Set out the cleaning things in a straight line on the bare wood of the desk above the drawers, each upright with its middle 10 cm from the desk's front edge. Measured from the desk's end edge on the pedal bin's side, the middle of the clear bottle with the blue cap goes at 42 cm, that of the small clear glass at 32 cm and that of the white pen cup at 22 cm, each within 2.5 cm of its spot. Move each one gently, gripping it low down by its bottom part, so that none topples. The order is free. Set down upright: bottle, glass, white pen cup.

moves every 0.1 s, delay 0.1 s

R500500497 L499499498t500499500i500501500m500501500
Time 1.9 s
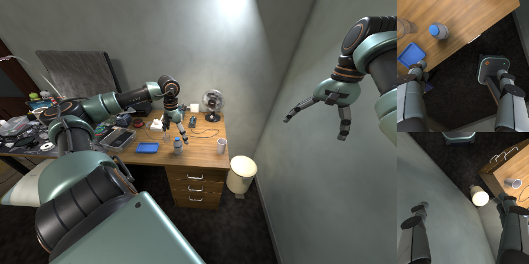C540 R593564336500600500427500568126t500425646i512574647m488574647e569527263 L473603374500600500573500432126t500575645i512426647m488426647e405555332

L499502500501498500500t500491500i500509500m500509500e499486498
L502506502503495500500t500488500i500512500m500512500e501462496
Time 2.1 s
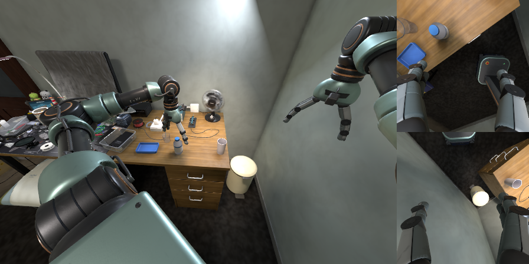C540 R593564336500600500427500568126t500425646i512574647m488574647e569527263 L473603374500600500574500432126t500574646i512427647m488427647e405555332

R499499496 L505511505506492501500t500489500i500511500m500511500e506450499
L508516508508488501500t500491500i500511500m500511500
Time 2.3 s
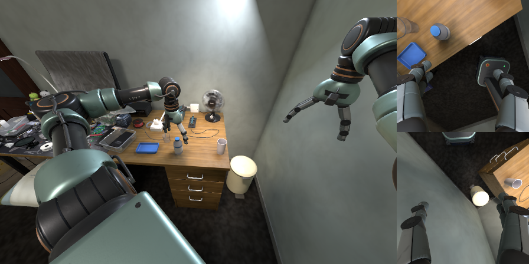C540 R593564336500600500427500568126t500425646i512574647m488574647e569528263 L473606375499600502576502436113t500566646i512436647m488436647e405549332

L508520509510486500500t500493500i500511500m500511500
L506521509510485500500t500494500i500504500m500504500
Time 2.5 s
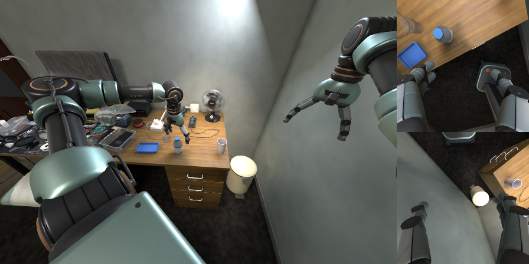C540 R593564336500600500427500568126t500425646i512574647m488574647e569527263 L475609377498600508582507443102t500561646i512441647m488441647e408538332

L504520508510484499500t500494500i500504500m500504500
L502518507510484499500t500502500i500502500m500502500
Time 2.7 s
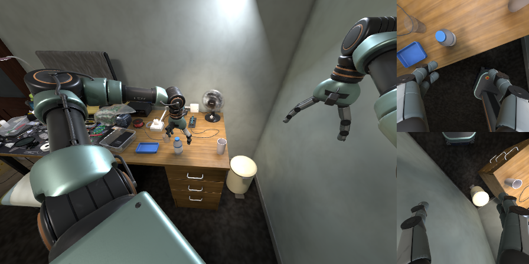C540 R593564336500600500427500568126t500425646i512574647m488574647e569527263 L476615380496598517589511456094t500556646i512445647m488445647e412532333

L501517504511485498500t500493501i500511500m500511500
L500517503511485498500t500498500i500502500m500502500
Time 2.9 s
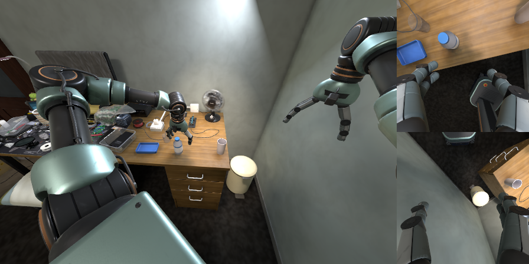C540 R593564336500600500427500568126t500425646i512574647m488574647e569527263 L476618381495598522593512464093t500557646i512447647m488447647e413532334

L498517502511485498500t500495500i500503500m500503500
L496516502511484498500t500500499i500496500m500496500
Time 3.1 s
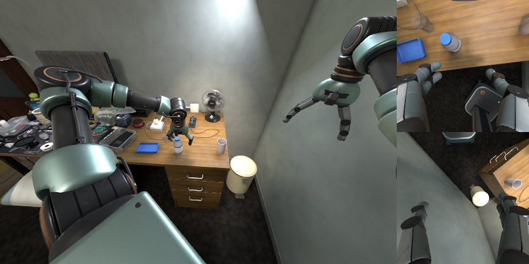C540 R593564336500600500427500568126t500425646i512574647m488574647e569527263 L476623383493595530597514478085t500553646i512451647m488451647e414533335

L496515501510485497500
L494514501510485496500
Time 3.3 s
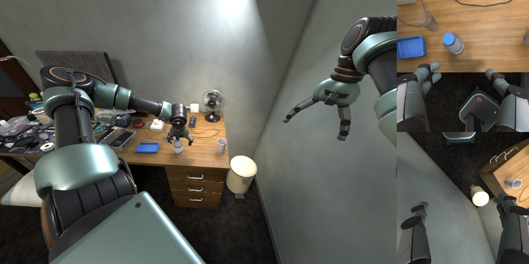C540 R593564336500600500427500568126t500425646i512574647m488574647e569527263 L476626383492593535598513487086t500552646i512450647m488450647e415533336

L493514500511485495500
L493514500511486495500
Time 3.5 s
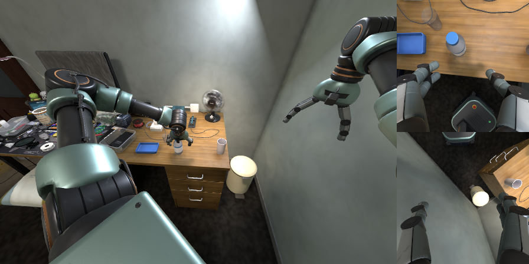C540 R593564336500600500427500568126t500425646i512574647m488574647e569527263 L474629384491591541599511499088t500553646i512448647m488448647e415535337

L493514500510487495500
L493513502509488495500
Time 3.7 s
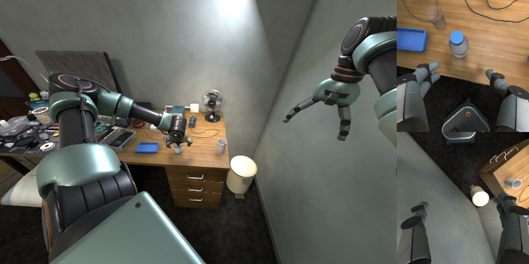C540 R593564336500600500427500568126t500425646i512574647m488574647e569527263 L473632384490588547599507509088t500553646i512448647m488448647e415538337

L494512503507491496500
L495512504505494498500
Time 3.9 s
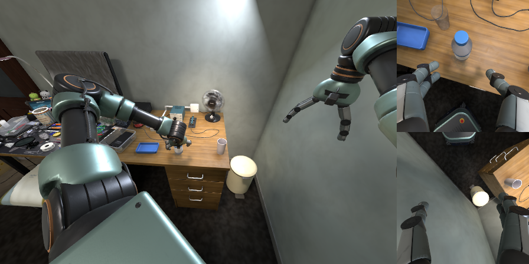C540 R593564336500600500427500568126t500425646i512574647m488574647e569527263 L472635385489585551598502517088t500553646i512448647m488448647e415539338

L496509503
hold
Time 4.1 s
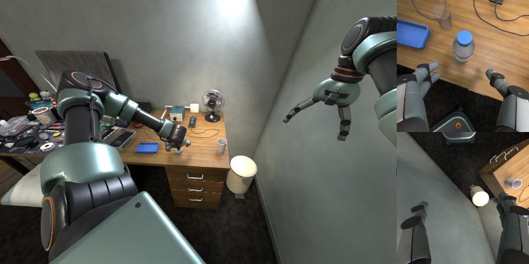C540 R593564336500600500427500568126t500425646i512574647m488574647e569527263 L471638386488584553598501521088t500553646i512448647m488448647e419537339

hold
L499498499500500499500
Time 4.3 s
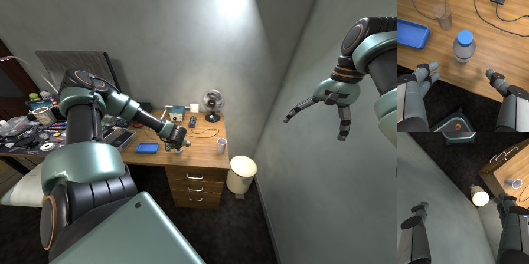C540 R593564336500600500427500568126t500425646i512574647m488574647e569527263 L471638387488584553598501521088t500553646i512448647m488448647e420536340

hold
L500498499
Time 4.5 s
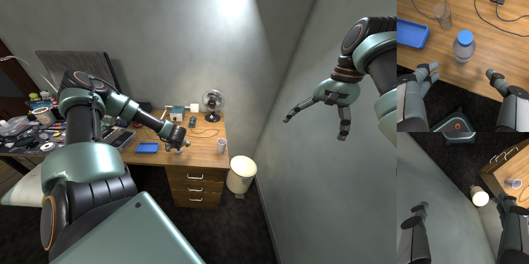C540 R593564336500600500427500568126t500425646i512574647m488574647e569527263 L471638387489584553598500521088t500553646i512448647m488448647e420537340

hold
hold
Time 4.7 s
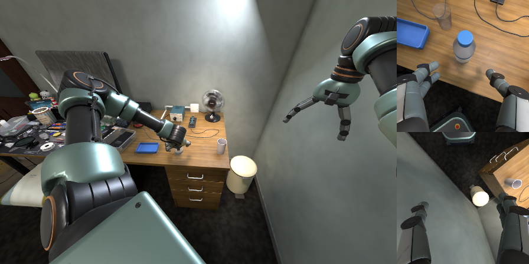C540 R593564336500600500427500568126t500425646i512574647m488574647e569527263 L471638387489584553598500521088t500553646i512448647m488448647e419537340

hold
L498497499501500500500
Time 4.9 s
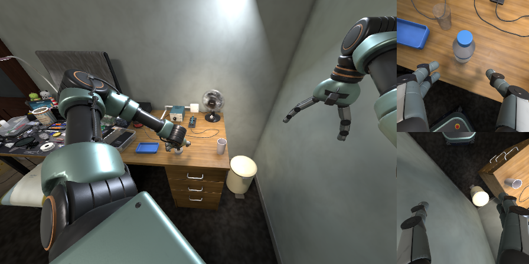C540 R593564336500600500427500568126t500425646i512574647m488574647e569527263 L471638387489584553598500521088t500553646i512448647m488448647e419537340

L496496501
L495495502502500500500
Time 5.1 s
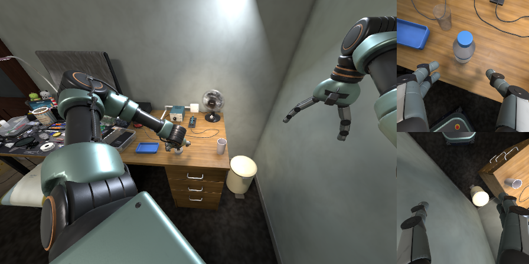C540 R593564336500600500427500568126t500425646i512574647m488574647e569527263 L471638387489584554598500521088t500553646i512448647m488448647e419537340

L494495504
L493494504502499501500
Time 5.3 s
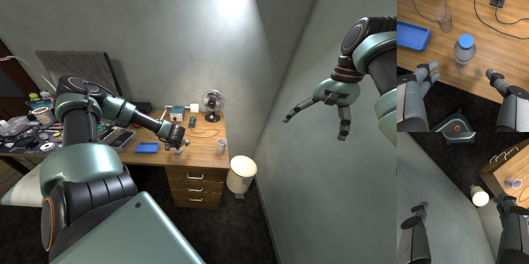C540 R593564336500600500427500568126t500425646i512574647m488574647e569527263 L470637388489583554598500521088t500553646i512448647m488448647e416540338

L493494504503499501500
L493495503e480531488
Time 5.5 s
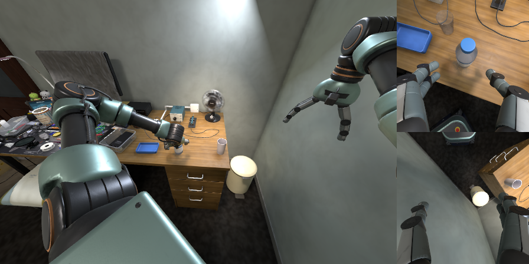C540 R593564336500600500427500568126t500425646i512574647m488574647e569527263 L469636389488582555598500522088t500553646i512448647m488448647e413543337

L494496501e478542485
L495497500501499500500e482543485
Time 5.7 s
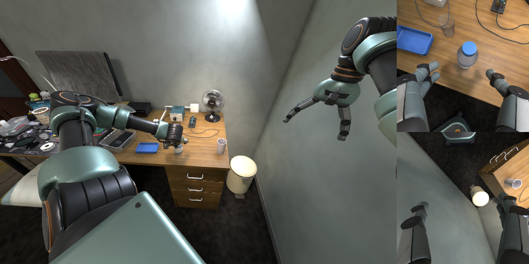C540 R593564336500600500427500568126t500425646i512574647m488574647e569527263 L467636390487582556598500522088t500553646i512448647m488448647e409549335

L497498499e488542487
L500500498e492542487
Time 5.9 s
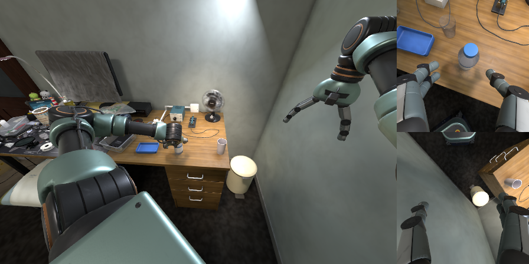C540 R593564336500600500427500568126t500425646i512574647m488574647e569527263 L467636390487581556597500523088t500553646i512448647m488448647e405558332

L503500496499500500500e496543487
L505501495
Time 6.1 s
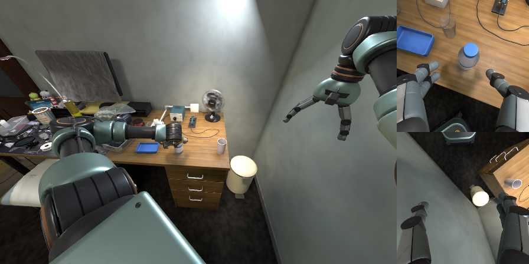C540 R593564336500600500427500568126t500425646i512574647m488574647e569527263 L467636390487582556597500523088t500553646i512448647m488448647e403570328

L506501494499501500500
L506502494498501500500
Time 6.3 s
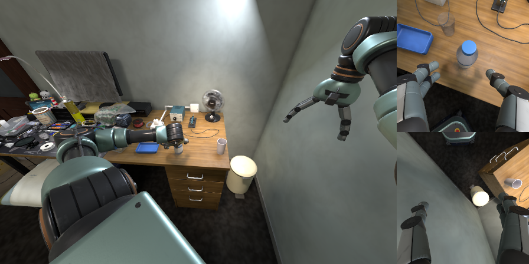C540 R593564336500600500427500568126t500425646i512574647m488574647e569527263 L469637389487582555597500523088t500553646i512448647m488448647e403575327

L506501495498501500500
L506500496
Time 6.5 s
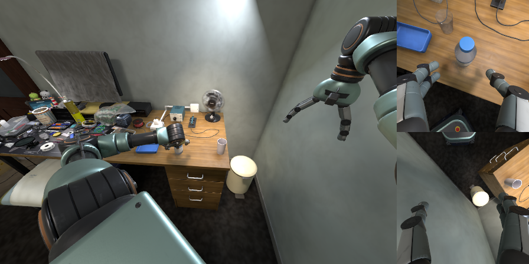C540 R593564336500600500427500568126t500425646i512574647m488574647e569527263 L470637388488583554598500522088t500553646i512448647m488448647e404581325

L504499496
L502499497500500499500
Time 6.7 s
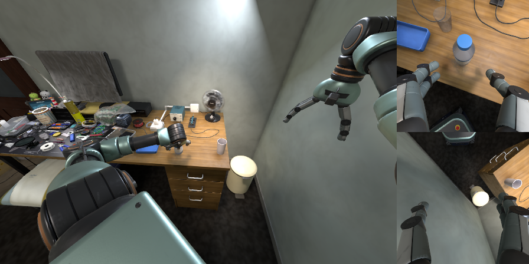C540 R593564336500600500427500568126t500425646i512574647m488574647e569527263 L471637388488584553598500521088t500553646i512448647m488448647e405586324

hold
hold
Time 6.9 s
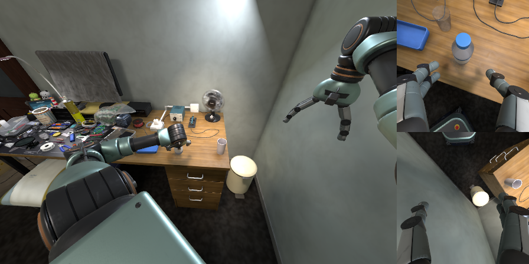C540 R593564336500600500427500568126t500425646i512574647m488574647e569527263 L471637388488584553598500521088t500553646i512448647m488448647e406587324

hold
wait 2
L499497497
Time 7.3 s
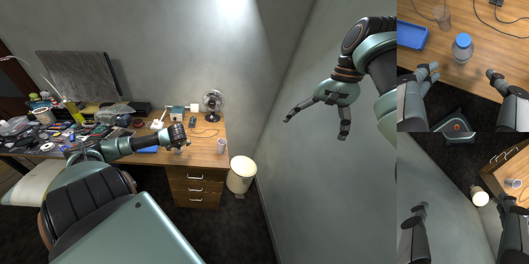C540 R593564336500600500427500568126t500425646i512574647m488574647e569527263 L471638388488584553598500521088t500553646i512448647m488448647e406587324

hold
hold
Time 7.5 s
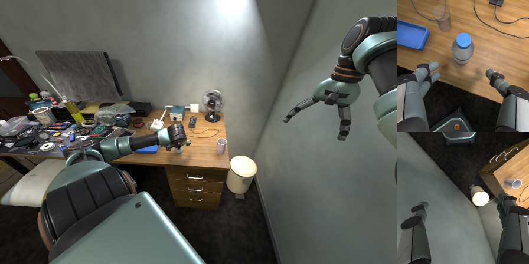C540 R593564336500600500427500568126t500425646i512574647m488574647e569527263 L471637387488584553598500521088t500553646i512448647m488448647e405586324

hold
L498508504t500495500i500502500m500502500
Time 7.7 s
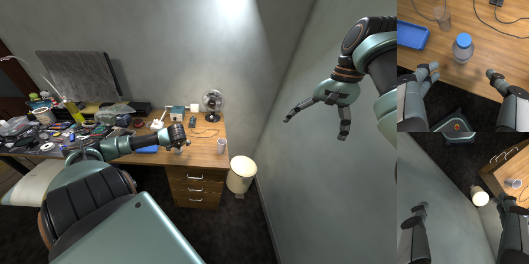C540 R593564336500600500427500568126t500425646i512574647m488574647e569527263 L471637387488584553598500521088t500553646i512448647m488448647e405586324

L497517510t500494500i500504500m500504500
L495526516
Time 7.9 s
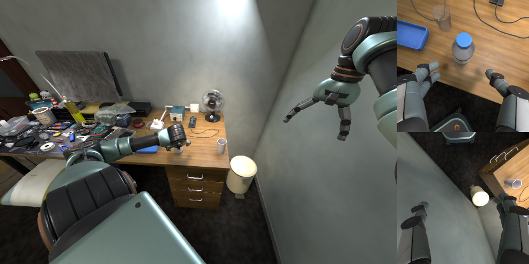C540 R593564336500600500427500568126t500425646i512574647m488574647e569527263 L471640389489584553598500521085t500551646i512449647m488449647e405587324

L495529518500501500500i500504500m500504500
L495530517i500504500m500504500
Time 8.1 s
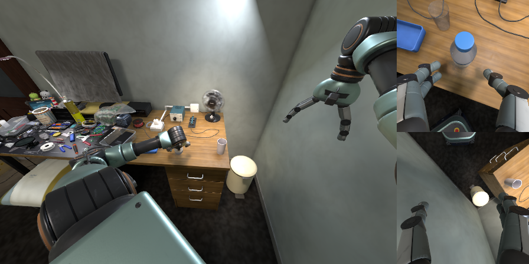C540 R593564336500600500427500568126t500425646i512574647m488574647e569527263 L470645393489584553598500521079t500548646i512451647m488451647e408594321

L496527516
L496523514
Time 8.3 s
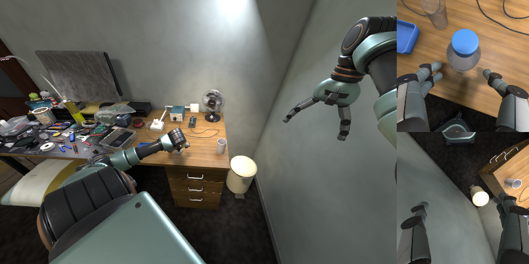C540 R593564336500600500427500568126t500425646i512574647m488574647e569527263 L469652396489584553598500521077t500547646i512453647m488453647e411601318

L497517511t500492500i500507500m500507500
L498513507t500499500i500502500m500502500
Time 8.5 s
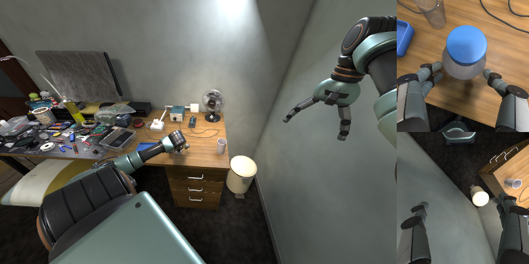C540 R593564336500600500427500568126t500425646i512574647m488574647e569527263 L468657399489584553598500521076t500547646i512454647m488454647e414605317

L498508505t500493499i500507499m500507499
L499503502t500503500i500497500m500497500
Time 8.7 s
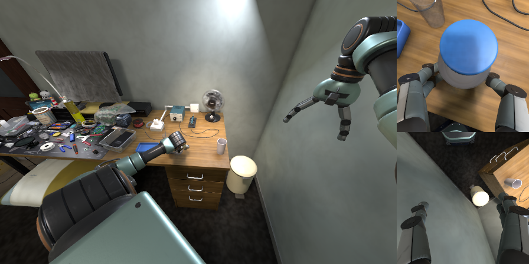C540 R593564336500600500427500568126t500425646i512574647m488574647e569527263 L468660401489584553598500521069t500544646i512458647m488458647e416608316

hold
hold
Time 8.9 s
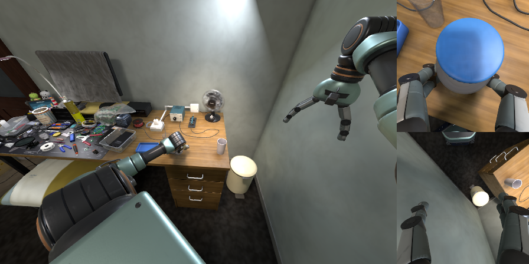C540 R593564336500600500427500568126t500425646i512574647m488574647e569527263 L468660402489584553598500521068t500543645i512458647m488458647e416608316

hold
Lt500496500i500504500m500504500
Lt500488500i500512500m500512500
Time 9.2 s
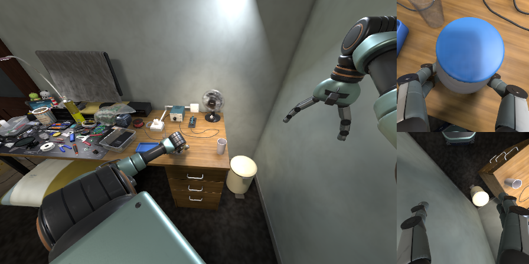C540 R593564336500600500427500568126t500425646i512574647m488574647e569527263 L468660402489584553598500521074t500546646i512455647m488455647e416608316

hold
Lt500488500i500512500m500512500
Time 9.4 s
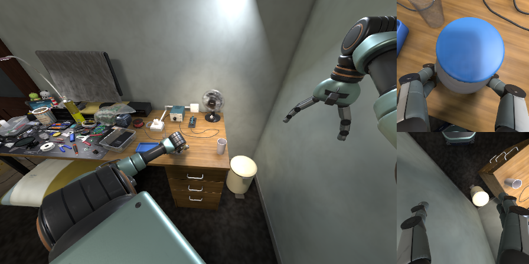C540 R593564336500600500427500568126t500425646i512574647m488574647e569527263 L468660402489584553598500521061t500539646i512461647m488461647e416608316

Lt500498499i500502499m500502499
Lt500495499i500504499m500503499
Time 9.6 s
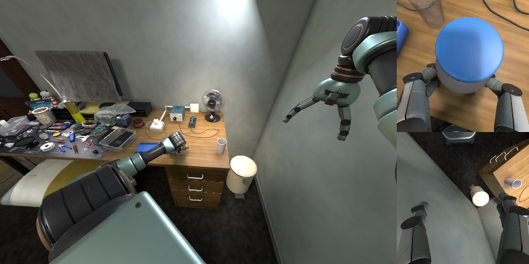C540 R593564336500600500427500568126t500425646i512574647m488574647e569527263 L468660402489584553598500521051t500534646i512466647m488467647e416608316

Lt500491498i500507499m500505499
Lt500489498i500509499m500507499
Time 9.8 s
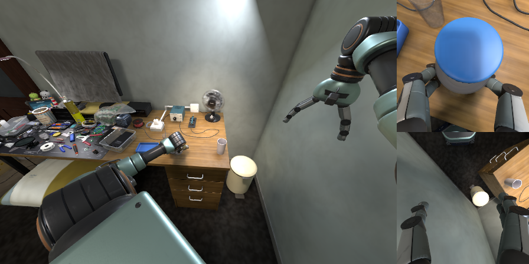C540 R593564336500600500427500568126t500425646i512574647m488574647e569527263 L468660402489584553598500521051t500534645i512465647m488467646e416608316

Lt500489498i500511498m500508499
Lt500489498i500511498m500508499
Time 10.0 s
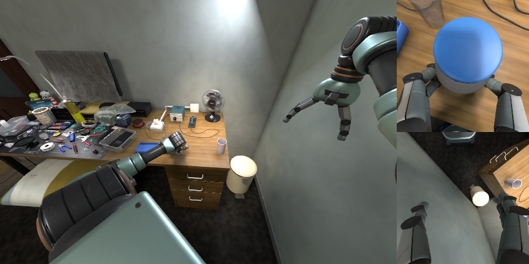C540 R593564336500600500427500568126t500425646i512574647m488574647e569527263 L468660402489584553598500521049t500533645i512466647m488469646e416608316

Li500511498
hold
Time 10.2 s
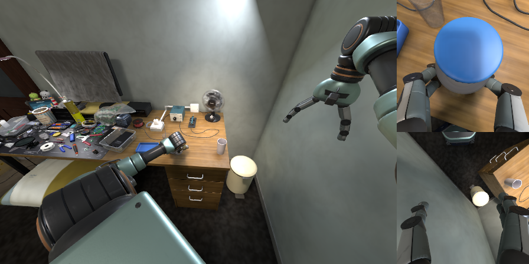C540 R593564336500600500427500568126t500425646i512574647m488574647e569527263 L468660402489584553598500521048t500533645i512466647m488469646e416608316

hold
L499492499500499501500
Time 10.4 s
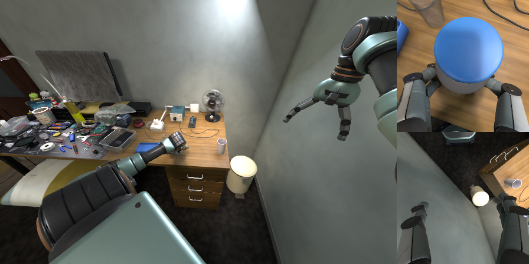C540 R593564336500600500427500568126t500425646i512574647m488574647e569527263 L468660402489584553598500521048t500533645i512466647m488469646e416608316

L497486499500497501500
L493483499500494500500
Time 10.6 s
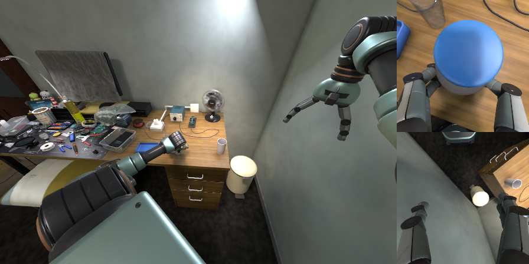C540 R593564336500600500427500568126t500425646i512574647m488574647e569527263 L468659402488584553598501522048t500533645i512466647m488469646e416608316

L488484499500491500500
L482487499500488500500t500488498i500511498
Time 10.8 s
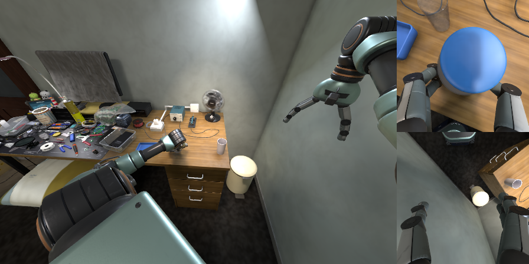C540 R593564336500600500427500568126t500425646i512574647m488574647e569527263 L466656402486584552596500526047t500533645i512466647m488471646e415606317

L478490499500485500500
L473494498500484500500
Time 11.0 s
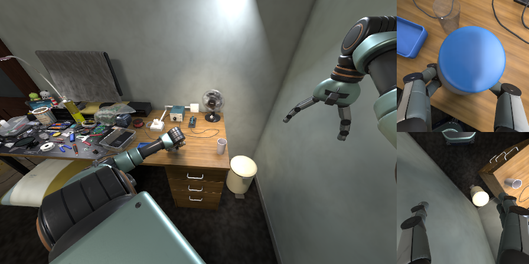C540 R593564336500600500427500568126t500425646i512574647m488574647e569527263 L461653402479584550593500538047t500532646i512466647m488471646e413602319

L472498497500484500500
L474503497500485500500
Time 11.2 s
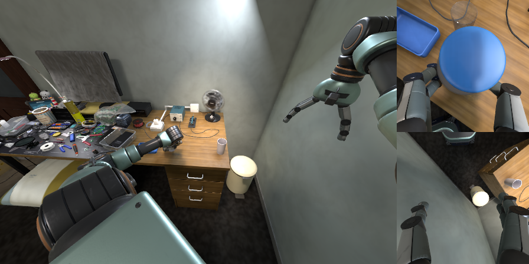C540 R593564336500600500427500568126t500425646i512574647m488574647e569527263 L456653402475584548589500546047t500532646i512466647m488470646e412600320

L478505497500487500500
L484507496500492500500
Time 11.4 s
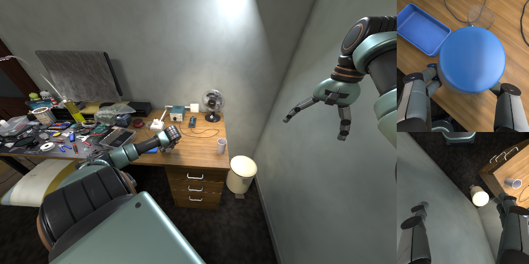C540 R593564336500600500427500568126t500425646i512574647m488574647e569527263 L451654401470584545584500555047t500532646i512466647m488470646e411598320

L489508497500495501500
hold
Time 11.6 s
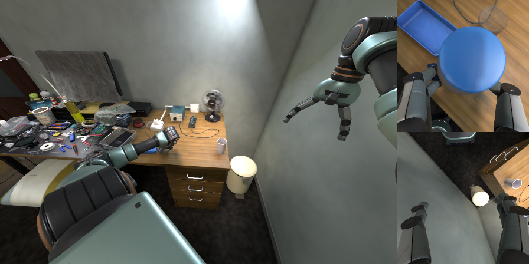C540 R593564336500600500427500568126t500425646i512574647m488574647e569527263 L448656401468584543581500559047t500532646i512466647m488470646e410597320

L499501498501499500500
hold
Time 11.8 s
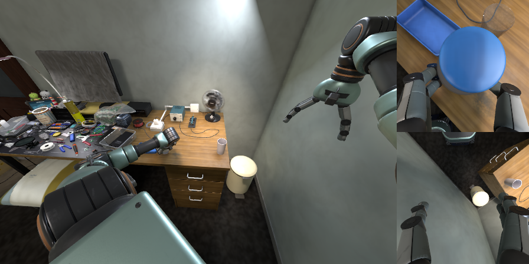C540 R593564336500600500427500568126t500425646i512574647m488574647e569527263 L447657401467584543580501560047t500532646i512466647m488470646e410599319

hold
L500498498499500498500
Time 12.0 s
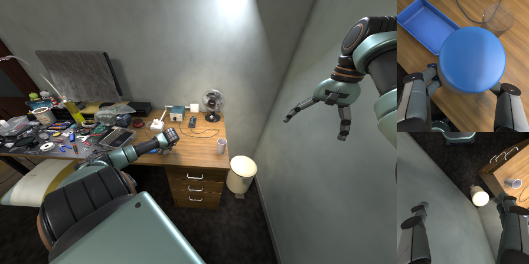C540 R593564336500600500427500568126t500425646i512574647m488574647e569527263 L447657401467584543580500560047t500532646i512466647m488470646e410599319

L500499497498500497500
L500501497498500497500
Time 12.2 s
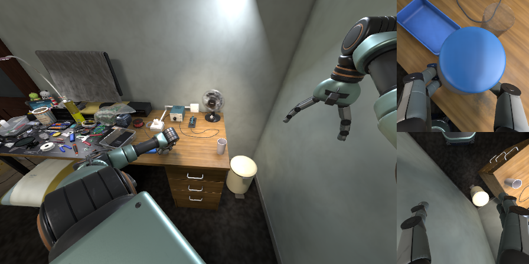C540 R593564336500600500427500568126t500425646i512574647m488574647e569527263 L447657400469585542580499560047t500532646i512466647m488470646e410598320

L500503498
L500503498499500499500
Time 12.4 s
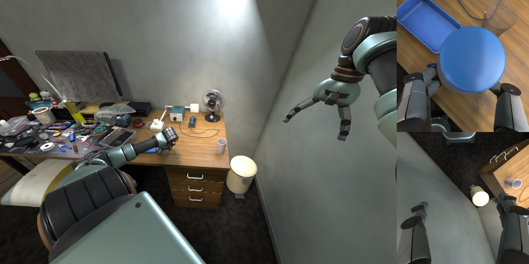C540 R593564336500600500427500568126t500425646i512574647m488574647e569527263 L447658400470586541580499560047t500532646i512466647m488470646e409597320

L500502498
hold
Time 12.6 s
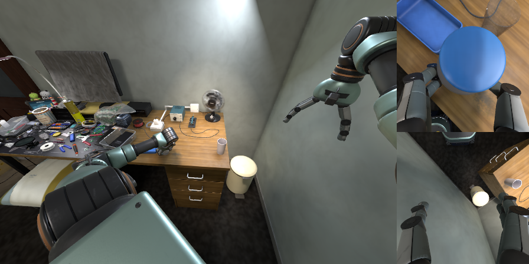C540 R593564336500600500427500568126t500425646i512574647m488574647e569527263 L447659400470587540580499561047t500532646i512466647m488470646e409597320

hold
L500498499
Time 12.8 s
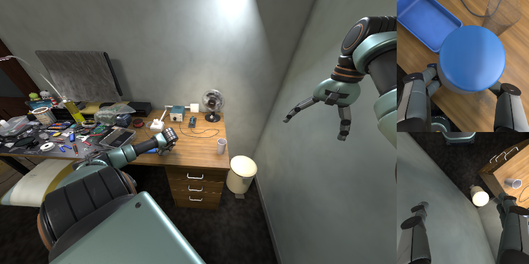C540 R593564336500600500427500568126t500425646i512574647m488574647e569527263 L447660400471587540580499560047t500532646i512466647m488470646e409597320

hold
Lt500492498i500509499m500505499
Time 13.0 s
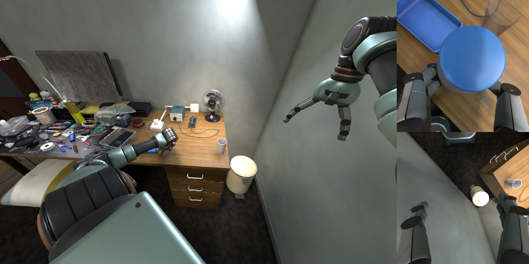C540 R593564336500600500427500568126t500425646i512574647m488574647e569527263 L447660400471587540580499560047t500532646i512466647m488470646e409597320

Lt500497500i500503500m500502500
L500497498t500501500i500499500m500499500
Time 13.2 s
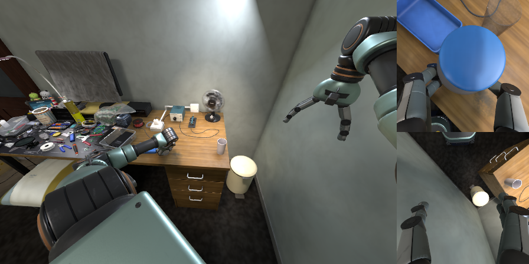C540 R593564336500600500427500568126t500425646i512574647m488574647e569527263 L447660400471587540580499560047t500532646i512466647m488470646e409598320

Lt500502500i500498500m500498500
L500497498t500503500i500497500m500496500
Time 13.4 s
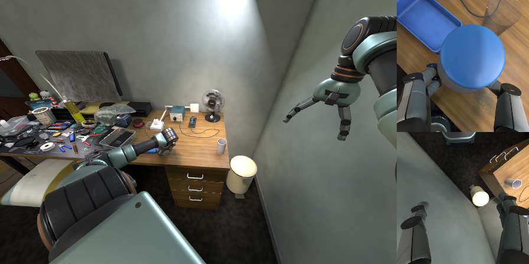C540 R593564336500600500427500568126t500425646i512574647m488574647e569527263 L447659400470587540580499560050t500534646i512465647m488470647e409597320

L500497498t500504500i500496500m500495500
L501496498t500512500i500489500m500487500
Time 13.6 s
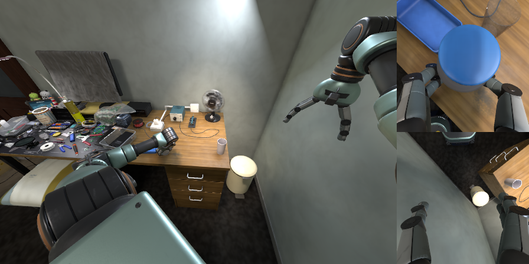C540 R593564336500600500427500568126t500425646i512574647m488574647e569527263 L447659400470587540580499560053t500535646i512464647m488468647e409597320

L501492497t500516500i500485500m500483500
L500487498i500489500
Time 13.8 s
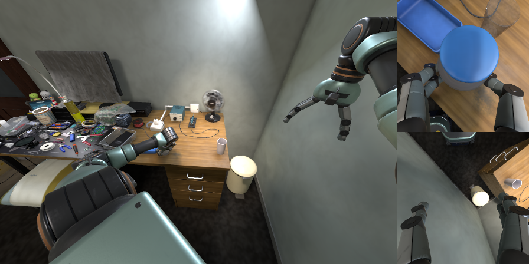C540 R593564336500600500427500568126t500425646i512574647m488574647e569527263 L447659400470587540580499560065t500541646i512458647m488461647e409597320

L496483503499500499500
L492480510498500498500
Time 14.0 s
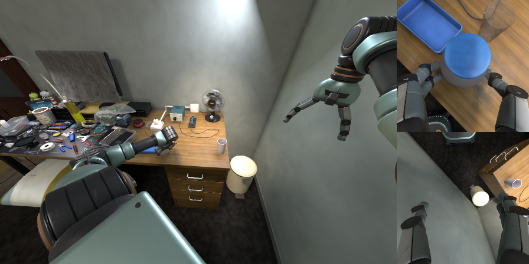C540 R593564336500600500427500568126t500425646i512574647m488574647e569527263 L447656400471587540580499560082t500550646i512451647m488452647e408595321

L485479519497500498500
L481478526497501498500
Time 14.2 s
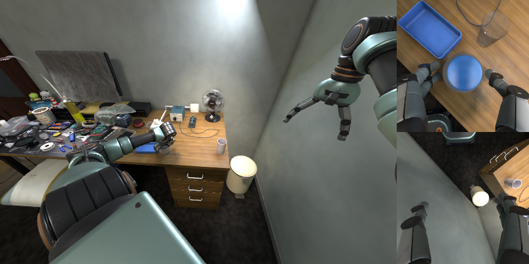C540 R593564336500600500427500568126t500425646i512574647m488574647e569527263 L446652403472588539580499560084t500551646i512450647m488451647e407590323

L485477527497502498500
L492477523496503498500
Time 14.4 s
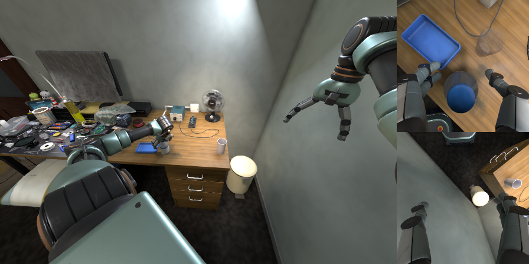C540 R593564336500600500427500568126t500425646i512574647m488574647e569527263 L442648409473589537580499560084t500552646i512450647m488450647e406585326

L503476518496504498500
L511476515496505498500
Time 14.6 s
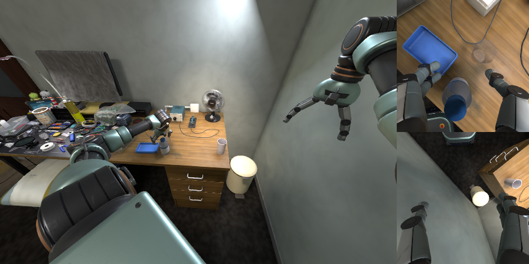C540 R593564336500600500427500568126t500425646i512574647m488574647e569527263 L441644413476591535581500558084t500552646i512450647m488450647e408584328

L517478512497505498500
L519482510497504498500
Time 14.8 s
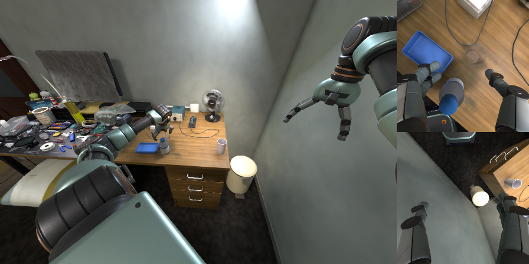C540 R593564336500600500427500568126t500425646i512574647m488574647e569527263 L444639416478592533584500555084t500552646i512450647m488450647e412586330

L516490508498503498500
L511497505498502499500
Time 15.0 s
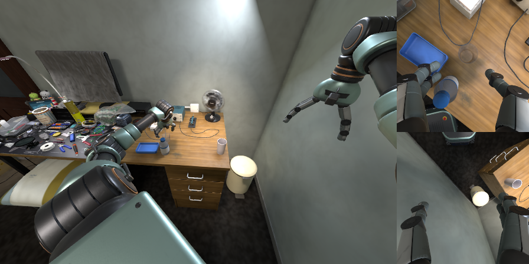C540 R593564336500600500427500568126t500425646i512574647m488574647e569527263 L448636419481593531585500553084t500552646i512450647m488450647e417590332

L505500502
hold
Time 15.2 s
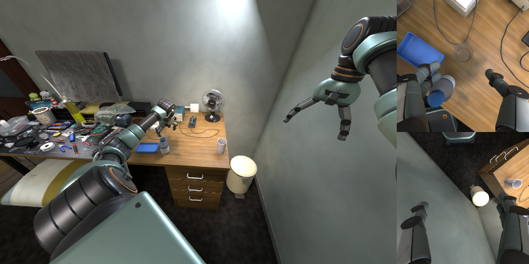C540 R593564336500600500427500568126t500425646i512574647m488574647e569527263 L449636420482594530586500552085t500552646i512450647m488450647e421592333

hold
hold
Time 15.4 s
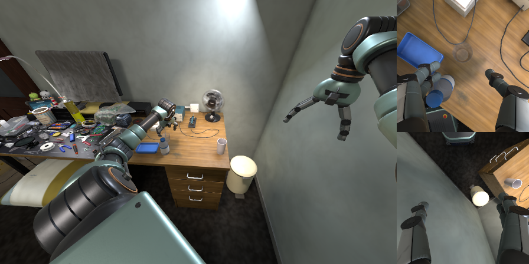C540 R593564336500600500427500568126t500425646i512574647m488574647e569527263 L450636420481594530586500552085t500552646i512450647m488450647e422593333

L497508501t500493499i500507499m500508500
L495519505500501500500i500511499m500510500
L494530508500502500500m500505500
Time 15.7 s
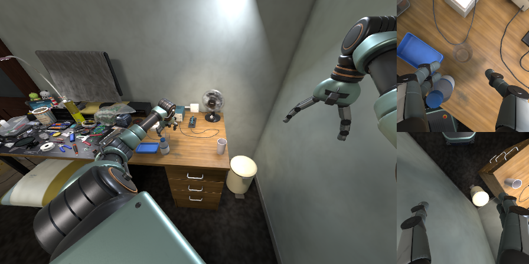C540 R593564336500600500427500568126t500425646i512574647m488574647e569527263 L449637420481593530586500552083t500551646i512451647m488451647e422593333

L493534510t500498500i500505500m500505500
L493533510i500502500
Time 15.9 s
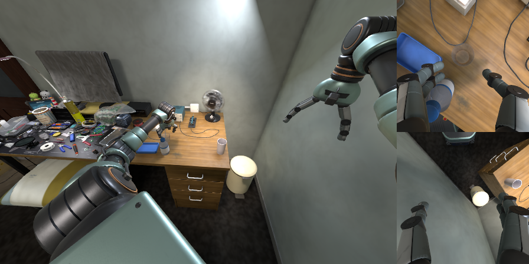C540 R593564336500600500427500568126t500425646i512574647m488574647e569527263 L448643422482594530586500551070t500545645i512459646m488458647e425596333

L494530509t500499500
L495525507m500501500
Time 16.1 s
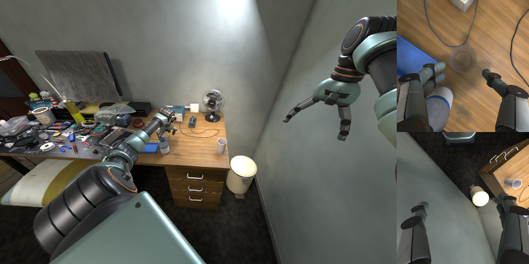C540 R593564336500600500427500568126t500425646i512574647m488574647e569527263 L447651425482594530586500550069t500545645i512460646m488459647e428598333

L495521505t500496500i500503500m500503500
L496515504i500501500m500501500
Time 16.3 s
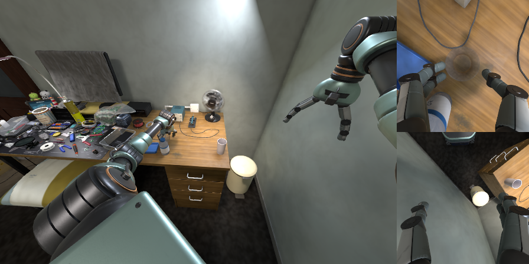C540 R593564336500600500427500568126t500425646i512574647m488574647e569527263 L446657427482594530587500550068t500545645i512460646m488460647e431600333

L498510502t500496500i500503500m500503500
L499504500i500499500m500499500
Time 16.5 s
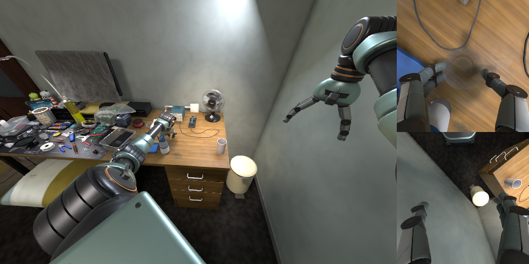C540 R593564336500600500427500568126t500425646i512574647m488574647e569527263 L445660428482594530587500550064t500542645i512462646m488461647e433601333

hold
Lm500499500
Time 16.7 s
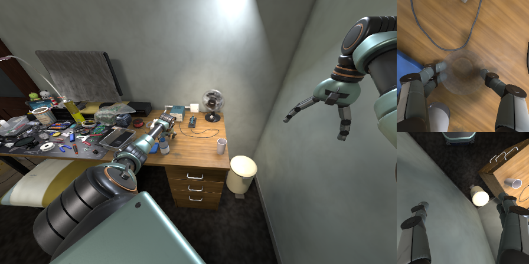C540 R593564336500600500427500568126t500425646i512574647m488574647e569527263 L445662428482594530587500550062t500541645i512462646m488462647e434601333

hold
Lt500496500i500504500m500504500
Lt500488500i500512500m500512500
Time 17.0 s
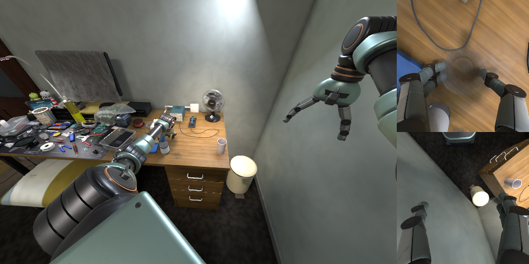C540 R593564336500600500427500568126t500425646i512574647m488574647e569527263 L444662428482594530587500550062t500540645i512461646m488461647e434601333

Lm500512500
Lt500488500i500512500m500512500
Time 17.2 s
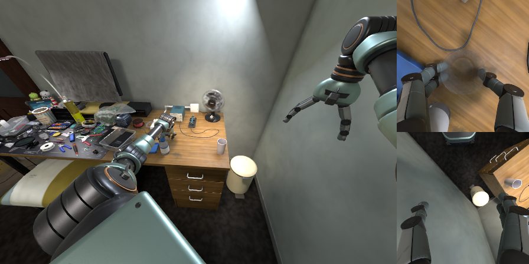C540 R593564336500600500427500568126t500425646i512574647m488574647e569527263 L444662428482594530586500550050t500534645i512467646m488467647e434601333

Lt500501500i500499500m500500499
Lt500497499i500503499m500500499
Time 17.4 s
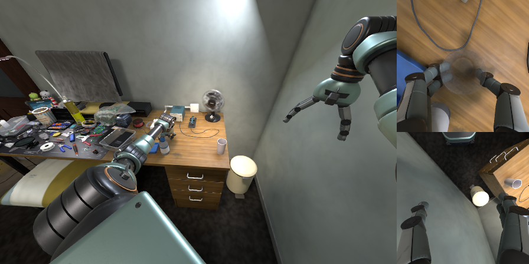C540 R593564336500600500427500568126t500425646i512574647m488574647e569527263 L444662428482594530586500550042t500530646i512469647m488473647e434601333

Lt500493498i500507498m500502499
Lt500490498i500508498m500505499
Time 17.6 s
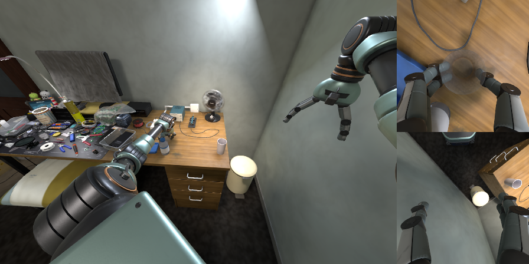C540 R593564336500600500427500568126t500425646i512574647m488574647e569527263 L444662428482594530586500550043t500531645i512469646m488472646e434601333

Lt500489498i500510498m500507499
Li500511498m500506499
Lt500490498i500512498
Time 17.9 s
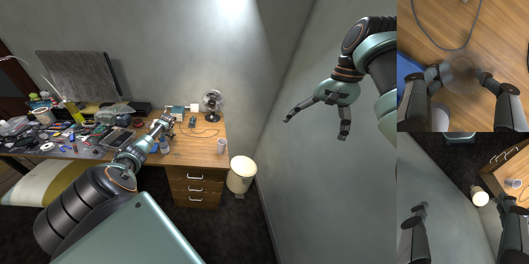C540 R593564336500600500427500568126t500425646i512574647m488574647e569527263 L444662428482594530586500550041t500529645i512469646m488474646e434601333

hold
hold
L501490499
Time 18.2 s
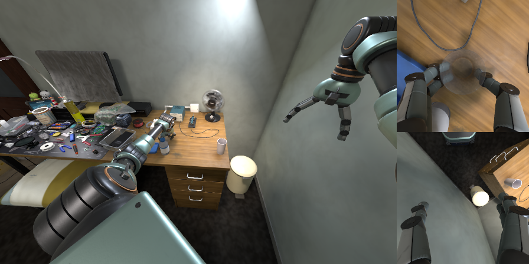C540 R593564336500600500427500568126t500425646i512574647m488574647e569527263 L444662428482594530586500550040t500529645i512469647m488475646e434601333

L502482499500501500500
L508473499500502500500
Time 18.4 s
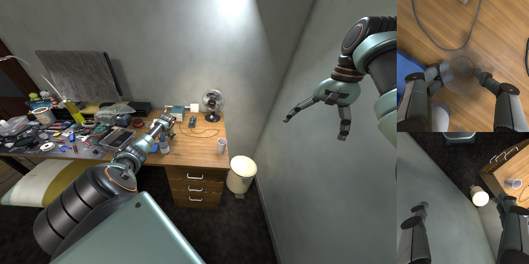C540 R593564336500600500427500568126t500425646i512574647m488574647e569527263 L445660428482594530587500550040t500529645i512469647m488475646e434601333

L515470497500503500500
L526469496501505500500
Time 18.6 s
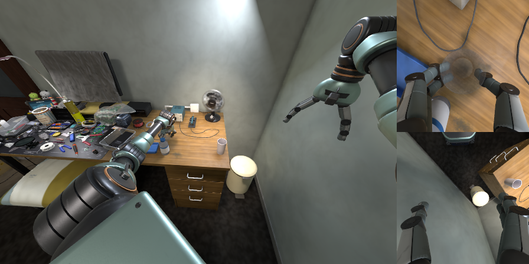C540 R593564336500600500427500568126t500425646i512574647m488574647e569527263 L447655428483594531587500548040t500529645i512469647m488475646e433600334

L533476492500507500500
L537484485500508500500
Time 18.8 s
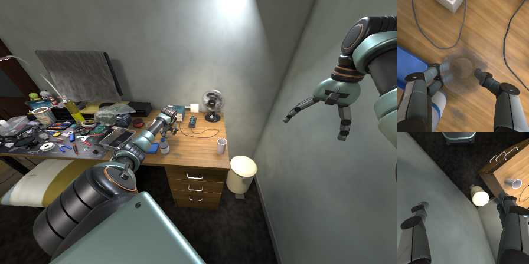C540 R593564336500600500427500568126t500425646i512574647m488574647e569527263 L453649427484593532589500545040t500529645i512469647m488475646e433600334

L536491478500508500500
L532500468500507500500
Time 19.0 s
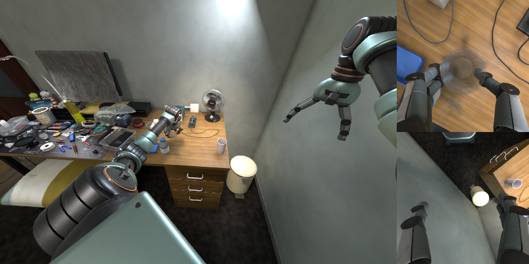C540 R593564336500600500427500568126t500425646i512574647m488574647e569527263 L460647424486593533592500540040t500529645i512469647m488475646e434601334

L526506462500506500500
L518511458500506500500
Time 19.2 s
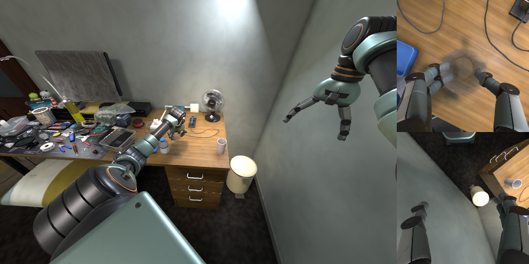C540 R593564336500600500427500568126t500425646i512574647m488574647e569527263 L466647417487593533594501535040t500529645i512469647m488475646e433603331

L511515458500506499500
L506517463500505499500
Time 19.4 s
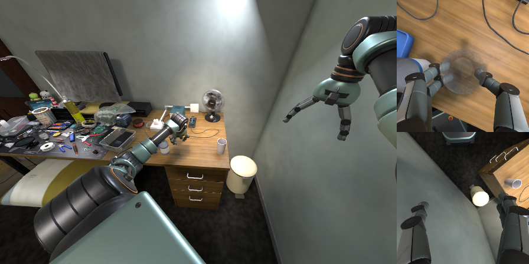C540 R593564336500600500427500568126t500425646i512574647m488574647e569527263 L470650409488593534595501531040t500529645i512469647m488475646e430606328

L503517470499504500500
L502515480
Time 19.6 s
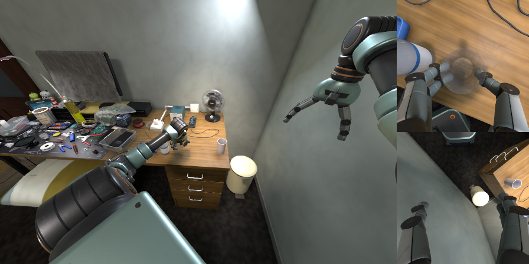C540 R593564336500600500427500568126t500425646i512574647m488574647e569527263 L471654402490593535596500528040t500529645i512469647m488475646e424607324

L501513489500501500500
L500507495500501499500
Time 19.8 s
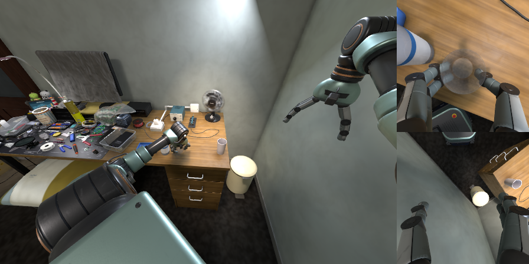C540 R593564336500600500427500568126t500425646i512574647m488574647e569527263 L472658398490593534596500526040t500529645i512469647m488475646e422609320

hold
L499498499500500500500
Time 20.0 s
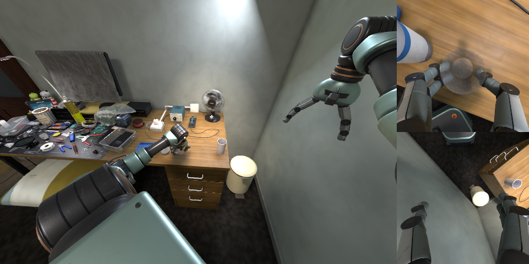C540 R593564336500600500427500568126t500425646i512574647m488574647e569527263 L471659398491594534597500526040t500529645i512469647m488475646e422609320

hold
hold
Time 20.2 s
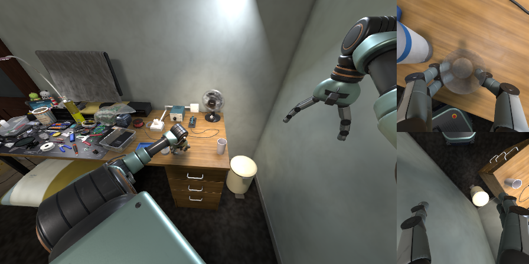C540 R593564336500600500427500568126t500425646i512574647m488574647e569527263 L471659398491594534597500526040t500529645i512469647m488475646e422608320

L500502499
L500505499
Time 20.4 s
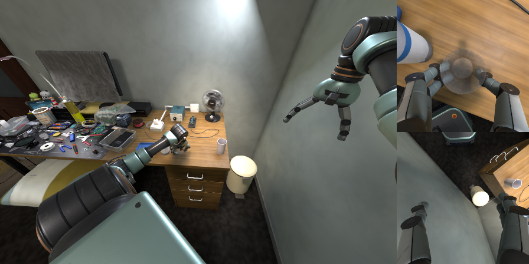C540 R593564336500600500427500568126t500425646i512574647m488574647e569527263 L471659398491594534597500526040t500529645i512469647m488475646e422609320

L500506499
L500504499
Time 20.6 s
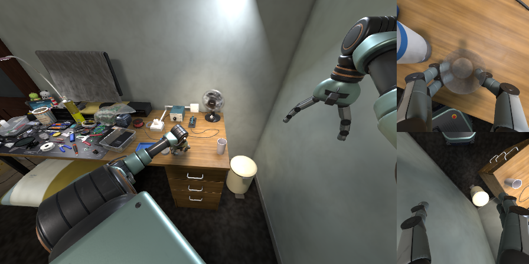C540 R593564336500600500427500568126t500425646i512574647m488574647e569527263 L471661398491594534597500526040t500529645i512469647m488475646e422609320

hold
hold
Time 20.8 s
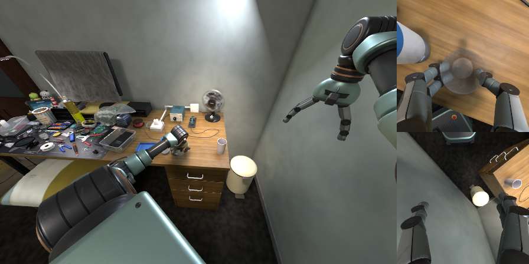C540 R593564336500600500427500568126t500425646i512574647m488574647e569527263 L471662398491594534597500526040t500529645i512469647m488475646e423610319

hold
Lt500494499i500506499m500502500
Lt500499500i500501500m500501500
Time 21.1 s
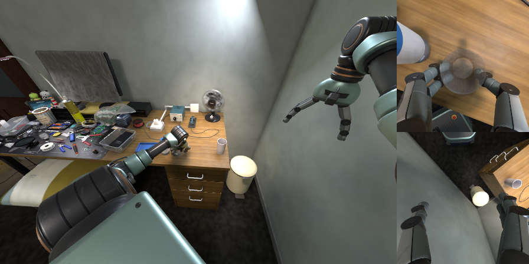C540 R593564336500600500427500568126t500425646i512574647m488574647e569527263 L471662398491594534597500526040t500529645i512469647m488475646e423610319

L500497498t500502500i500498500m500499500
Lt500503500i500497500m500497500
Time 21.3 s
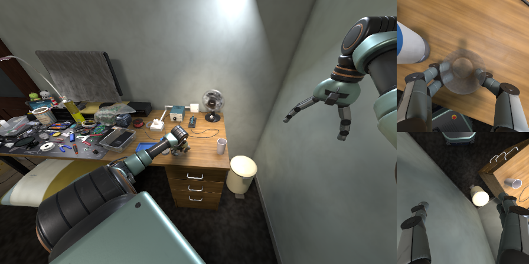C540 R593564336500600500427500568126t500425646i512574647m488574647e569527263 L471662398491594534597500526041t500530646i512469647m488474646e423610319

L500497498t500504500i500496500m500496500
L500496498t500507500i500493500m500490500
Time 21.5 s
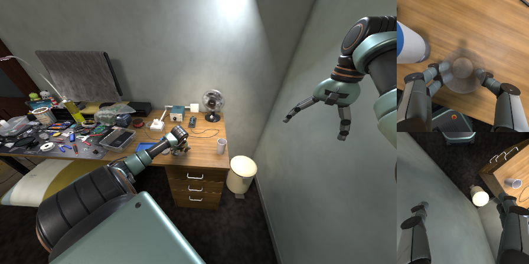C540 R593564336500600500427500568126t500425646i512574647m488574647e569527263 L471662398491594534597500526045t500532646i512467647m488473646e423610319

L501491496t500515500i500485500m500482501
L502485493t500516500i500485500m500481501
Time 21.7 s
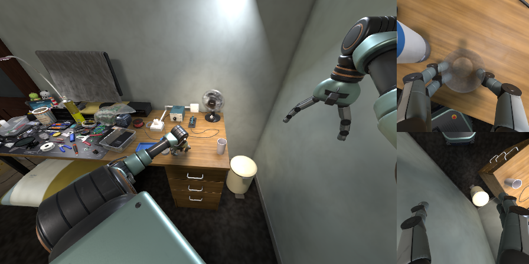C540 R593564336500600500427500568126t500425646i512574647m488574647e569527263 L471661398491594534597500526050t500534646i512465647m488470646e423610319

L503475490501501500500i500489500
L505467487501503500500m500492500
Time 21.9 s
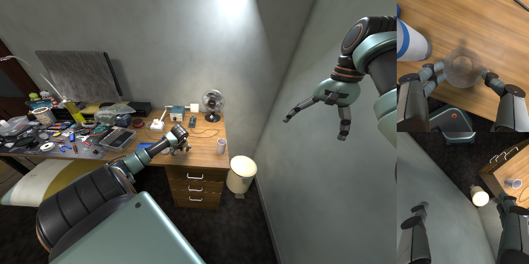C540 R593564336500600500427500568126t500425646i512574647m488574647e569527263 L472659397491594534597500526071t500544646i512455647m488458647e422609320

L509463485501506500500
L511465485502508501500
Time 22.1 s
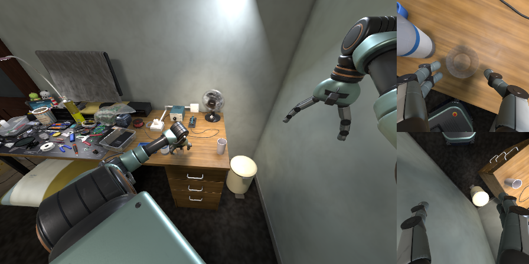C540 R593564336500600500427500568126t500425646i512574647m488574647e569527263 L473652394491593535597500524081t500550646i512451647m488452647e418605321

L514471487503510501500
L517478489504513501500
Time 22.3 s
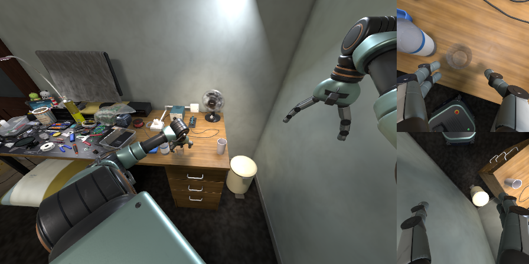C540 R593564336500600500427500568126t500425646i512574647m488574647e569527263 L475645392493593537598500519083t500550646i512450647m488451647e416601323

L521485492504516500500
L524488494504517500500
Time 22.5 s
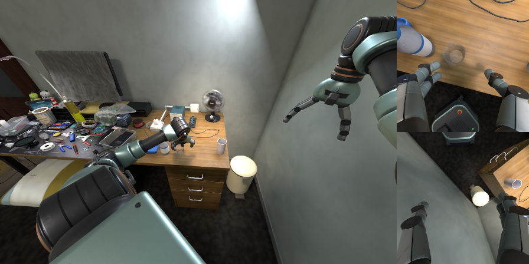C540 R593564336500600500427500568126t500425646i512574647m488574647e569527263 L479640390496592540599500510083t500550646i512450647m488451647e415600323

L527491496505518499500
L527494498505518499500
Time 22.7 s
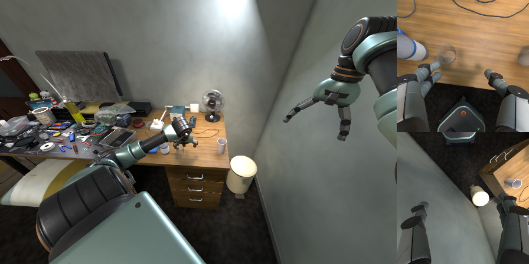C540 R593564336500600500427500568126t500425646i512574647m488574647e569527263 L484638389501590543600500497083t500550646i512450647m488451647e417602323

L527495498505518499500
L528496498505518499500
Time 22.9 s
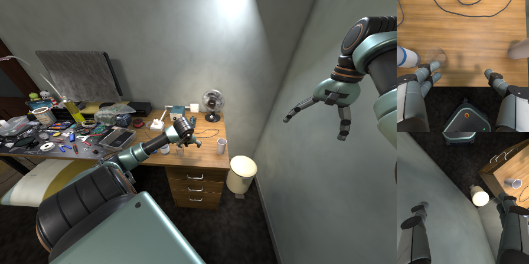C540 R593564336500600500427500568126t500425646i512574647m488574647e569527263 L489637388507589545599500485083t500550646i512450647m488450647e419605322

L528497498505518499500
L529499499505518498500
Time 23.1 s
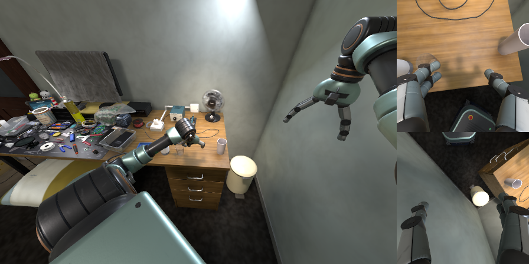C540 R593564336500600500427500568126t500425646i512574647m488574647e569527263 L495636388514587547596500472083t500550646i512450647m488450647e422608321

L529499499505518497500
L529499499505518497500
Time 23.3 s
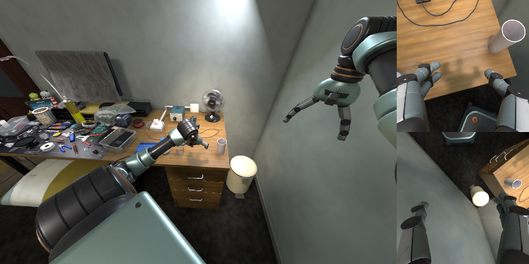C540 R593564336500600500427500568126t500425646i512574647m488574647e569527263 L501636388520586548592500460083t500550646i512450647m488450647e426612320

L529500499505518497500
L529501499504518497500
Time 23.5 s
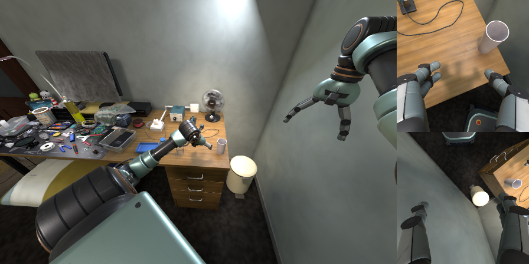C540 R593564336500600500427500568126t500425646i512574647m488574647e569527263 L508636388528583547586500448083t500550646i512450647m488450647e429614319

L527502500504516497500
L524503501504513497500
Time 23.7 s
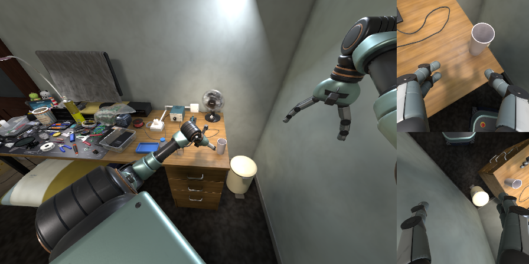C540 R593564336500600500427500568126t500425646i512574647m488574647e569527263 L514637388536581545578500438083t500550646i512450647m488450647e432616318

L520505502503510497500
L515506502502507498500
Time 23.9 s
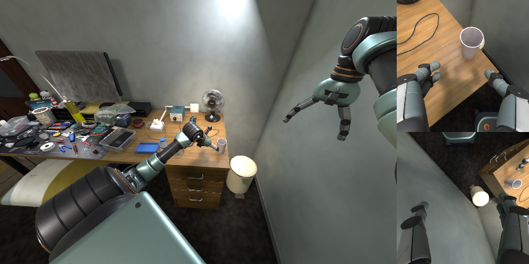C540 R593564336500600500427500568126t500425646i512574647m488574647e569527263 L520638389543579543570500429083t500550646i512450647m488450647e437619316

L508504501
L503501500
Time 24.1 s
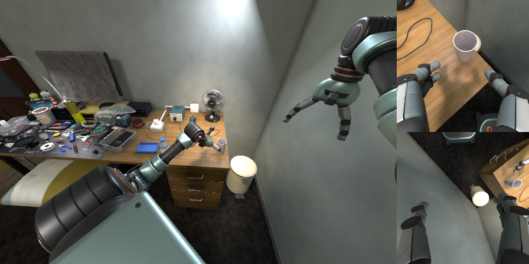C540 R593564336500600500427500568126t500425646i512574647m488574647e569527263 L523639389546578542568500426083t500550646i512450647m488450647e438620316

L500499499500500500500
hold
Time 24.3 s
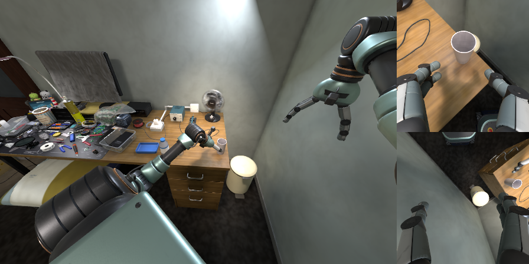C540 R593564336500600500427500568126t500425646i512574647m488574647e569527263 L524640390546578542567500426083t500550646i512450647m488450647e439620316

L500500499t500495500i500503500m500503500
L505507504t500494500i500504500
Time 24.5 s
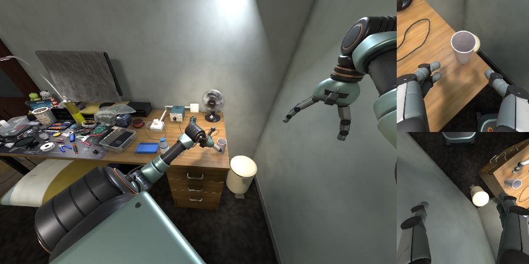C540 R593564336500600500427500568126t500425646i512574647m488574647e569527263 L524640390546578542567500426083t500550646i512450647m488451647e439620316

L510515509m500504500
L515523513t500498500i500504500m500504500
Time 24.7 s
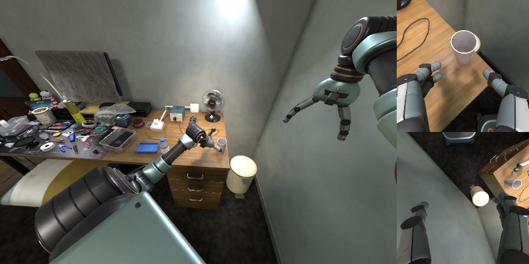C540 R593564336500600500427500568126t500425646i512574647m488574647e569527263 L526643392546578542567500426075t500545646i512453647m488453647e443622315

L517528515i500504500
L517527514m500503500
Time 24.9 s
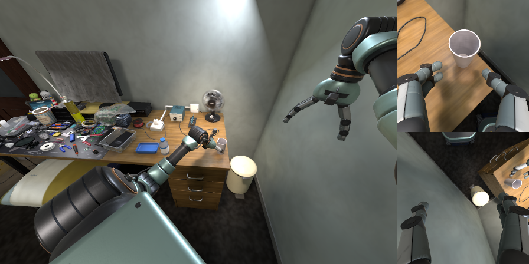C540 R593564336500600500427500568126t500425646i512574647m488574647e569527263 L528647394546578542567500426073t500545646i512455647m488455647e446623315

L516525512i500501500m500501500
L513520510t500495499i500505499m500505499
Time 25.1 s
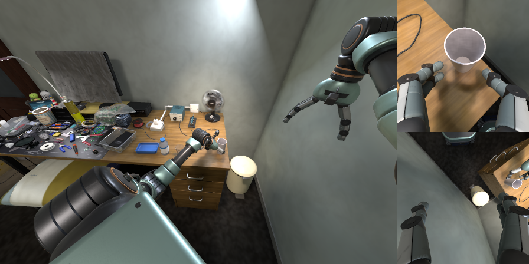C540 R593564336500600500427500568126t500425646i512574647m488574647e569527263 L532653397546578542567500426072t500545646i512456647m488456647e452624314

L511517509t500498500i500502500m500501500
L508512507t500494500i500505500m500505500
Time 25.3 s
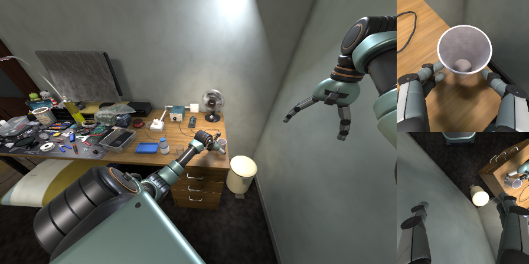C540 R593564336500600500427500568126t500425646i512574647m488574647e569527263 L534658399546578542567500426068t500543645i512458647m488458647e456624314

L506508504t500502500i500498500m500499500
L502504501
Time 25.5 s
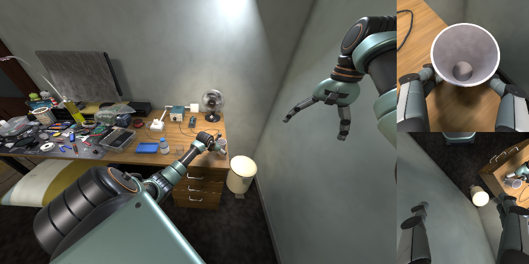C540 R593564336500600500427500568126t500425646i512574647m488574647e569527263 L536660401546578542567500426065t500541646i512460647m488459647e459624314

hold
L500498499
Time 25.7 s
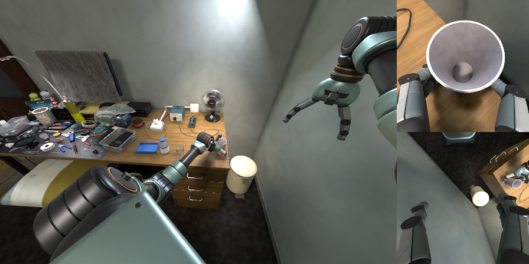C540 R593564336500600500427500568126t500425646i512574647m488574647e569527263 L536661401546578542567500426068t500543645i512458647m488458647e460624314

Lm500499500
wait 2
Lt500491500i500509500m500508500
Lt500488500i500512500m500512500
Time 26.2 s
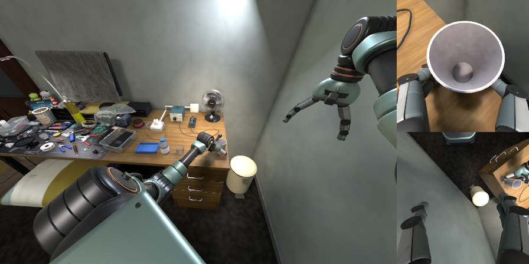C540 R593564336500600500427500568126t500425646i512574647m488574647e569527263 L536661401546578542567500426070t500544645i512457646m488457647e460624314

Lt500488500i500512500m500512500
Lt500489500i500511500m500512500
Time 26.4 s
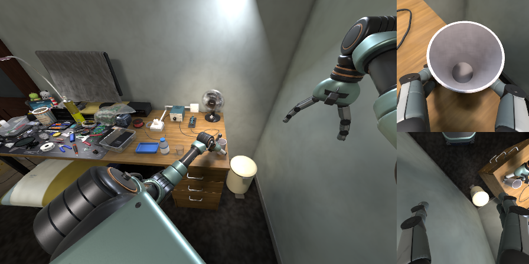C540 R593564336500600500427500568126t500425646i512574647m488574647e569527263 L536661401546578542567500426058t500538645i512463647m488463647e460624314

Lt500497500i500503500m500503500
Lt500494499i500505499m500503499
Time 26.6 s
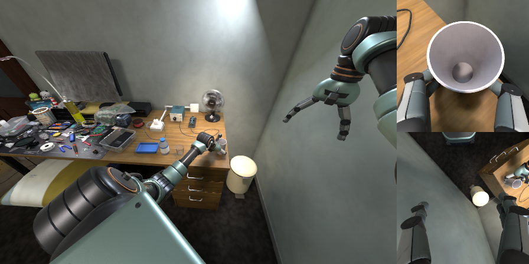C540 R593564336500600500427500568126t500425646i512574647m488574647e569527263 L536661401546578542567500426047t500532645i512468647m488469647e460624314

Lt500490497i500508498m500505498
hold
Lt500488497i500511498m500508498
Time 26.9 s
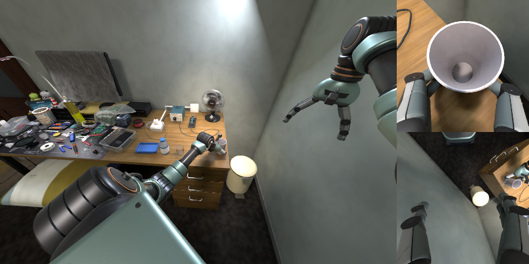C540 R593564336500600500427500568126t500425646i512574647m488574647e569527263 L536661401546578542567500426045t500532645i512468647m488470646e460624314

hold
Lt500489498
hold
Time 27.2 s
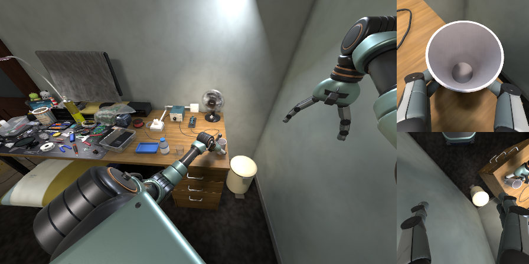C540 R593564336500600500427500568126t500425646i512574647m488574647e569527263 L536661401546578542567500426044t500531645i512468647m488471646e460624314

hold
L498492499500502500500
L495485499500504500500
L489482500500508500500
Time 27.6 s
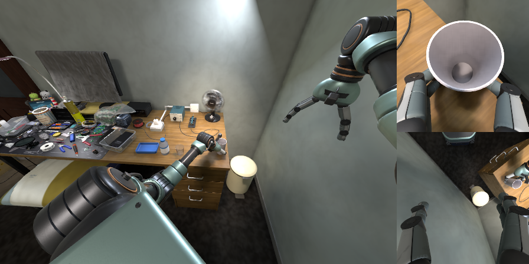C540 R593564336500600500427500568126t500425646i512574647m488574647e569527263 L536660401547578542566500425044t500531645i512468647m488471646e460624315

L483484500500511500500
L477488500500515500500
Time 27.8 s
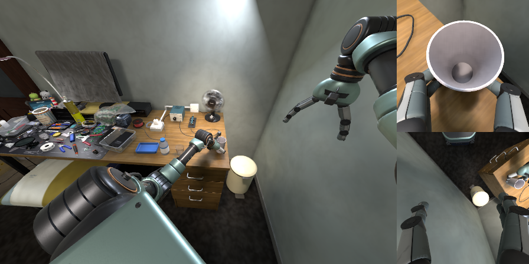C540 R593564336500600500427500568126t500425646i512574647m488574647e569527263 L534657401549578539563500422044t500531645i512468647m488471646e457623316

L473490500500517500500
L469492499500519500500
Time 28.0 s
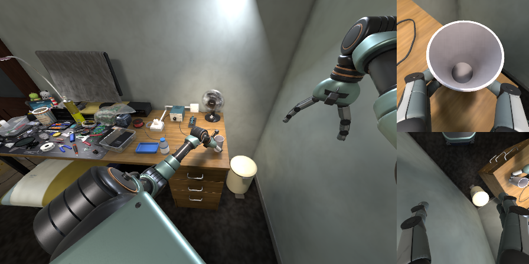C540 R593564336500600500427500568126t500425646i512574647m488574647e569527263 L530654402552578534555500416044t500531645i512468647m488471646e451620319

L467494498500519499500
L465497497500519500500
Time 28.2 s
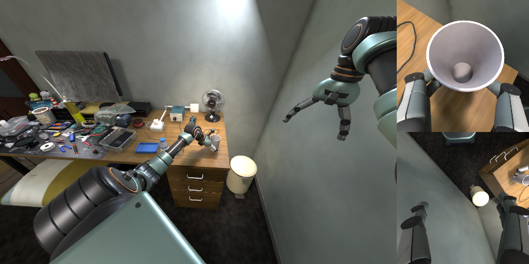C540 R593564336500600500427500568126t500425646i512574647m488574647e569527263 L524653402556578527543500410044t500531645i512468647m488471646e444617322

L462499496500519500500
L461501495500519500500
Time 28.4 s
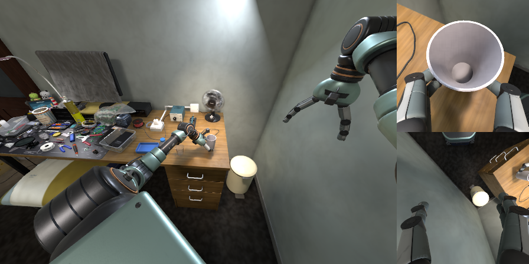C540 R593564336500600500427500568126t500425646i512574647m488574647e569527263 L517653401559578519530500405044t500531645i512468647m488471646e437613324

L461504494500518500500
L463505493500517500500
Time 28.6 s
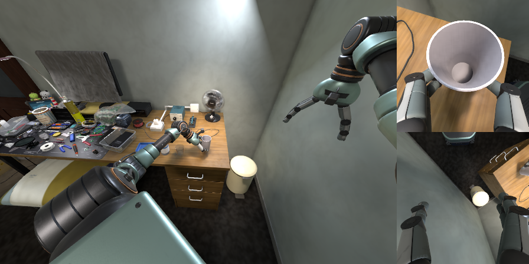C540 R593564336500600500427500568126t500425646i512574647m488574647e569527263 L507653400562578509514500401044t500531645i512468647m488471646e429607326

L468507493500514500500
L478508494500510500500
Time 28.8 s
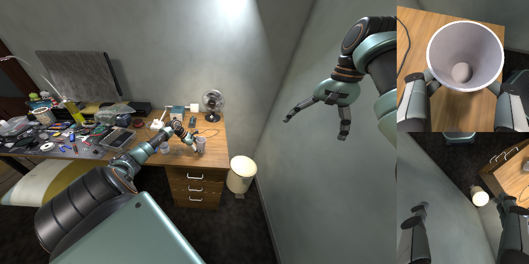C540 R593564336500600500427500568126t500425646i512574647m488574647e569527263 L501654399562578503505500400044t500531645i512468647m488471646e427606326

L486509495500506500500
L494505497
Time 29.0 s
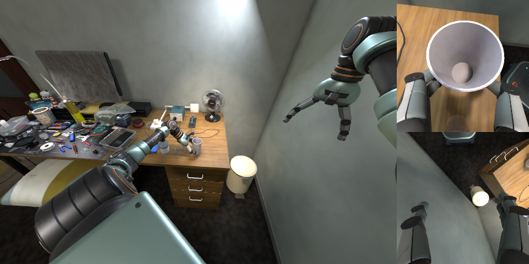C540 R593564336500600500427500568126t500425646i512574647m488574647e569527263 L496656398563578498497500400044t500531645i512468647m488471646e426604327

hold
hold
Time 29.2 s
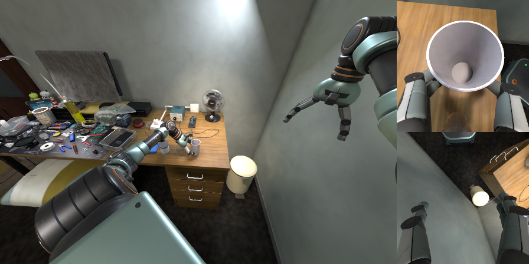C540 R593564336500600500427500568126t500425646i512574647m488574647e569527263 L494658397563578497495500400044t500531645i512468647m488471646e425605326

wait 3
L501499499
Lm500507499
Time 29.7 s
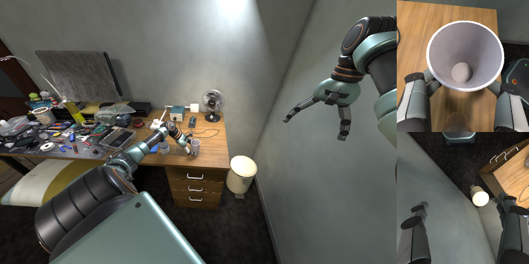C540 R593564336500600500427500568126t500425646i512574647m488574647e569527263 L494658398563578497495500400044t500531645i512468647m488471646e426605326

hold
hold
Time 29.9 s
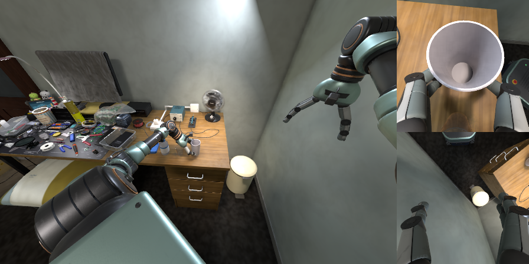C540 R593564336500600500427500568126t500425646i512574647m488574647e569527263 L495658398563578497495500400044t500531645i512468647m488471646e426605327

L500502498
L500506498
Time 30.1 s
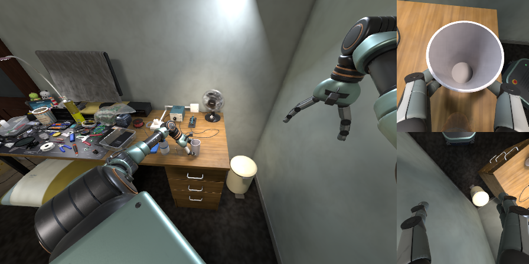C540 R593564336500600500427500568126t500425646i512574647m488574647e569527263 L495658398563578497495500400044t500531645i512468647m488471646e426605326

L500507498
L500505499
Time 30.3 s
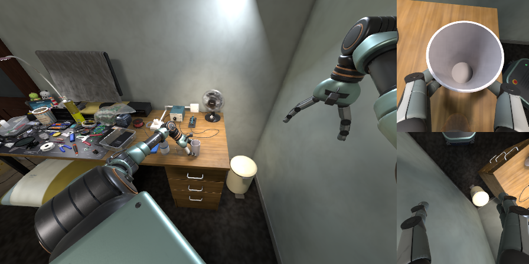C540 R593564336500600500427500568126t500425646i512574647m488574647e569527263 L495660398563578497495500400044t500531645i512468647m488471646e427606326

hold
hold
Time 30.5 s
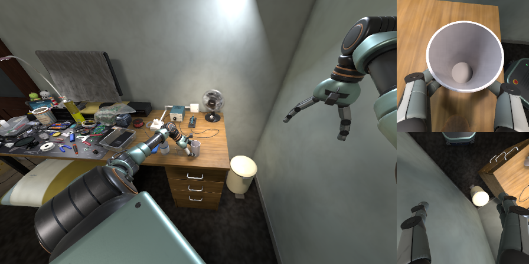C540 R593564336500600500427500568126t500425646i512574647m488574647e569527263 L495661398563578497495500400044t500531645i512468647m488471646e427606326

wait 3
Lt500494499i500506499m500503500
L499498499t500501500i500501500m500501500
Lt500502500i500498500m500499500
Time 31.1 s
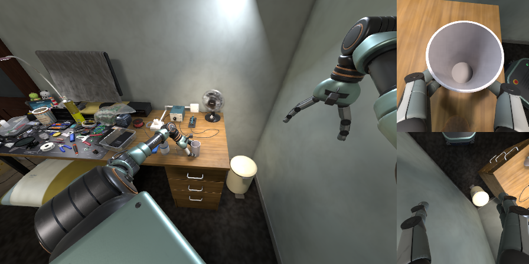C540 R593564336500600500427500568126t500425646i512574647m488574647e569527263 L495661398563578497495500400045t500531645i512468647m488470647e427606326

L499497499t500503500i500497500m500497500
L499497498t500503500i500496500m500496500
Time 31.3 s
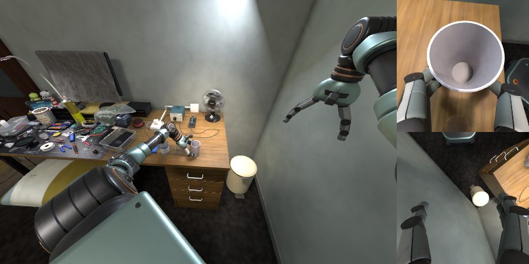C540 R593564336500600500427500568126t500425646i512574647m488574647e569527263 L494661398563578497495500400048t500533645i512467647m488470647e427606326

L498496498t500507500i500492500m500491500
L496494499t500515500i500485500m500484500
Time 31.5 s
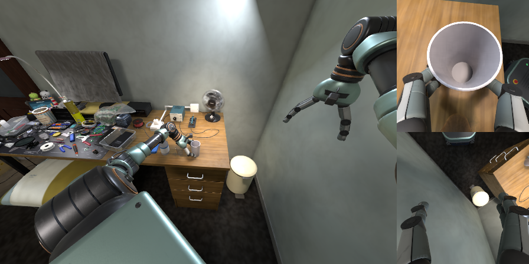C540 R593564336500600500427500568126t500425646i512574647m488574647e569527263 L494661398563578497495500400052t500535645i512465647m488467647e427606326

L493490499t500515500m500484500
L488483499
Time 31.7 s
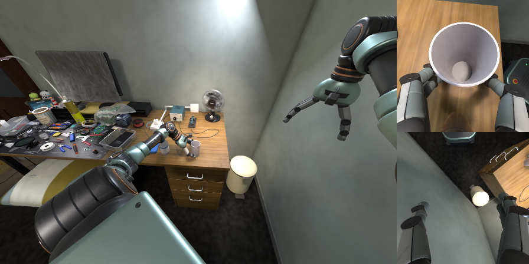C540 R593564336500600500427500568126t500425646i512574647m488574647e569527263 L493660398563578497495500400068t500543646i512457647m488459647e426605326

L483477499
L478470499
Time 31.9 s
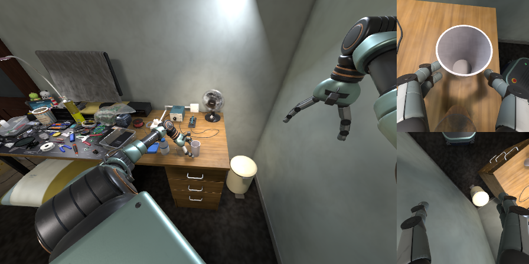C540 R593564336500600500427500568126t500425646i512574647m488574647e569527263 L490656398562578497495500400081t500550646i512452647m488452647e423603326

L474465499
L476465499
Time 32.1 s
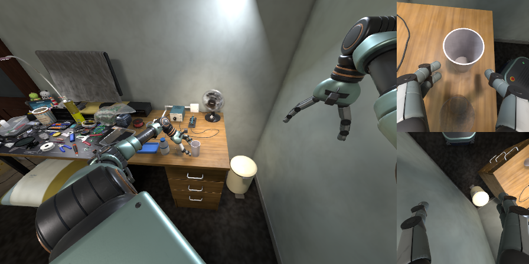C540 R593564336500600500427500568126t500425646i512574647m488574647e569527263 L486650398562578497495500400083t500550645i512451647m488451647e418598327

L481470499
L486476500
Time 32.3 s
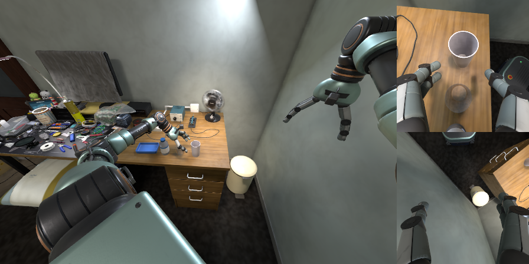C540 R593564336500600500427500568126t500425646i512574647m488574647e569527263 L480642398562578497495500400083t500551645i512451647m488451647e410586328

L490482500
L494489499
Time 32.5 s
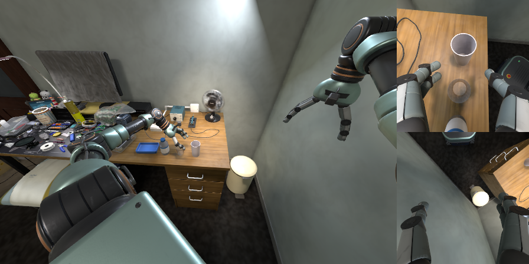C540 R593564336500600500427500568126t500425646i512574647m488574647e569527263 L478639399562578497495500400083t500551645i512451647m488451647e408583328

hold
hold
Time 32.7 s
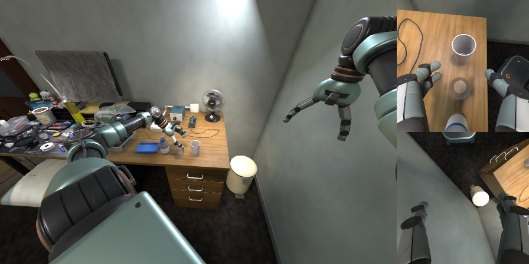C540 R593564336500600500427500568126t500425646i512574647m488574647e569527263 L477637399562578497495500400083t500551645i512451647m488451647e407580329

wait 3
L499499497
hold
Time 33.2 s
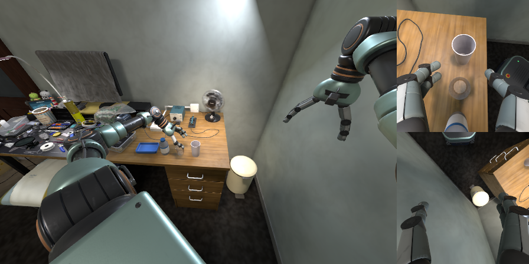C540 R593564336500600500427500568126t500425646i512574647m488574647e569527263 L477637399563578497495500400083t500551645i512451647m488451647e407580329

hold
hold
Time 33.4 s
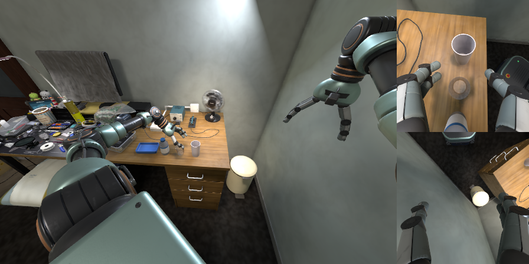C540 R593564336500600500427500568126t500425646i512574647m488574647e569527263 L477637399563578497495500400083t500551645i512451647m488451647e407579329

hold
hold
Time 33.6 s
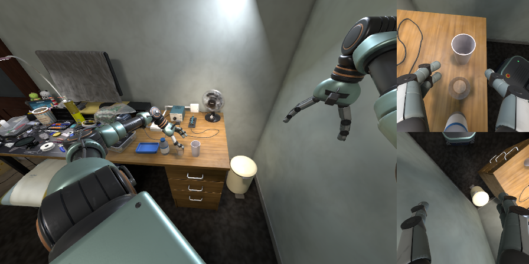C540 R593564336500600500427500568126t500425646i512574647m488574647e569527263 L477637398563578497495500400083t500551645i512451647m488451647e407579329

hold
hold
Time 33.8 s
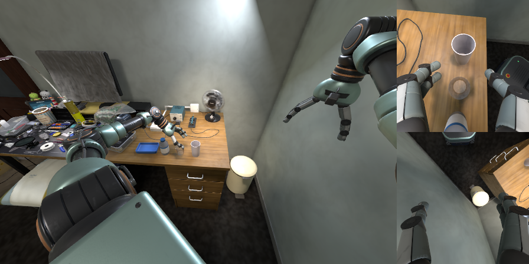C540 R593564336500600500427500568126t500425646i512574647m488574647e569527263 L477637398563578497495500400083t500551645i512451647m488451647e407579329

hold
hold
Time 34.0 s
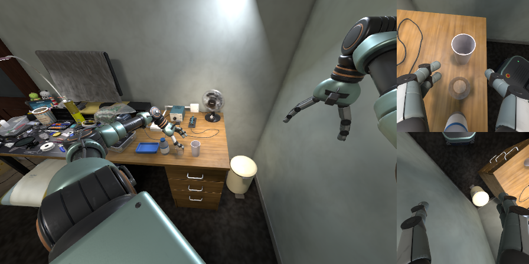C540 R593564336500600500427500568126t500425646i512574647m488574647e569527263 L477637399563578497495500400083t500551645i512451647m488451647e407579329

hold
hold
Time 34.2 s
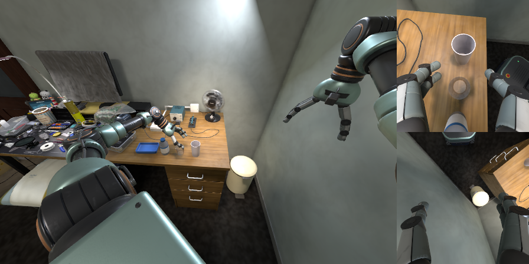C540 R593564336500600500427500568126t500425646i512574647m488574647e569527263 L477637399563578497495500400083t500551645i512451647m488451647e407579329

done
